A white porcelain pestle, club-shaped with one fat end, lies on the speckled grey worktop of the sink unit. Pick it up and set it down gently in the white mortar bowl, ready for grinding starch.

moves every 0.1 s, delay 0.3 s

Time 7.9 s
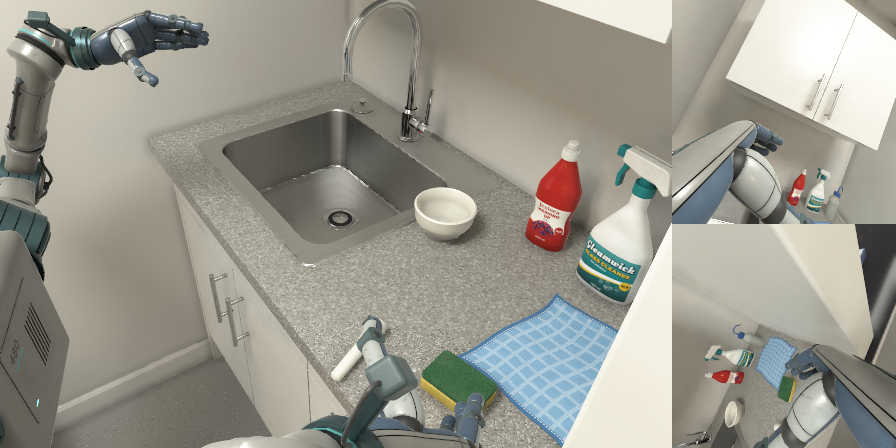C540 R518598320512524596576560476093t515490622i521603619m504605623r487605619l472601598e426620249 L436584457584525452446540426093t515510622i521397619m504395623r487394619l472398598e341658476

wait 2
Li501500500r500508502l500502501
Li502500500m501500500r500536501l501519507
Li502500500m502500500r501558485l504543503
Lr503559464l508560482
Lr504536463l509547467
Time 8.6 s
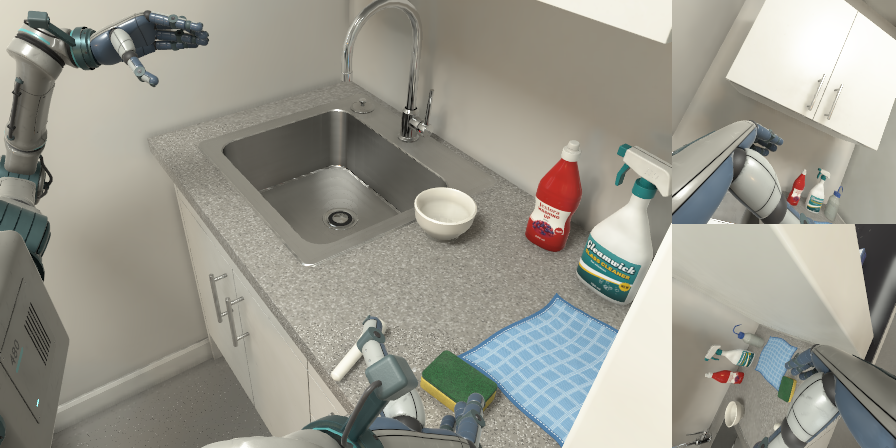C540 R518598320512524596576560476093t515490622i521603619m504605623r487605619l472601598e426620249 L436584457584525452446540426093t515510622i522397619m504395623r487400621l472400599e341658476

Lr503514474
Ll502506485
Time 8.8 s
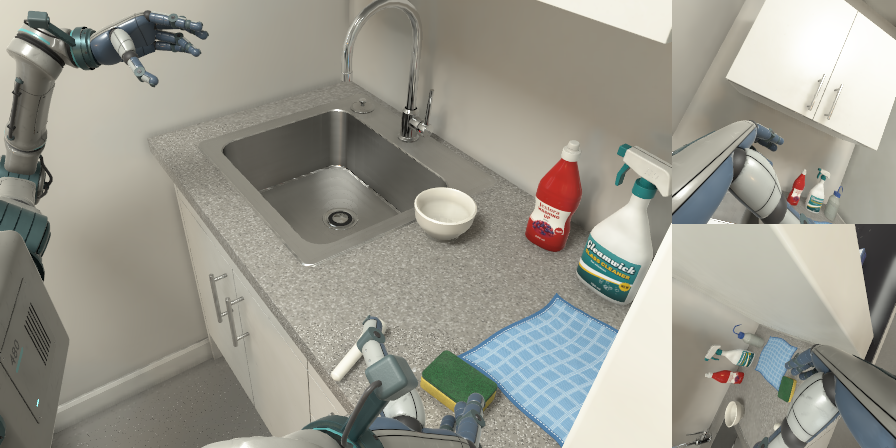C540 R518598320512524596576560476093t515490622i521603619m504605623r487605619l472601598e426620249 L436584457584525452446540426093t515510622i523397619m505395623r487444614l474431605e341658476

Lt500499500i500501500m500501500r500501494l502501495
L503501499502500501500t500488500i500511503m500512500r500501497
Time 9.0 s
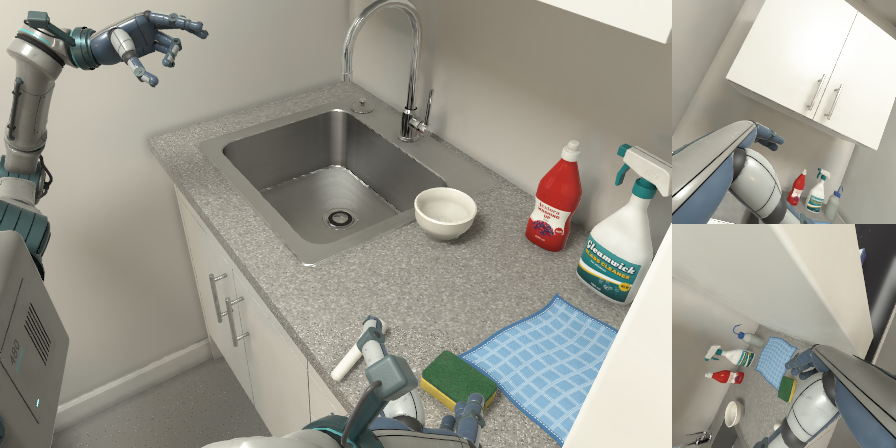C540 R518598320512524596576560476093t515490622i521603619m504605623r487605619l472601598e426620249 L436584457584525452446540426093t515510622i523397619m506395623r491466587l480465580e341658476

L509501497504501502500t500488500i500510503l501500499
L517503493507502504500t500489500m500511500
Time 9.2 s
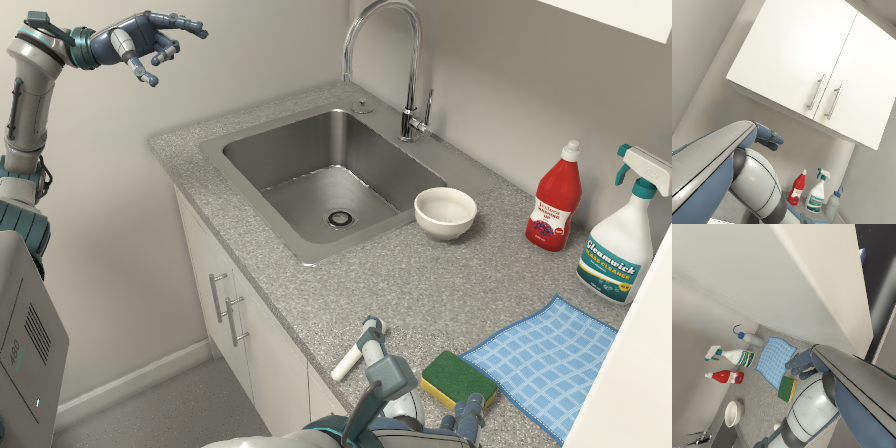C540 R518598320512524596576560476093t515490622i521603619m504605623r487605619l472601598e426620249 L436584457584525452446540426093t515510622i523397619m506395623r492468580l481467573e341658476

L525505490511503505500t500488500i500513502m500512500
L530507487514505507500t500489500i500511501m500512500
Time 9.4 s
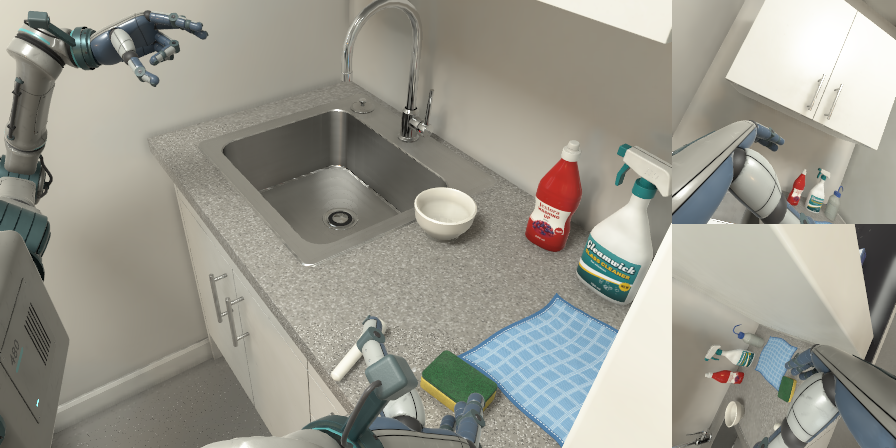C540 R517598320512524596576560476093t515490622i521603619m504605623r487605619l472601598e426620249 L437584456584527452446541427085t515503622i523403621m506402623r491468579l482467571e341657477

L534509485515506508500t500491500i500513501m500512500
L534511484515505507500t500494500i500509500m500512500
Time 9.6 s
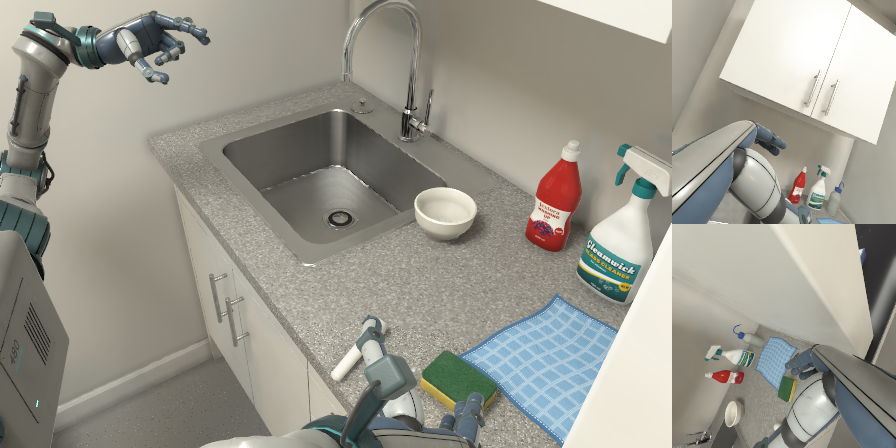C540 R517598320512524596576560476093t515490622i521603619m504605623r487605619l472601598e426620249 L441585455582532453443543430074t515497622i523407622m506408623r491469579l482467571e344653479

L535514482515506507500t500495500i500508500m500505500
L534516481515507507500t500495500m501504500
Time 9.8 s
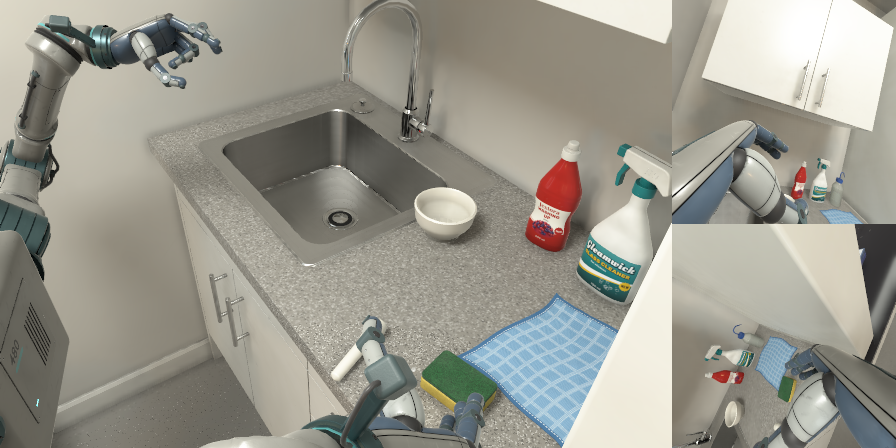C540 R518598320512524596576560476093t515490622i521603619m504605623r487605619l472601598e426620249 L448587452578542453437547438057t515489622i523417623m506417623r491469579l482467571e348648481

L535518480515507506500t500493500i500503500
L534520479515507506500t500493498i500508499m500508498r500500498l501500499
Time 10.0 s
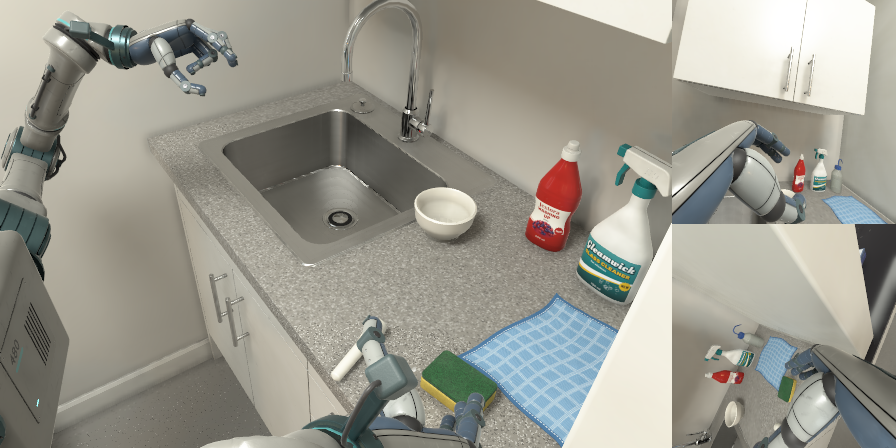C540 R518598320512524596576560476093t515490622i521603619m504605623r487605619l472601598e426620249 L455590448573551456432550446047t515485622i523423623m506424623r491469579l482467571e352642483

L532521479515507506500t500499500i500501500m500501500r500500499l501500500
L532523477515508506500t500499500
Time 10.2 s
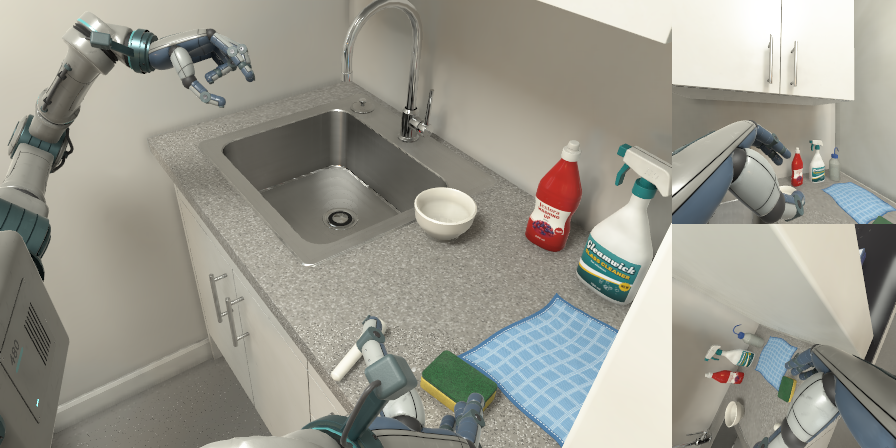C540 R517598320512524596576560476093t515490622i521603619m504605623r487605619l472601598e426620249 L463594444568561458427552456041t515482622i523426623m506425623r491469579l482467571e357637484

L531525476514509506500
L529527475514509505500
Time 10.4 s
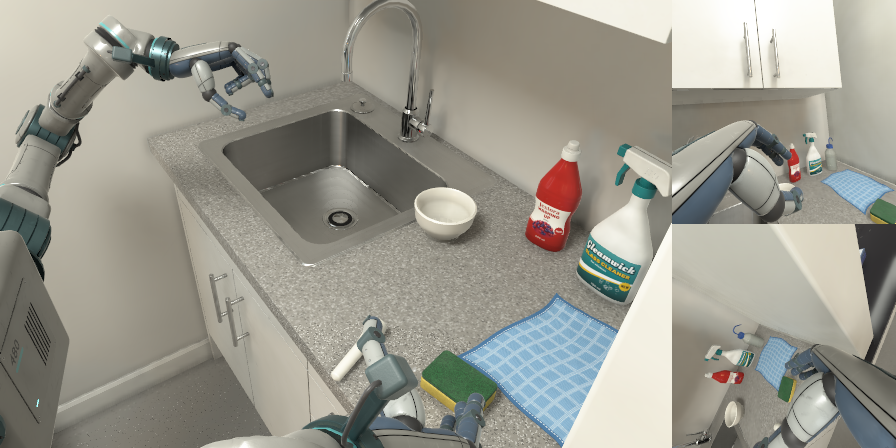C540 R518598320512524596576560476093t515490622i521603619m504605623r487605619l472601598e426620249 L470599440562568462422552466033t515477621i523430623m506430622r491469578l482468570e363633485

L529529473514510505500
L527530472514510505500
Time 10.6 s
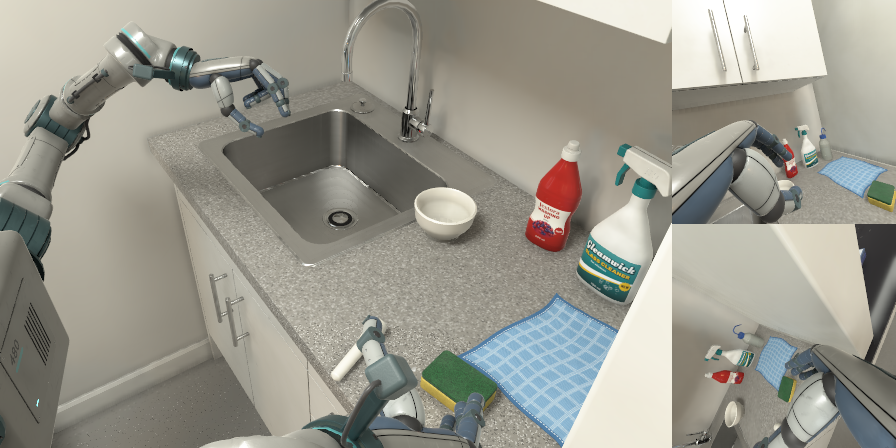C540 R517598320512524596576560476093t515490622i521603619m504605623r487605619l472601598e426620249 L477604435557575466418552477036t515478622i523428623m506428623r492469578l482468570e369629485

L525532471514511505500
L523534470514511505500
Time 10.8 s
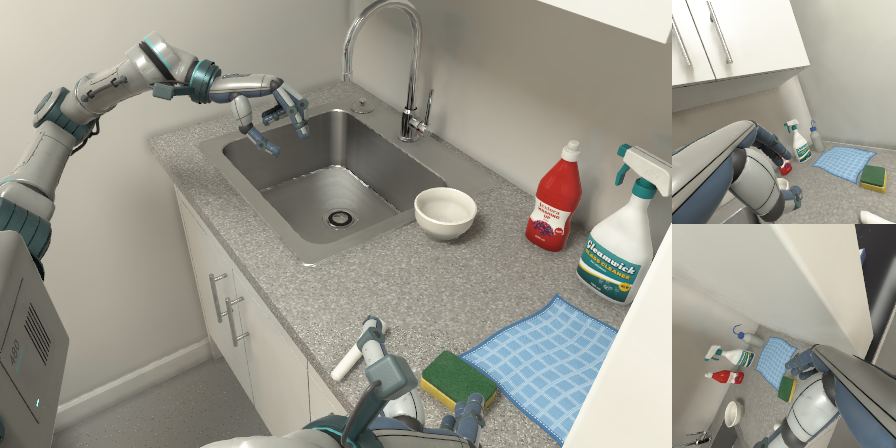C540 R518598320512524596576560476093t515490622i521603619m504605623r487605619l472601598e426620249 L483610430551581471414550488035t515478622i523427623m507427623r492469578l482468571e375625484

L522535469513511504500e533493491
L520535468512512504500e533496490
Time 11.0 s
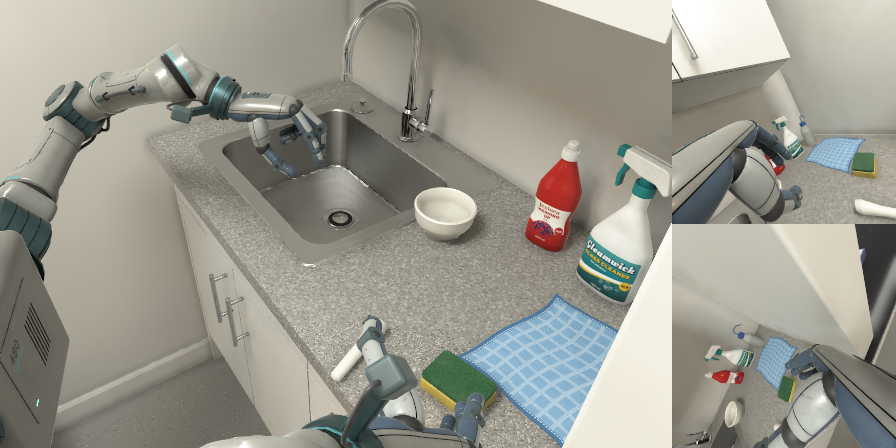C540 R518598320512524596576560476093t515490622i521603619m504605623r487605619l472601598e426620249 L489617424546586476412547500035t515478622i523427623m507427623r492469578l482468571e382622482

L518537468512513504500e532497488
L515538467512513503500e531497486
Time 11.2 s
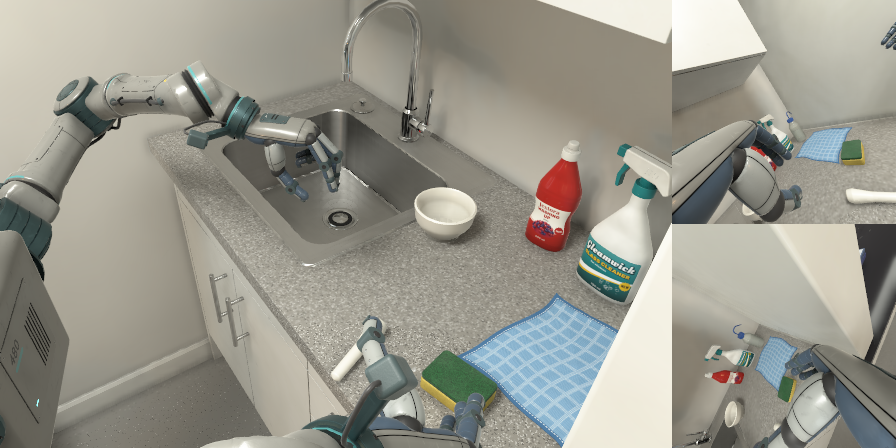C540 R518598320512524596576560476093t515490622i521603619m504605623r487605619l472601598e426620249 L494625417540590481410543513035t515478622i523427623m507427623r492469578l482468571e389620480

L512537466512513502500e530498485
L510536468511512502500e529500485
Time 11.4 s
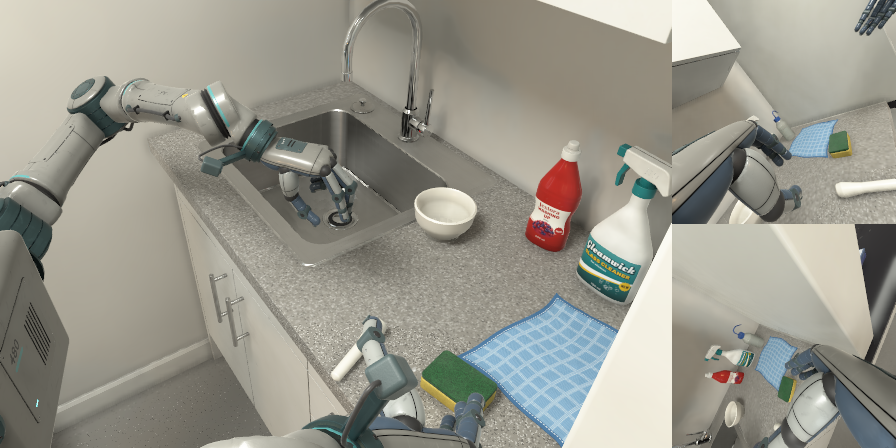C540 R518598320512524596576560476093t515490622i521603619m504605623r487605619l472601598e426620249 L498633410536592486411538525035t515478622i523427623m507427623r492469578l482468571e397619478

L507533470509511502500e526502485
L505527476507509502500e521503487
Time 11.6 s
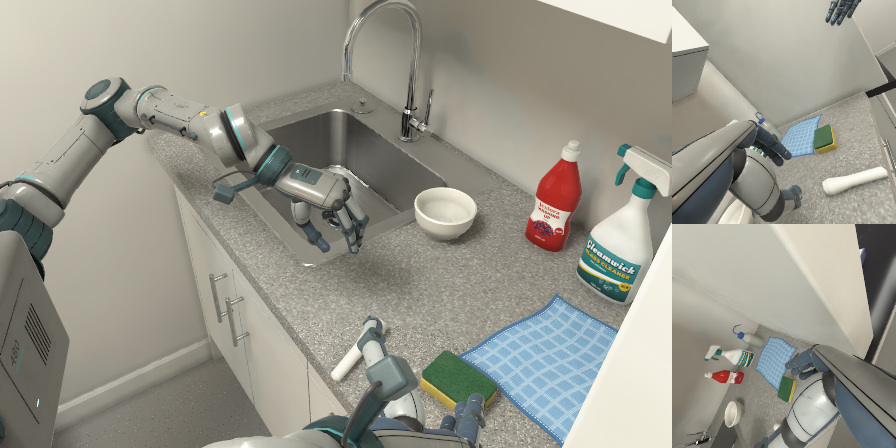C540 R518598320512524596576560476093t515490622i521603619m504605623r487605619l472601598e426620250 L501641403532594492413533537035t515478622i523427623m507427623r492469578l482468571e403618474

L503521481505507501500
L502513487503505500500
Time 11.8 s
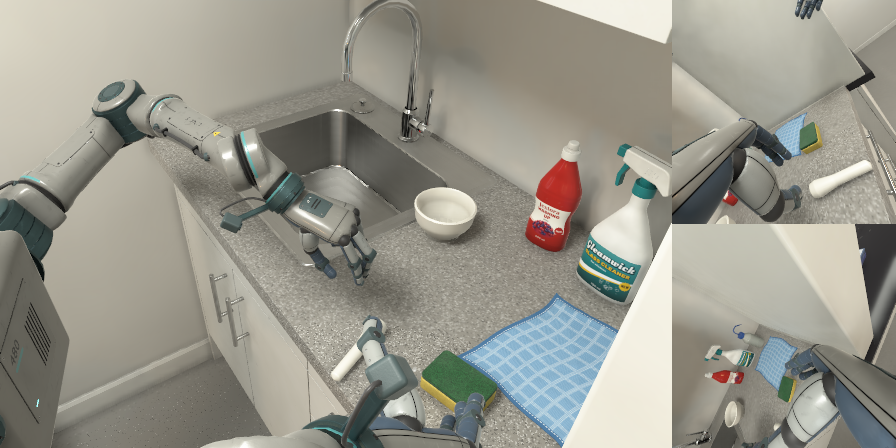C540 R518598320512524596576560476093t515490622i521603619m504605623r487605619l472601598e426620249 L503649397530595496416528547035t515478622i523427623m507427623r492469578l482468571e409619471

L500507493502503500500
L499503497
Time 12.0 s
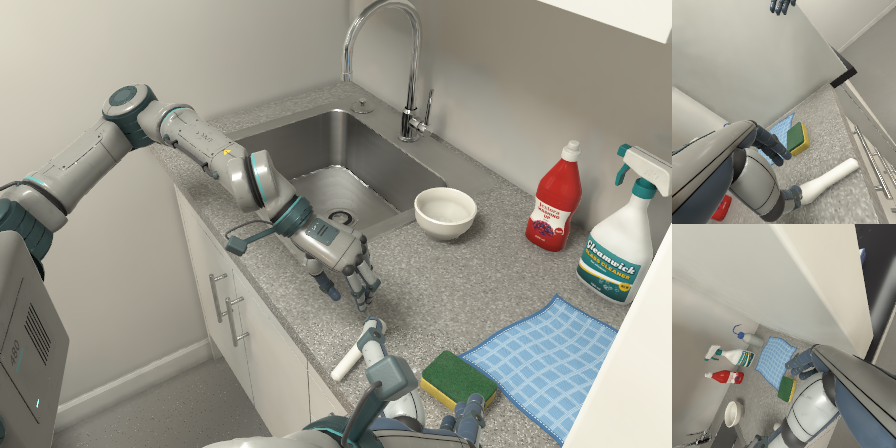C540 R518598320512524596576560476093t515490622i521603619m504605623r487605619l472601598e426620250 L504654392528596499419524554035t515478622i523427623m507427623r492469578l482468571e413619469

L500501499
hold
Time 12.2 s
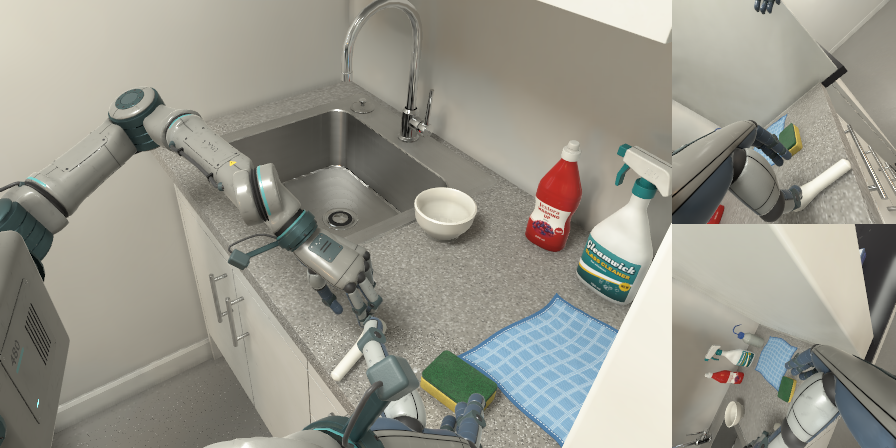C540 R518598320512524596576560476093t515490622i521603619m504605623r487605619l472601598e426620250 L504657389528596501421523557035t515478622i523427623m507427623r492469578l482468571e414619468

hold
L500501500
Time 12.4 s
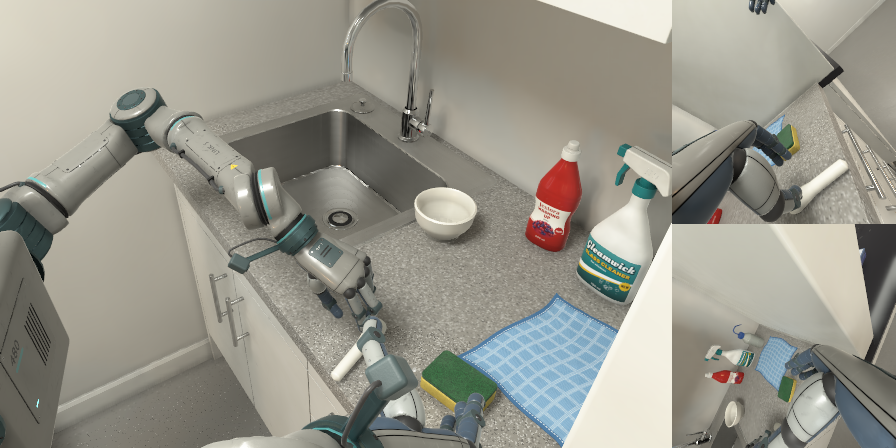C540 R518598320512524596576560476093t515490622i521603619m504605623r487605619l472601598e426620249 L504657389528596501421523557035t515478622i523427623m507427623r492469578l482468571e414619468

L501506501
L503514501
L504523501
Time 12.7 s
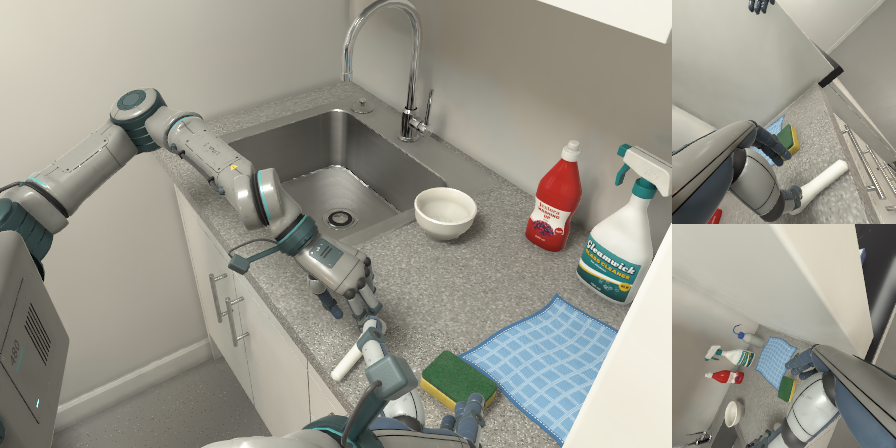C540 R518598320512524596576560476093t515490622i521603619m504605623r487605619l472601598e426620249 L504657389528596501421523557035t515478622i523427623m507427623r492469578l482468571e414620468

L505528501
L505527501500501500500e504512501
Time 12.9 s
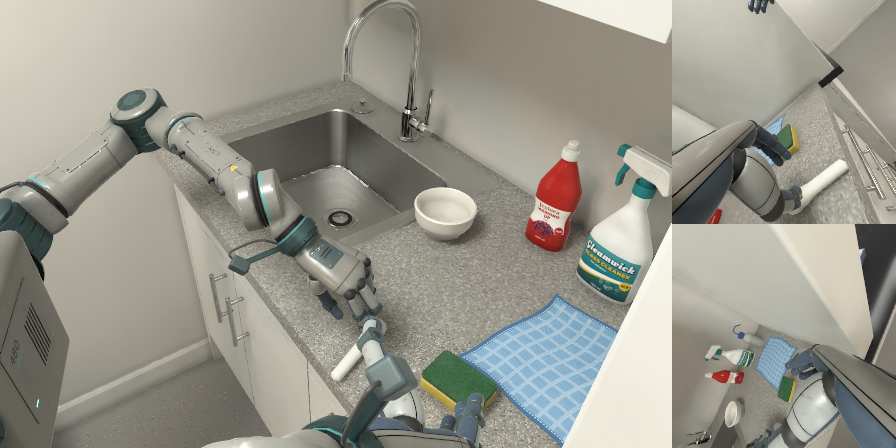C540 R517598320512524596576560476093t515490622i521603619m504605623r487605619l472601598e426620249 L505659389528596501421523557035t515478622i523427623m507427623r492469578l482468571e415620468

L504524501e504513501
L502517500e503509500
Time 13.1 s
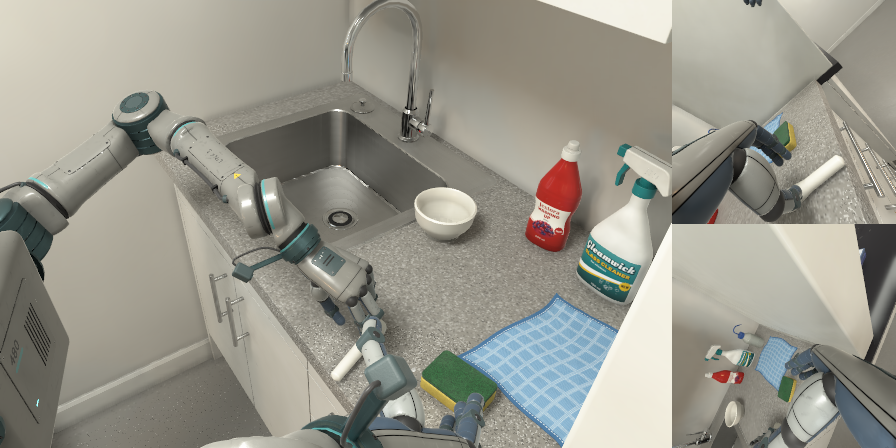C540 R518598320512524596576560476093t515490622i521603619m504605623r487605619l472601598e426620249 L506665389528596501421522557035t515478622i523427623m507427623r492469578l482468571e415622468

L501511500e502506500
L501509500
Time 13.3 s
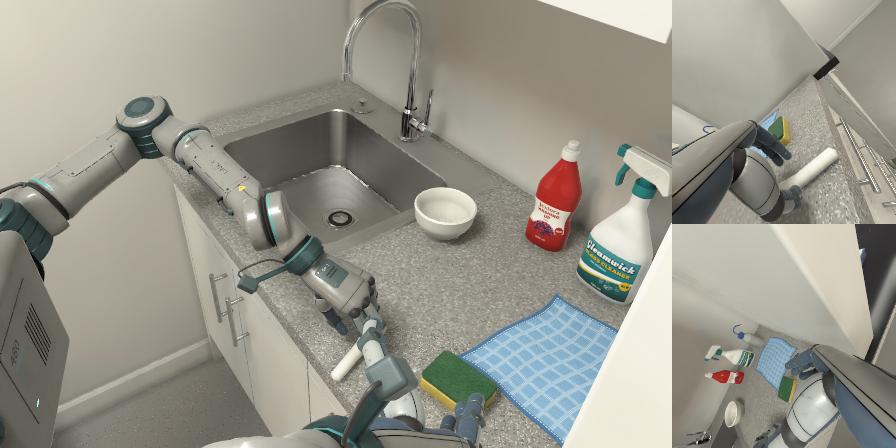C540 R518598320512524596576560476093t515490622i521603619m504605623r487605619l472601598e426620249 L507670389528596501422522558035t515478622i523427623m507427623r492469578l482468571e416625468

L501507500
Lt500501500
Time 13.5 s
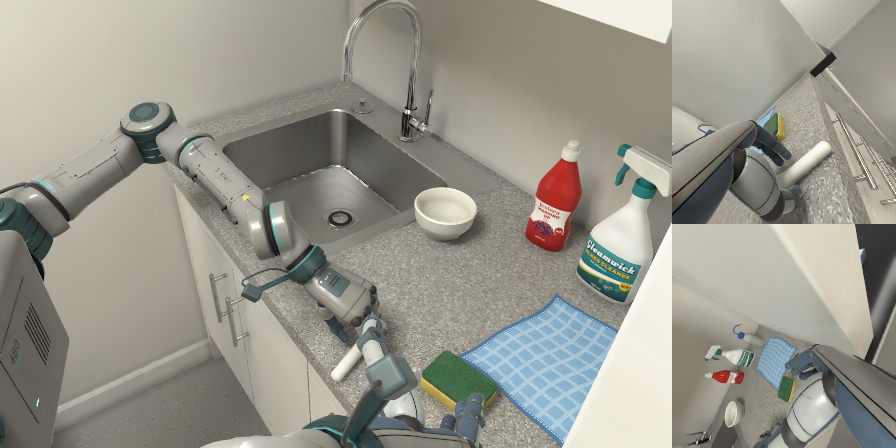C540 R518598320512524596576560476093t515490622i521603619m504605623r487605619l472601598e426620249 L507674390528596501422522558035t515478622i523427623m507427623r492469578l482468571e417627468

hold
Lt501502501
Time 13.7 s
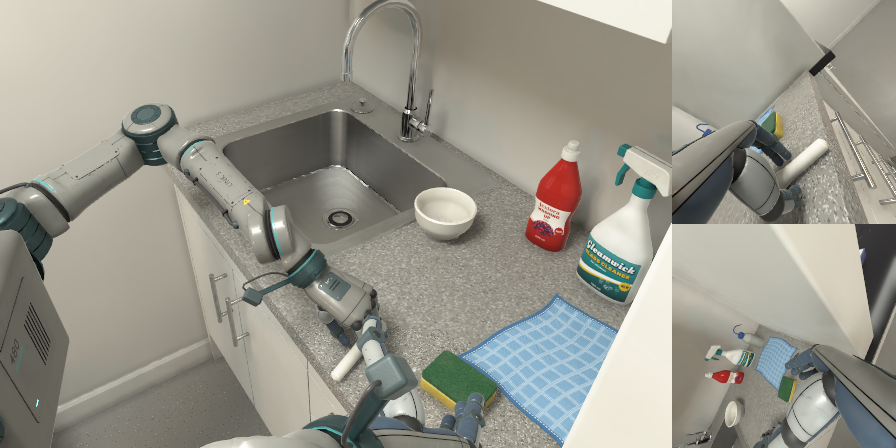C540 R517597320512524596576560476093t515490622i521603619m504605623r487605619l472601598e426620249 L507674389528596501422523558035t515477622i523427623m507427623r492469578l482468571e417627468

L502506501
Lt501498501i500508500m500506500
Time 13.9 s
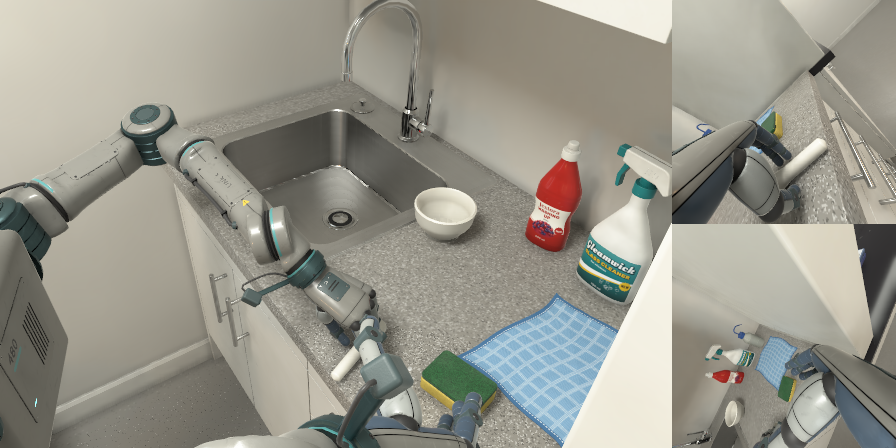C540 R517597320512524596576560476093t515490622i521603619m504605623r487605619l472601598e426620249 L507675389528596501422523558034t514477621i523427623m507427623r492469578l482468571e417627468

L502505501t501497501
L502503500i500509499m500506500
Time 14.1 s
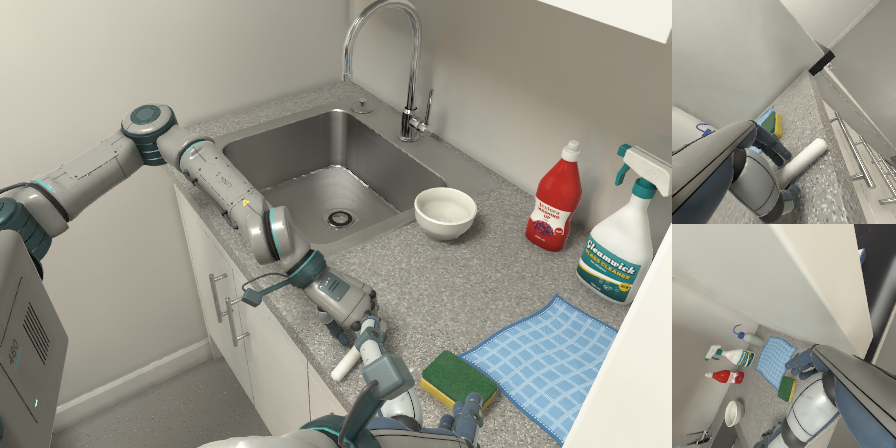C540 R517598320512524596576560476093t515490622i521603619m504605623r487605619l472601598e426620249 L507675389528596501422522558035t514477621i523427623m507427623r492469578l482468571e417627468

Lt500497501i500508499m500506500
Lt500496500i500502500m500506500
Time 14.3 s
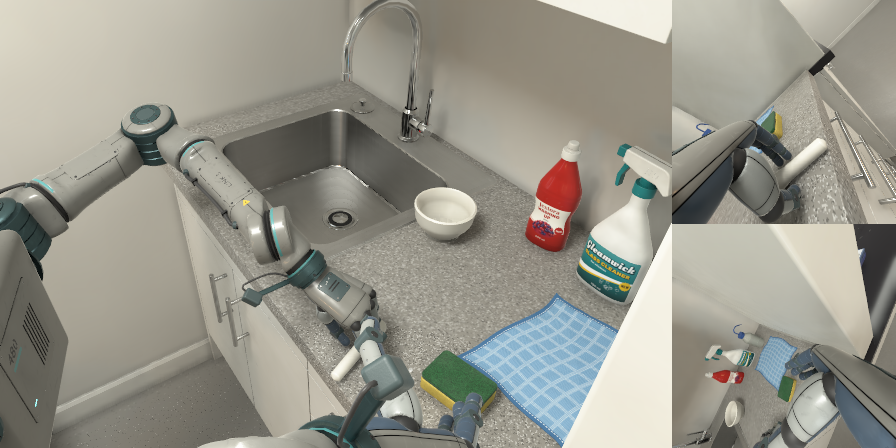C540 R517597320512524596576560476093t515490622i521603619m504605623r487605619l472601598e426620249 L507675390528596501422522558030t515476621i523431624m507430623r492469578l482468571e417627468

Lt500496500i500499500m500506500
Lt501495500m500501499
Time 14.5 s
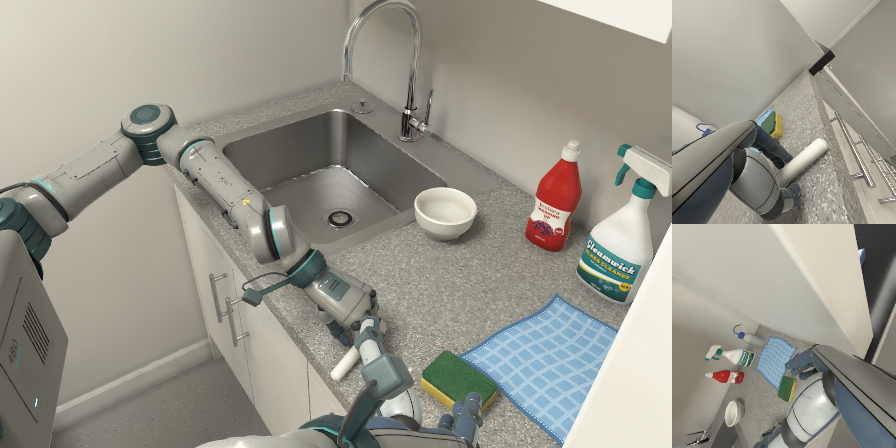C540 R517598320512524596576560476093t515490622i521603619m504605623r487605619l472601598e426620249 L507675390528596501421522558024t515474622i523436623m507434623r492469578l482468571e417627468

Lt501499500i500501500m500502499
Lt502491497i499506498m499507497r500501498l501500499
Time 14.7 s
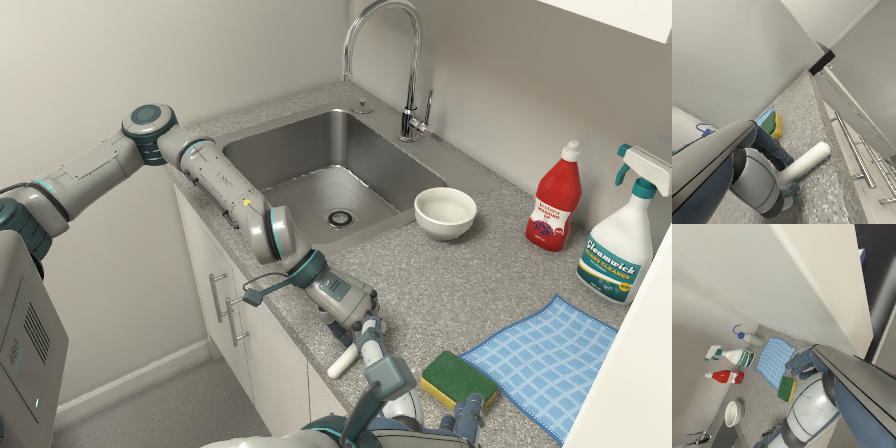C540 R517598320512524596576560476093t515490622i521603619m504605623r487605619l472601598e426620249 L507675389528596501422522558020t514472622i524438623m507437623r492469578l482468571e417627467

Lt502483494i499511498m499512496r500501496l501501496
Lt503477491i498512497m499514494l502501496
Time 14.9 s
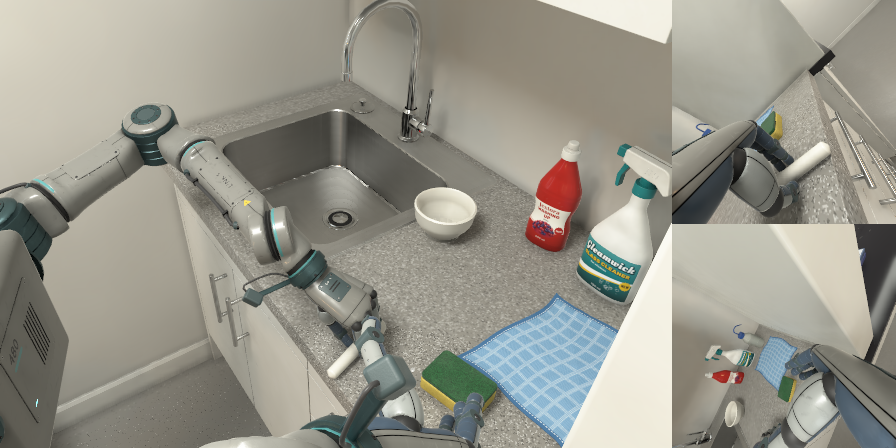C540 R517598320512524596576560476093t515490622i521603619m504605623r487605619l472601598e426620249 L507675389528596501422522558019t514471622i524437623m507437623r492469578l482468571e417627468

Lr500501496l502501496
Lr500501496l502501496
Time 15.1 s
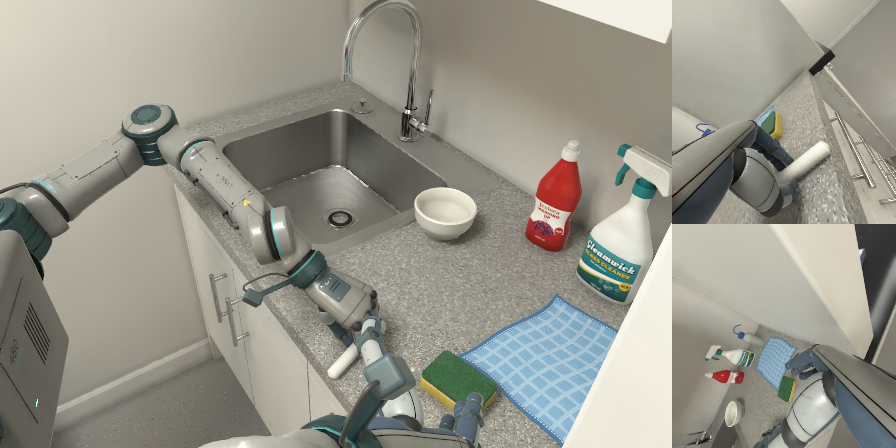C540 R517598320512524596576560476093t515490622i521603619m504605623r487605619l472601598e426620249 L508675389528596501422522558016t514470621i523440622m506438623r492469576l482468569e417627468

Li499510497r500501496l501501496
L500501501r500501496l501501496
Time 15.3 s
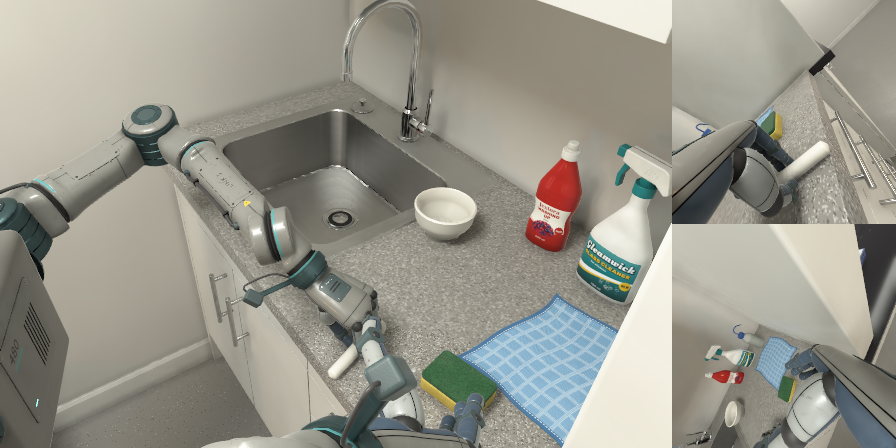C540 R517598320512524596576560476093t515490622i521603619m504605623r487605619l472601598e426620249 L508675389528596501422523558015t514470621i523441622m506439623r492470573l483469565e417627468

L500496501m499513494r500501496l501500497
L501490501r500501496l501500497
L501478501499498500500r500501496
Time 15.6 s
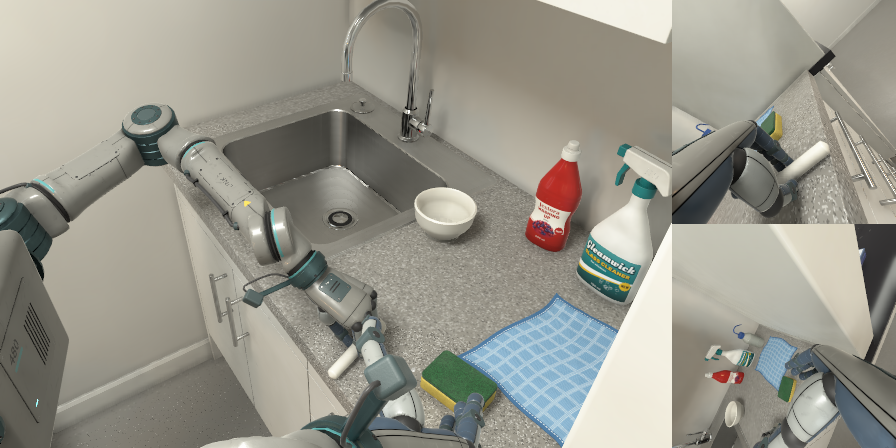C540 R517598320512524596576560476093t515490622i521603619m504605623r487605619l472601598e426620249 L508675389528596501422523558015t514470621i523441622m506439623r492471571l484470562e417627468

L501470501498496500500r500501496l500500498
L502466503496491500500
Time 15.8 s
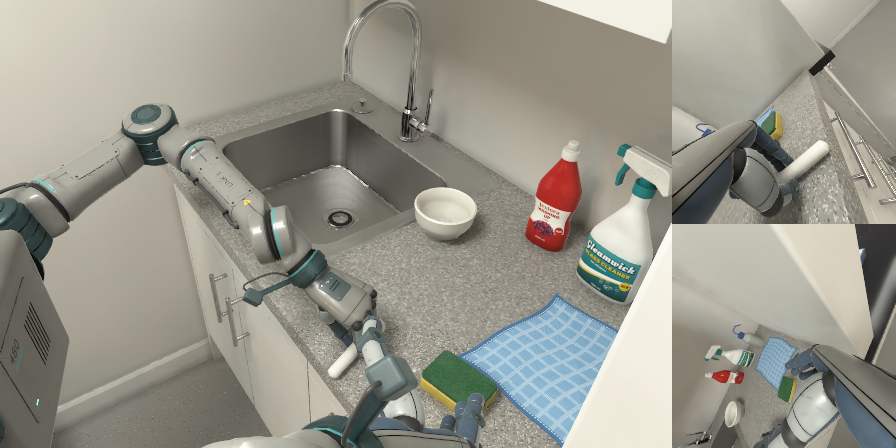C540 R518598320512524596576560476093t515490622i521603619m504605623r487605619l472601598e426620249 L508673390528596501422522558015t515470621i523441622m506439623r492471569l484470560e417626468

L504467505493486501500e496489499
L506472509491484501500
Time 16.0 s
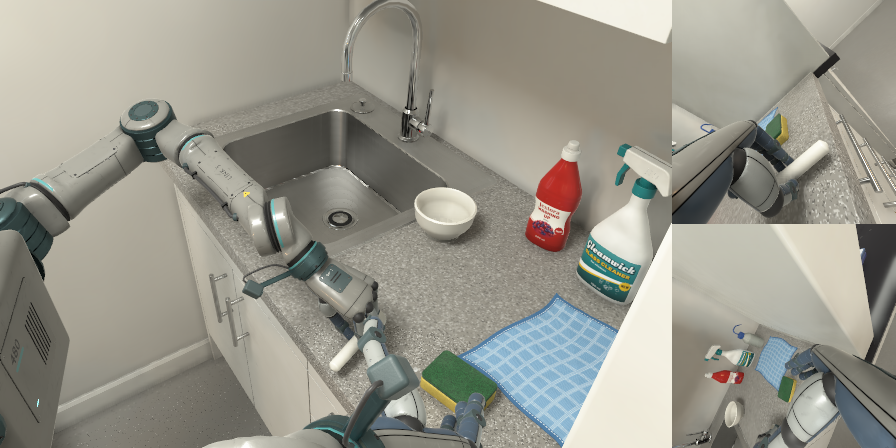C540 R518598320512524596576560476093t515490622i521603619m504605623r487605619l472601598e426620249 L508667390528596500420523555015t515470621i523441622m506439623r492472567l484470558e416623467

L508477512491483501500r500499498l500499500
L509480515491483501500
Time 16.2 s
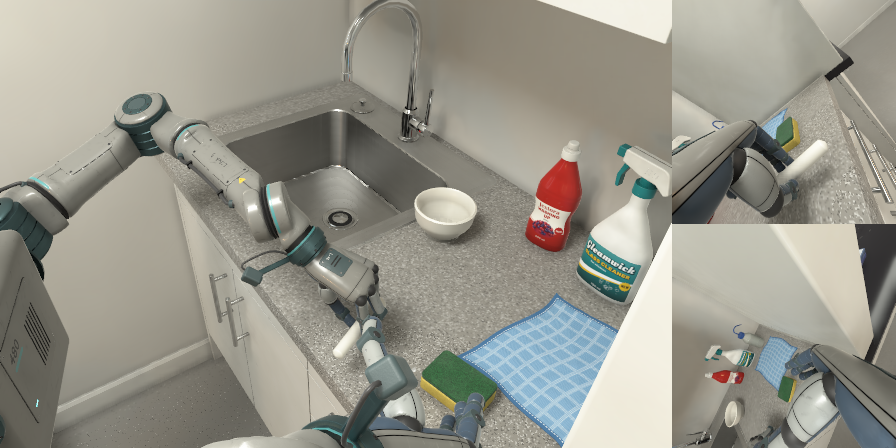C540 R517598320512524596576560476093t515490622i521603619m504605623r487605619l472601598e426620249 L509660391528596498415525546015t515470621i523441622m506439623r492472566l483470557e415620467

L511483517492484501500
L513486520492484500500t502478491m499512495r499499498
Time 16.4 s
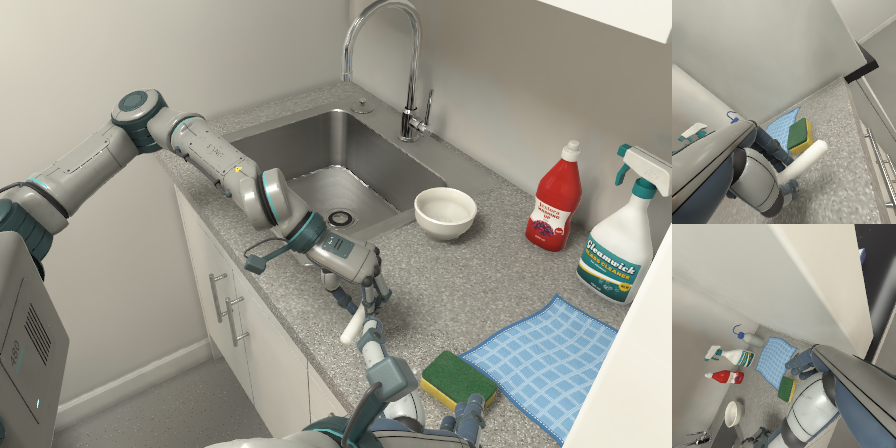C540 R518598320512524596576560476093t515490622i521603619m504605623r487605619l472601598e426620250 L510655393527596494410528532015t515470621i523441622m506439623r492472566l483470557e414619467

L515488522492483500500
L517490525491483501500e500500500
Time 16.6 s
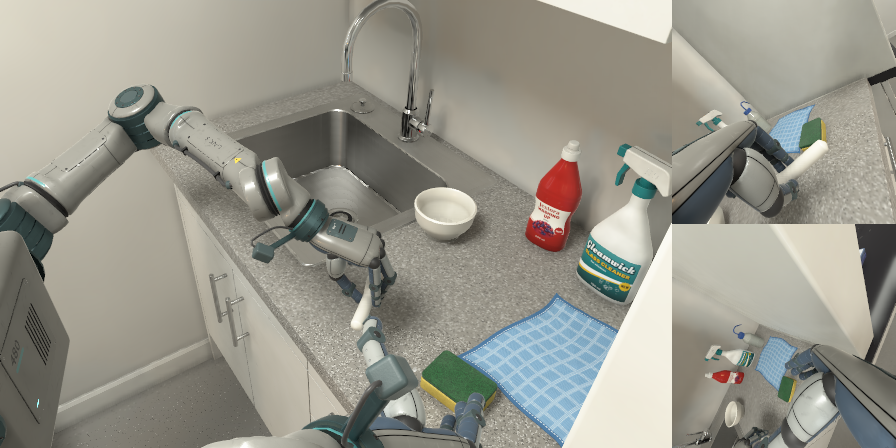C540 R517598320512524596576560476093t515490622i521603619m504605623r487605619l472601598e426620250 L513651397527596491406529519015t515470621i523441622m506439623r492471565l483469557e414617467

L518491527491483501500e501502500
L519494530491484501500
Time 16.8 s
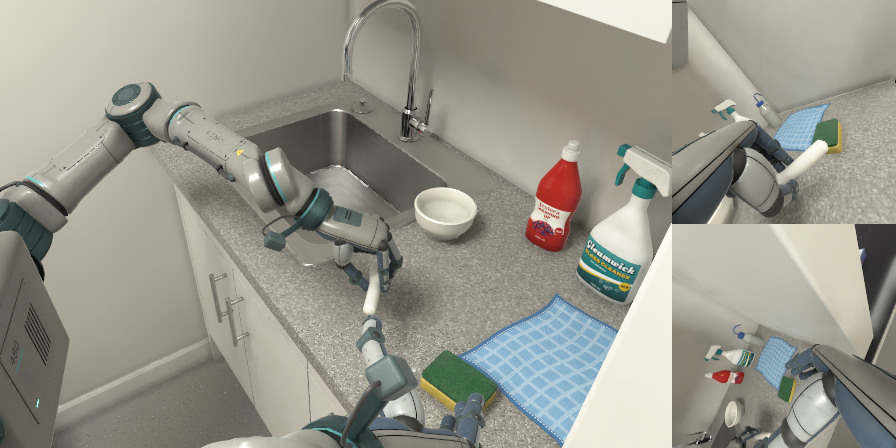C540 R518598320512524596576560476093t515490622i521603619m504605623r487605619l472601598e426620250 L516648402529595489405529506015t515470621i523441622m506439623r492471564l483469557e413616467

L520494531492484500500
L521496533492484500500
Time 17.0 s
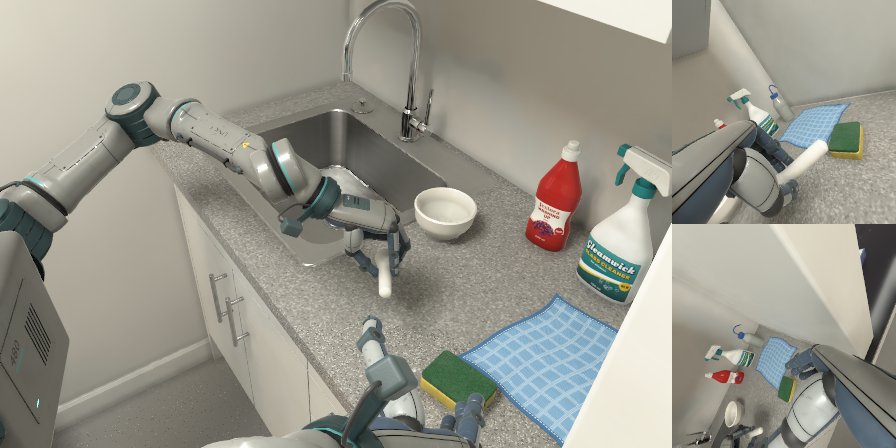C540 R518598320512524596576560476093t515490622i521603619m504605623r487605619l472601598e426620250 L520646407529595486404528491015t515470621i523441622m506439623r492471564l483469557e413616467

L523497536492483500500
L525498537491483501500
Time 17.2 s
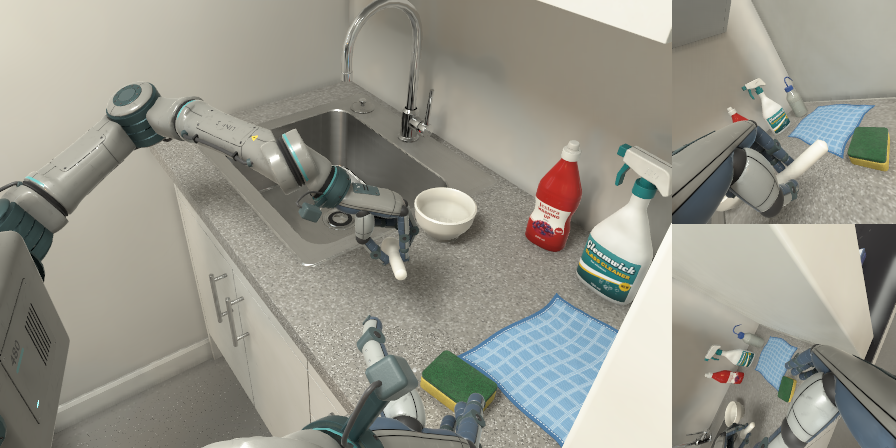C540 R518598320512524596576560476093t515490622i521603619m504605623r487605619l472601598e426620250 L524645414531594483406527478015t515470621i523441622m506439623r492471564l483469557e414616466

L526499539491483501500e510505494
L526501540492484500500e512507493
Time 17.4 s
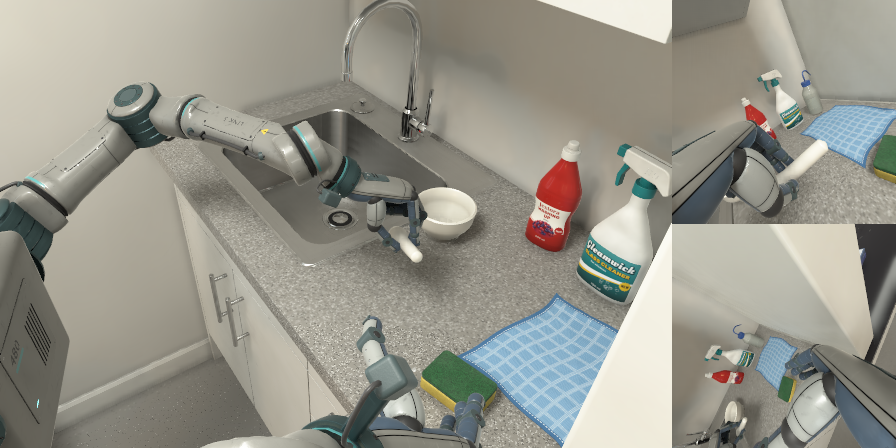C540 R518598320512524596576560476093t515490622i521603619m504605623r487605619l472601598e426620250 L529645422533592481410525465015t515470621i523441622m506439623r492471564l483469557e415616466

L527502542492483500500e514506489
L528503542492483500500
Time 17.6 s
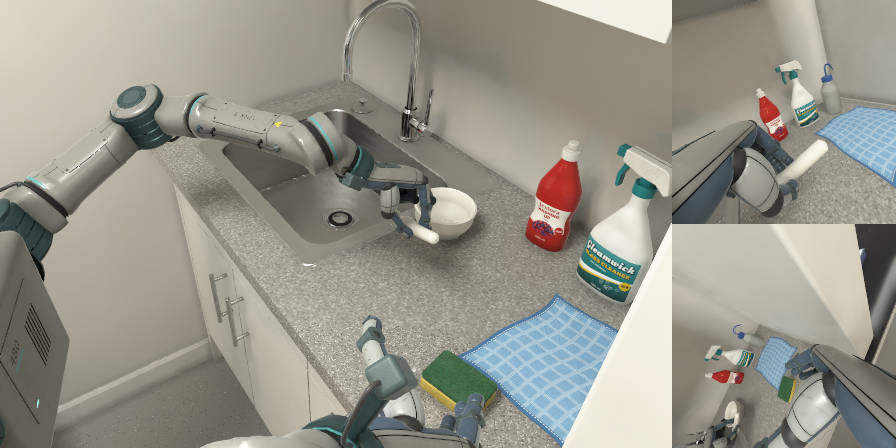C540 R518598320512524596576560476093t515490622i521603619m504605623r487605619l472601598e426620249 L534644430534591478415521452015t515470621i523441622m506439623r492471564l483469557e417617464

L528504542492483500500
L526506539492484500500
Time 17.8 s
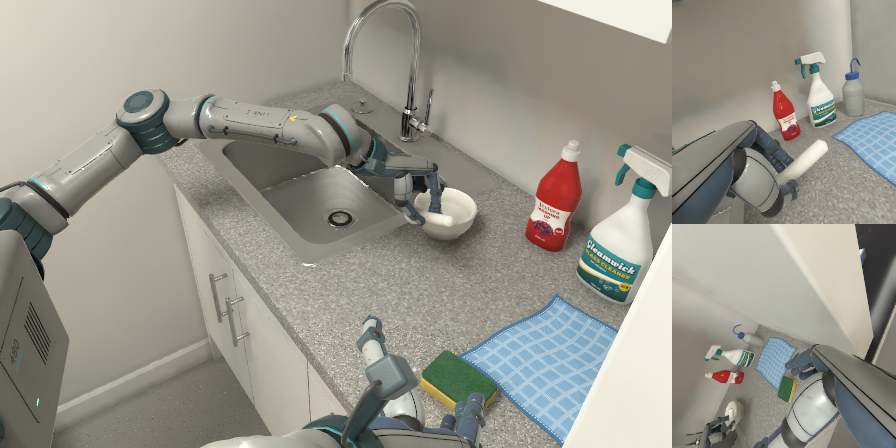C540 R518598320512524596576560476093t515490622i521603619m504605623r487605619l472601598e426620249 L540645439537590477421517441015t515470621i523441622m506439623r492471564l483469557e420618462

L522506533493486500500t501478492
L517506525494489500500
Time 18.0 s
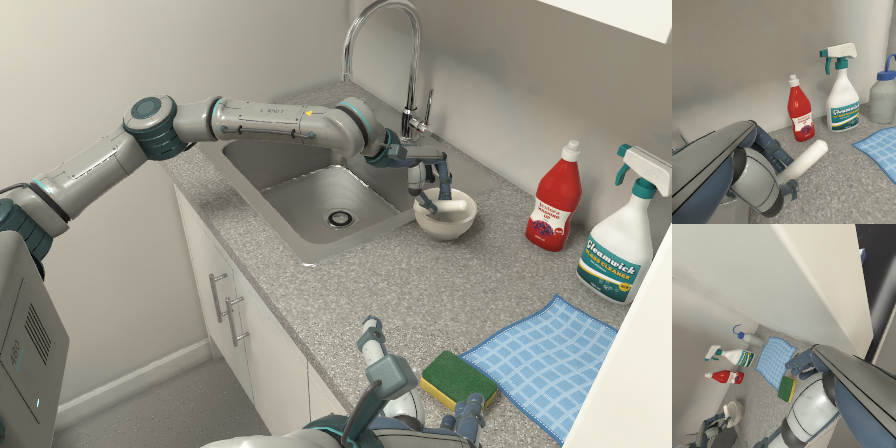C540 R518598320512524596576560476093t515490622i521603619m504605623r487605619l472601598e426620250 L546646449539589476429512430015t515470621i523441622m506439623r492471564l483469557e424620458

L513505518496492500500
L508503511498494500500
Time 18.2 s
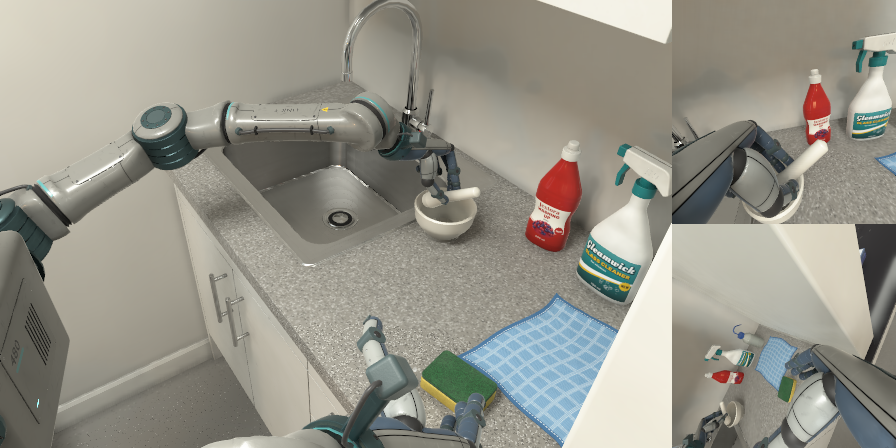C540 R518598320512524596576560476093t515490622i521603619m504605623r487605619l472601598e426620249 L551647456541587475437507423015t514470621i523441622m506439623r492471564l483469557e429622453

L504502506
L501500502500499499500
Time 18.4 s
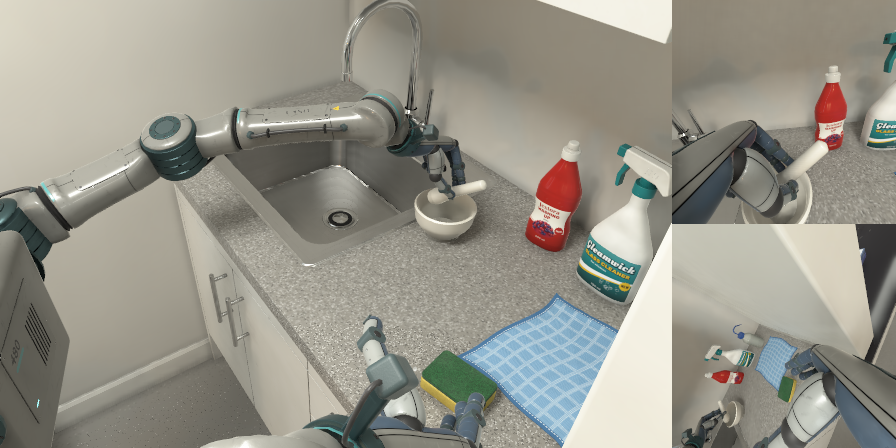C540 R518598320512524596576560476093t515490622i521603619m504605623r487605619l472601598e426620250 L554649460543587474442504419015t514470621i523441622m506439623r492471564l483469557e433623448

L500500501500499499500
L500499501
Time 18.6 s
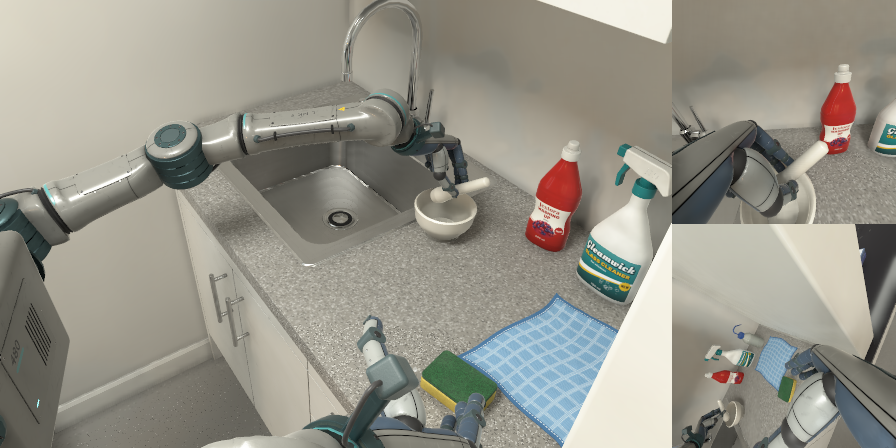C540 R518598320512524596576560476093t515490622i521603619m504605623r487605619l472601598e426620250 L555649462543587474444503417015t514470622i523441622m506439623r492471564l483469557e434624445

hold
hold
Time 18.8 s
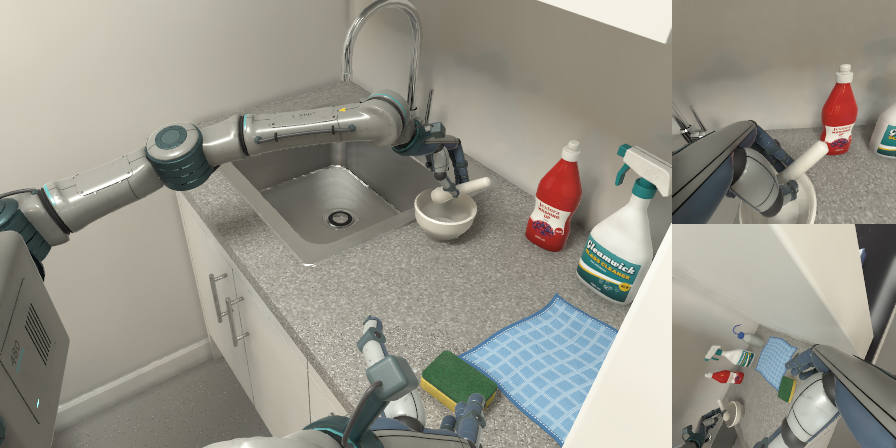C540 R518598320512524596576560476093t515490622i521603619m504605623r487605619l472601598e426620250 L555649462544586475445504417015t514470622i523441622m506439623r492471564l483469557e434624446

L501506500500500501500
L501514501500499502500
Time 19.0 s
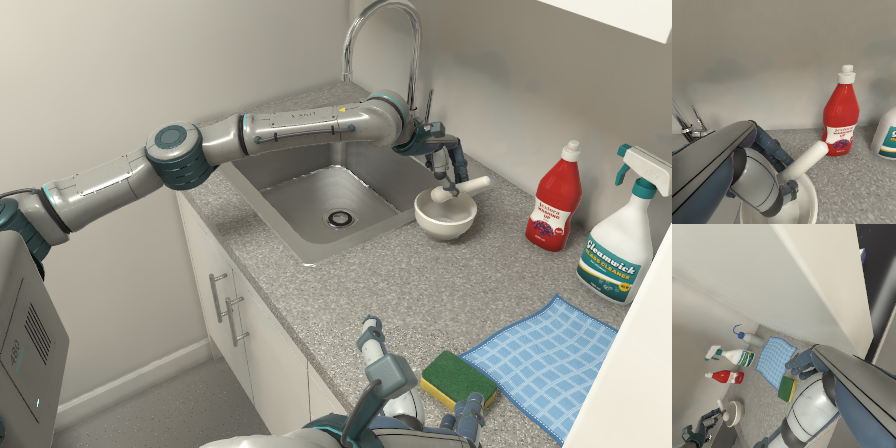C540 R518598320512524596576560476093t515490622i521603619m504605623r487605619l472601598e426620250 L555649462544586475445504417015t514470622i523441622m506439623r492471564l483469557e434624445

L501521502500499502500
L501524501501499502500
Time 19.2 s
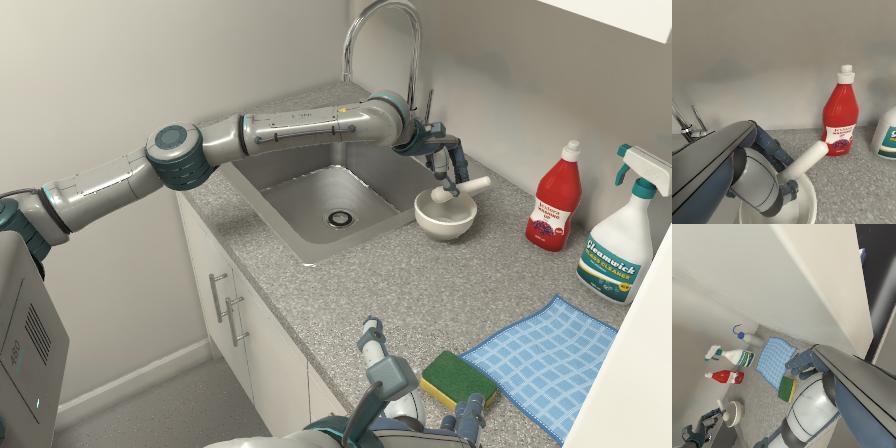C540 R518598320512524596576560476093t515490622i521603619m504605623r487605619l472601598e426620250 L555650462544586475445504417015t514470622i523441622m506439623r492471564l483469557e434625445

L500522501
L500517499500500501500
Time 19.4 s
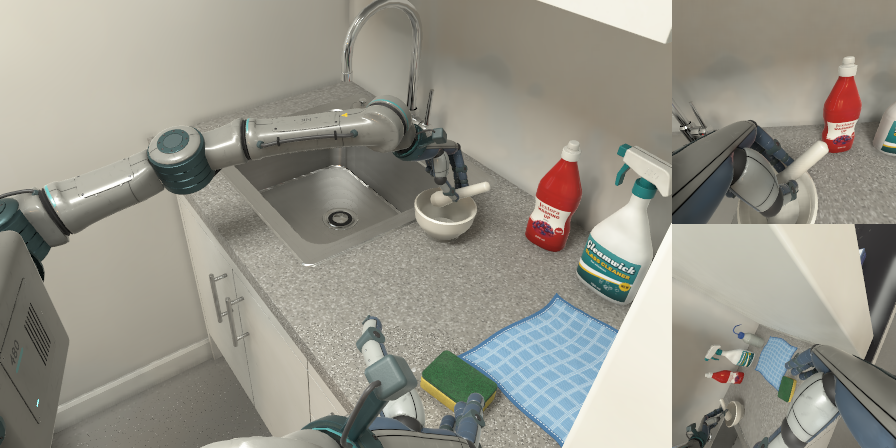C540 R518598320512524596576560476093t515490622i521603619m504605623r487605619l472601598e426620249 L556654462542587475445503416015t514470622i523441622m506439623r492471564l483469557e435626444

L500510500
L500507500
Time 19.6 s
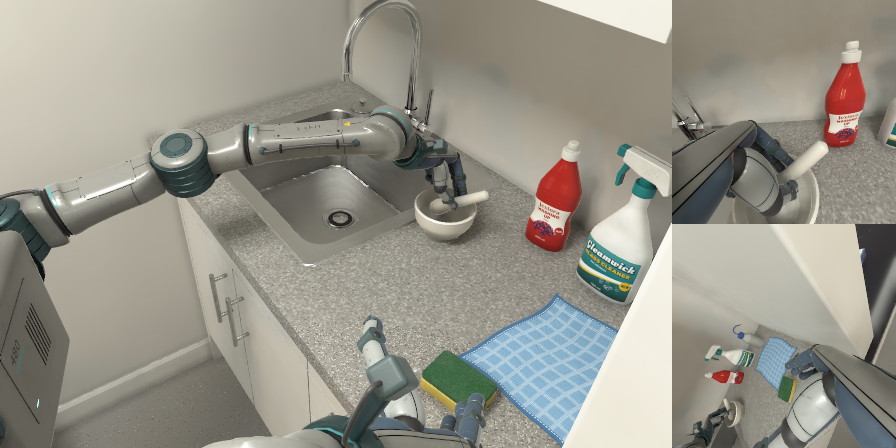C540 R518598320512524596576560476093t515490622i521603619m504605623r487605619l472601598e426620249 L556660462541588476446503416015t514470622i523441622m506439623r492471564l483469557e435628445

L499505500
L499504501
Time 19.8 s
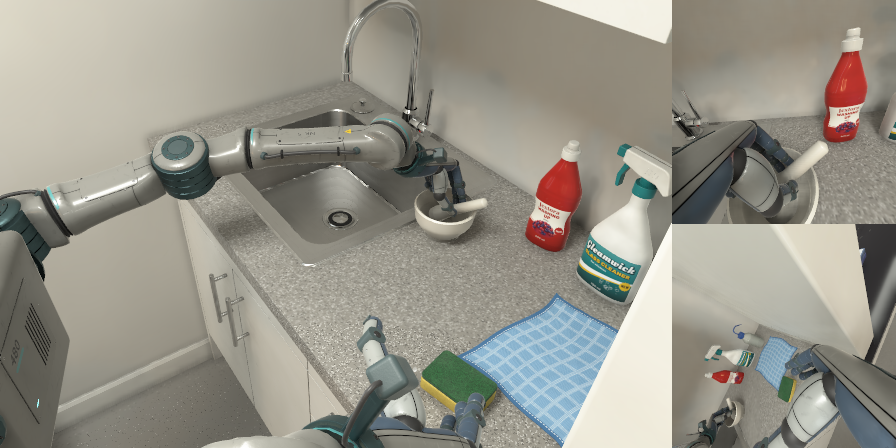C540 R518598320512524596576560476093t515490622i521603619m504605623r487605619l472601598e426620249 L556662462541588476446502416015t514470622i523441622m506439623r492471564l483469557e435629445

L500502501
hold
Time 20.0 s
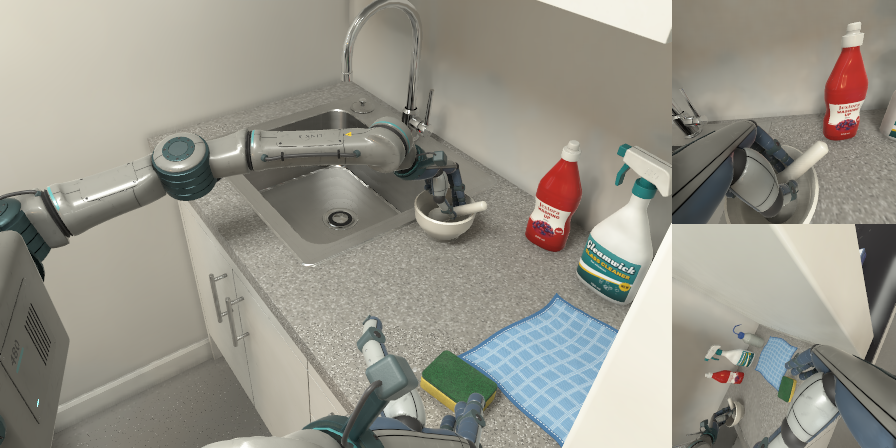C540 R518598320512524596576560476093t515490622i521603619m504605623r487605619l472601598e426620249 L556664462541588476446502416015t514470622i523441622m506439623r492471564l483469557e435629445

hold
Lt501483494i499508498m500509496
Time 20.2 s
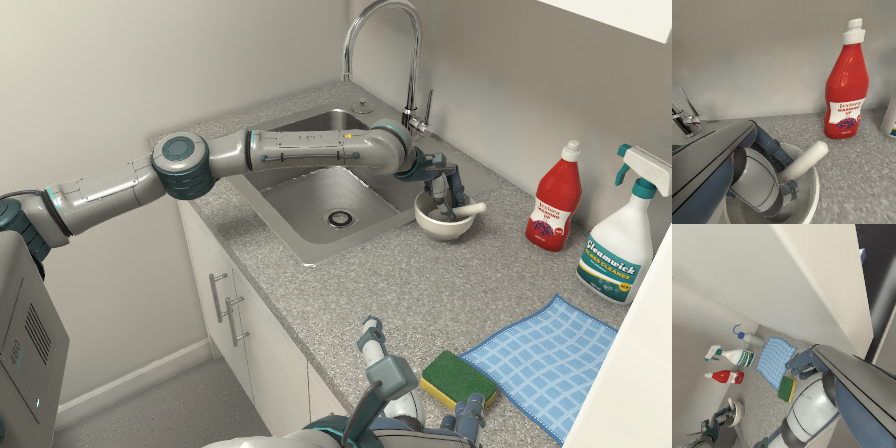C540 R518598320512524596576560476093t515490622i521603619m504605623r487605619l472601598e426620250 L556664463541588476446502416015t514470622i523441622m506439623r492471564l483469557e435629445

Lt500494498i500503499m500503498r500500499
Lt500501500i500499500m500499500r500501500l501500500
Lt500503500i500497500m500497500r499500500l499500500
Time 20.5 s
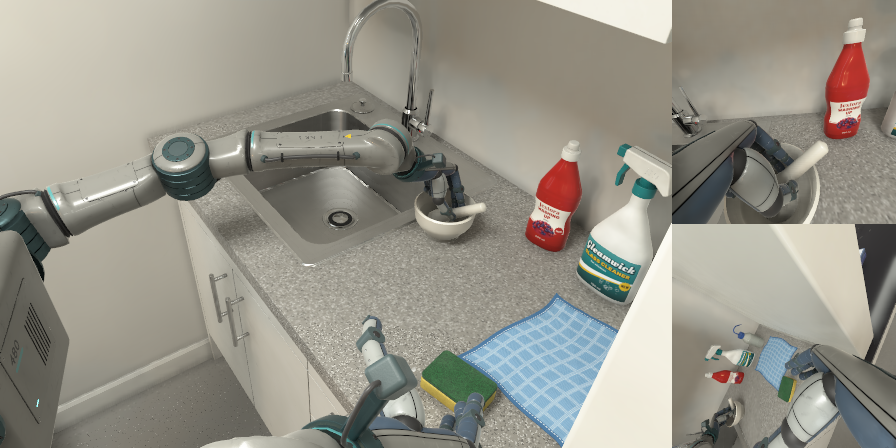C540 R517598320512524596576560476093t515490622i521603619m504605623r487605619l472601598e426620250 L556664463541588476446502416015t514470622i523441622m506439623r492471564l483469557e435629445

Lt500504500i500493501m500495500r500499500l499500500
Lt501506500i500491500m500491500r500500503l500500506
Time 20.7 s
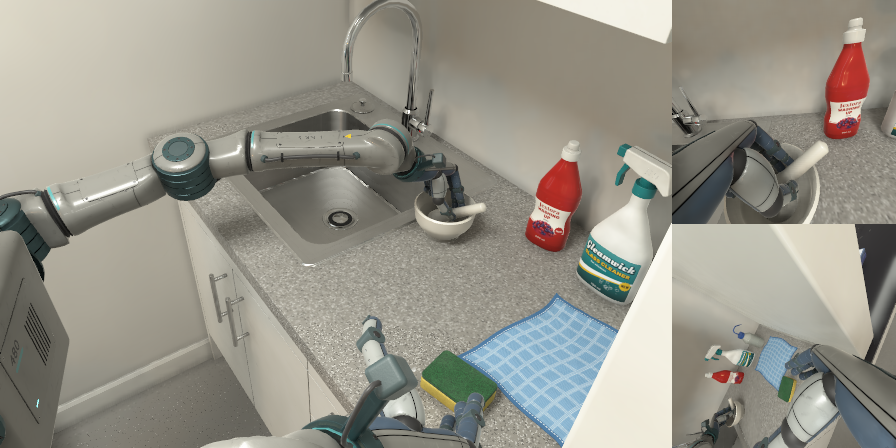C540 R517598320512524596576560476093t515490622i521603619m504605623r487605619l472601598e426620250 L556664463541588476446502416016t514471622i524441622m506439623r492471564l483469557e435629445

Lt501503500m500494500r500501506l501500509
Lt501500500r500499509l501500506
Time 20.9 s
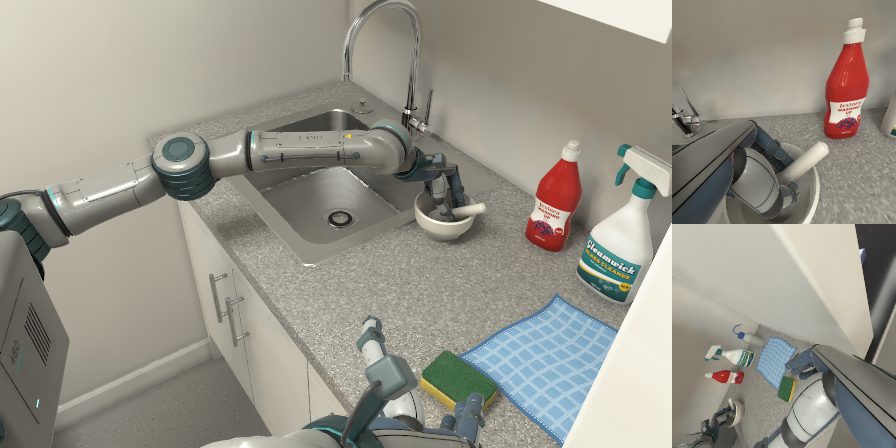C540 R517598320512524596576560476093t515490622i521603619m504605623r487605619l472601598e426620249 L556664463541588476446502416020t513473622i524438623m506437623r492471565l482469557e435629445

L500499500l500499507
L500495500r500498505l500499506
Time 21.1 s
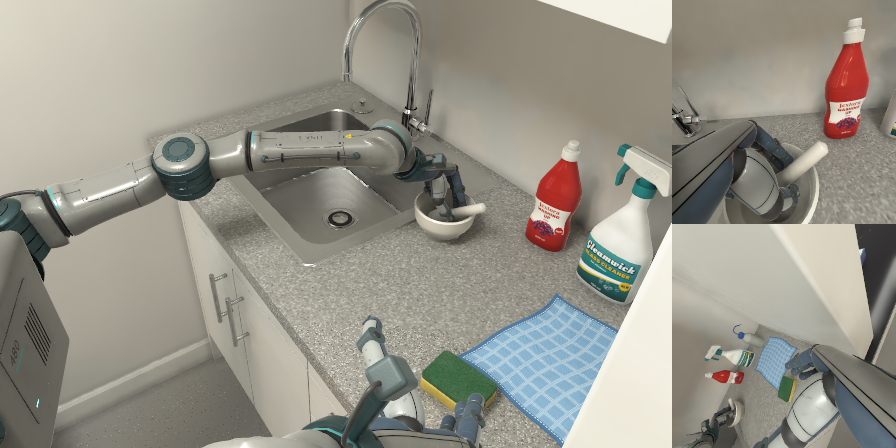C540 R518598320512524596576560476093t515490622i521603619m504605623r487605619l472601598e426620249 L556664463541588476446502416029t514476622i524433623m506431623r492471567l482469560e435629445

L500489500l500498505
L499482500r499499502l500499502
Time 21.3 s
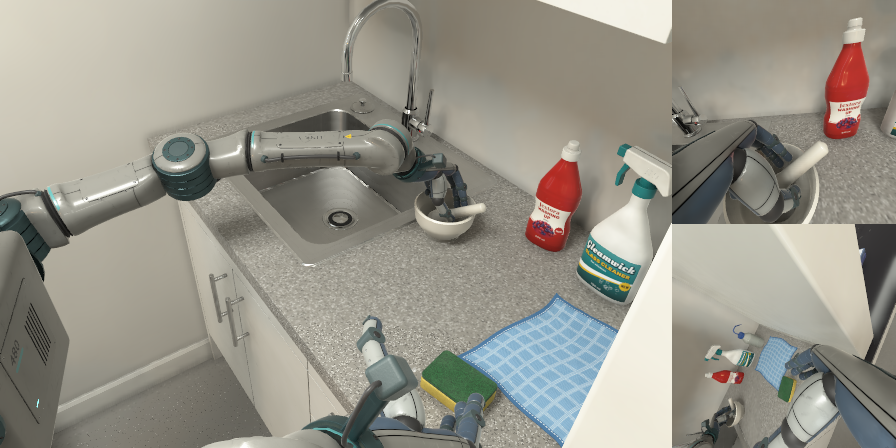C540 R518598320512524596576560476093t515490622i521603619m504605623r487605619l472601598e426620249 L556664463541588476446502416031t514476622i524430623m506430623r492471573l482469564e435629445

L499476499r499499501l500499502
L498466499
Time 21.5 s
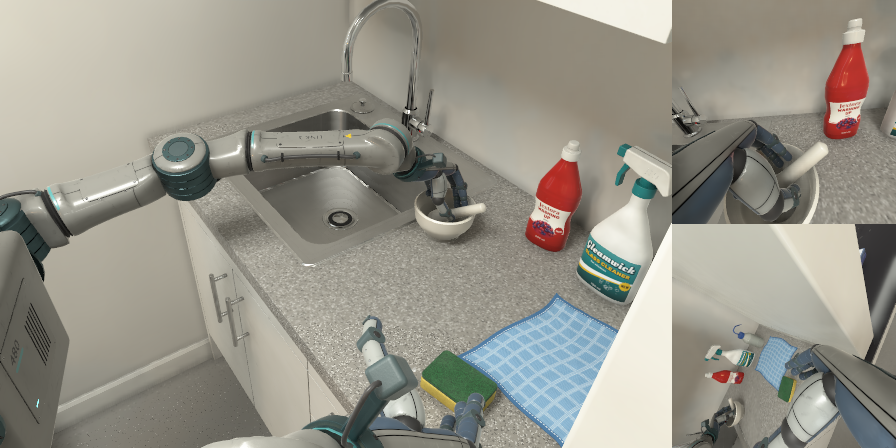C540 R518598320512524596576560476093t515490622i521603619m504605623r487605619l472601598e426620249 L556663463541588476446502416030t514475622i524430623m506430623r492470576l482469568e435629445

L495458498e498487494
L486455496e489482512
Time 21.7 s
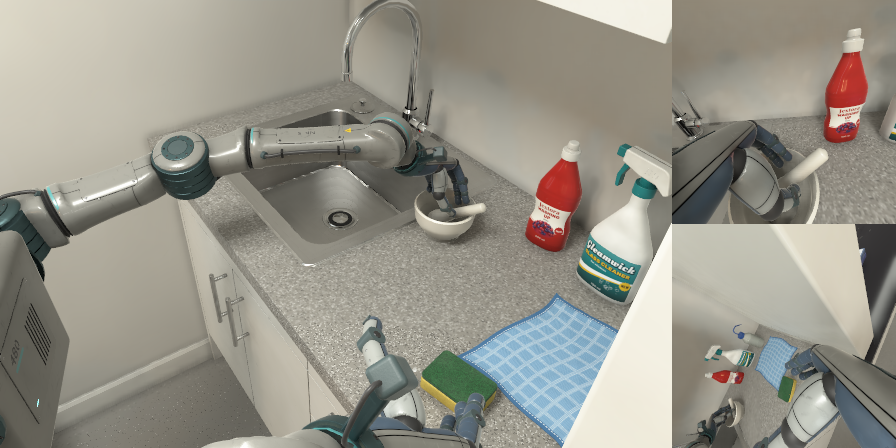C540 R518598320512524596576560476093t515490622i521603619m504605623r487605619l472601598e426620250 L556658463541588476446502416030t515475622i524430623m506430623r491469577l482468569e435627443

L478459495
L471467495
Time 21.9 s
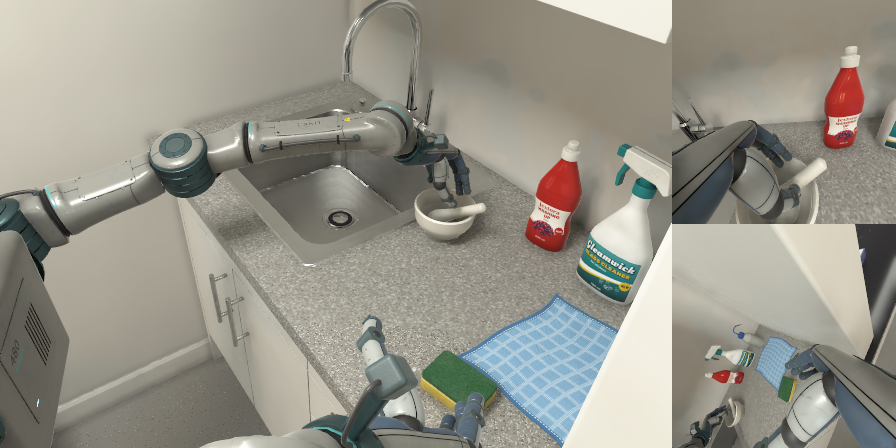C540 R518598320512524596576560476093t515490622i521603619m504605623r487605619l472601598e426620249 L555650462541588476446502416030t515475622i524430623m506430623r491468578l482468570e436624442

L468479493
L472488493
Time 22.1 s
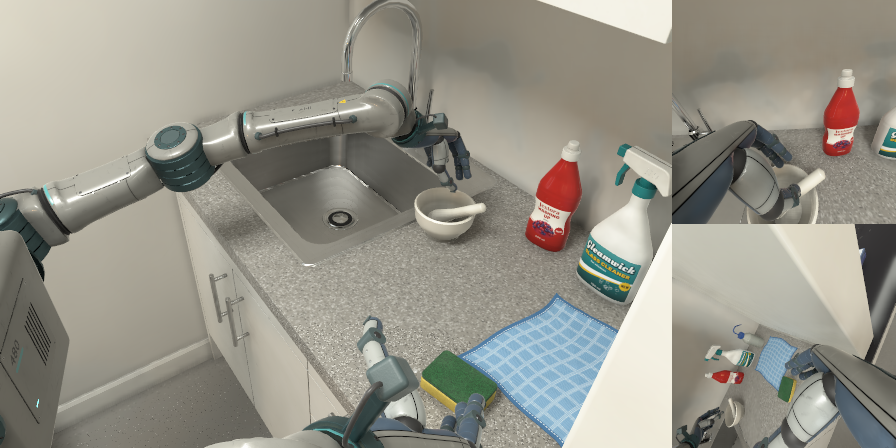C540 R518598319512524596576560476093t515490622i521603619m504605623r487605619l472601598e426620249 L552641461541588476446502416030t515475622i524430623m506430623r491468578l481468570e431619447

L479494494
L486498496
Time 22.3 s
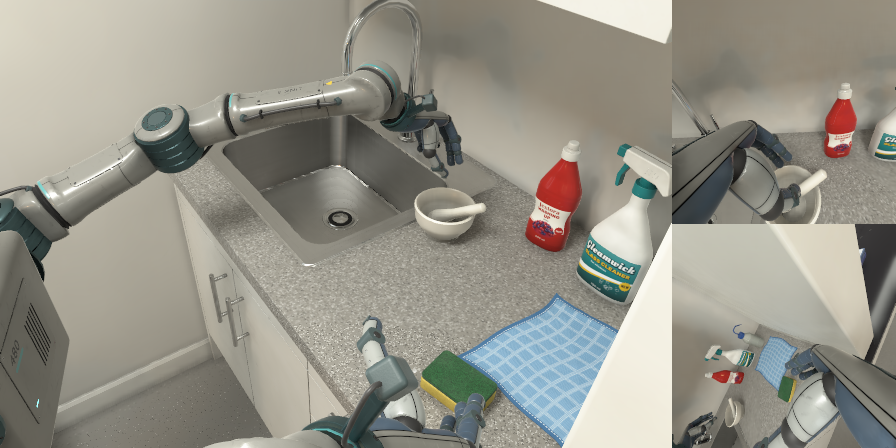C540 R517598320512524596576560476093t515490622i521603619m504605623r487605619l472601598e426620249 L545634460542588476446503416030t515475622i524430623m506430623r491468578l481468570e425615455

L492499498
hold
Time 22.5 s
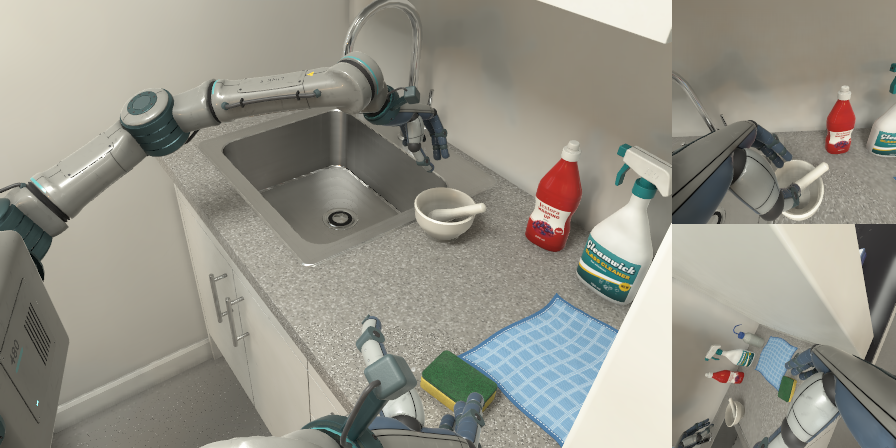C540 R517598320512524596576560476093t515490622i521603619m504605623r487605619l472601598e426620249 L539632458542588476446503416030t515475622i524430623m506430623r491468578l481468570e421613459

hold
L500501500
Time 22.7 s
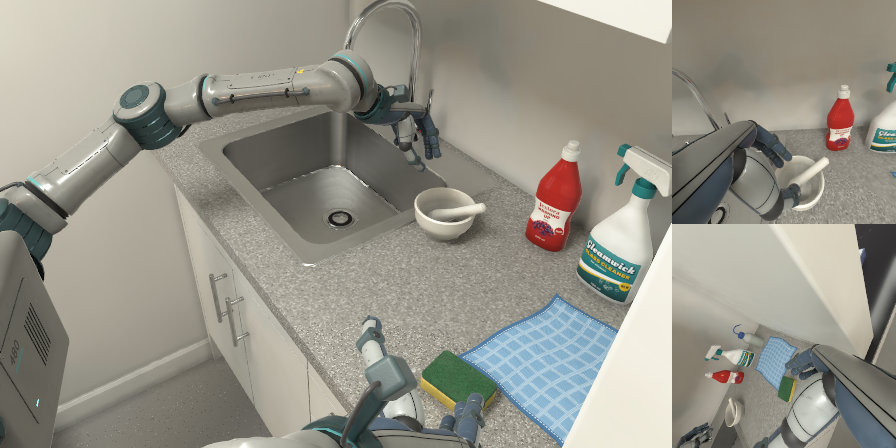C540 R517598320512524596576560476093t515490622i521603619m504605623r487605619l472601598e426620249 L537631458542588476446503416030t515475622i524430623m506430623r491468578l481468570e419613460

hold
hold
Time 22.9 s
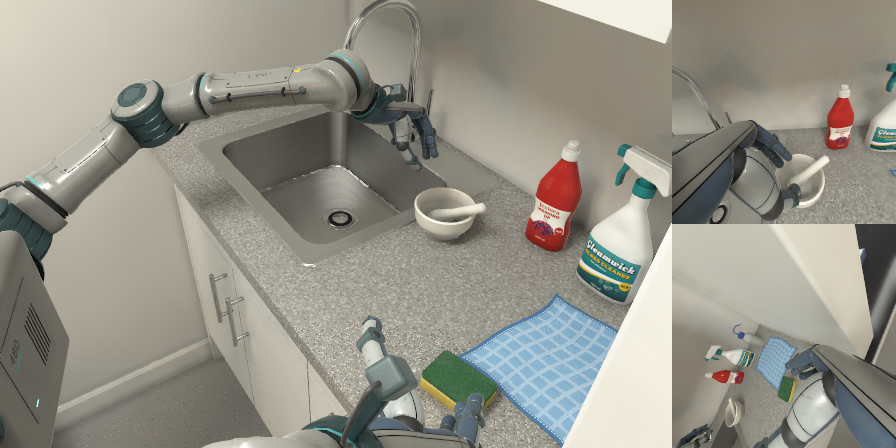C540 R517598320512524596576560476093t515490622i521603619m504605623r487605619l472601598e426620249 L536631457541588476446502416030t515475622i524430623m506430623r491468578l481468570e419613460

hold
hold
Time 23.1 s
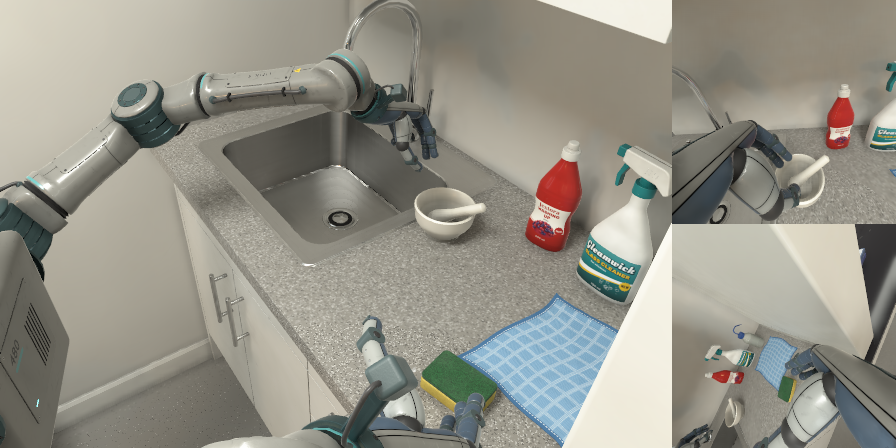C540 R518598320512524596576560476093t515490622i521603619m504605623r487605619l472601598e426620249 L536632457541588476446502416030t515475622i524430623m506430623r491468578l481468570e419613460

hold
hold
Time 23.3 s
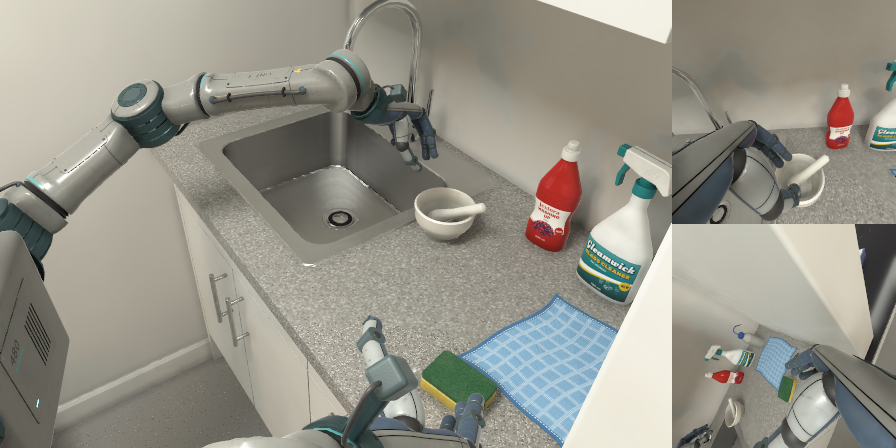C540 R518598320512524596576560476093t515490622i521603619m504605623r487605619l472601598e426620249 L536632457541588476446502416030t515475622i524430623m506430623r491468578l481468570e419613460

hold
hold
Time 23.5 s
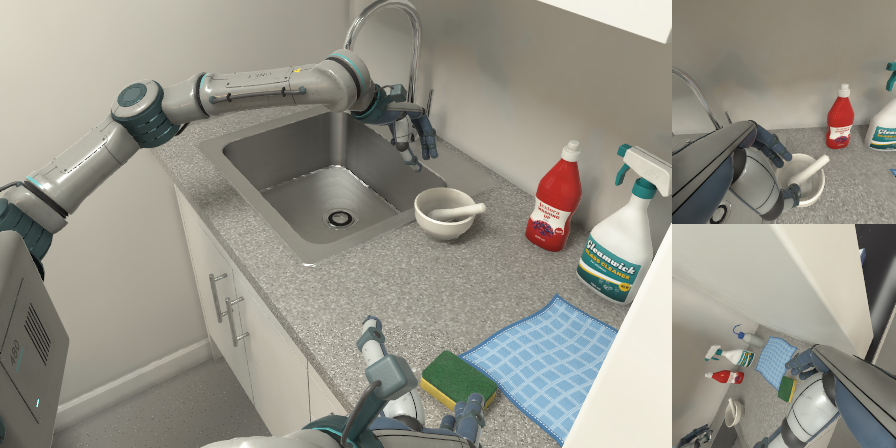C540 R518598320512524596576560476093t515490622i521603619m504605623r487605619l472601598e426620249 L536632457541588476446502416030t515475622i524430623m506430623r491468578l481468570e419613460

done
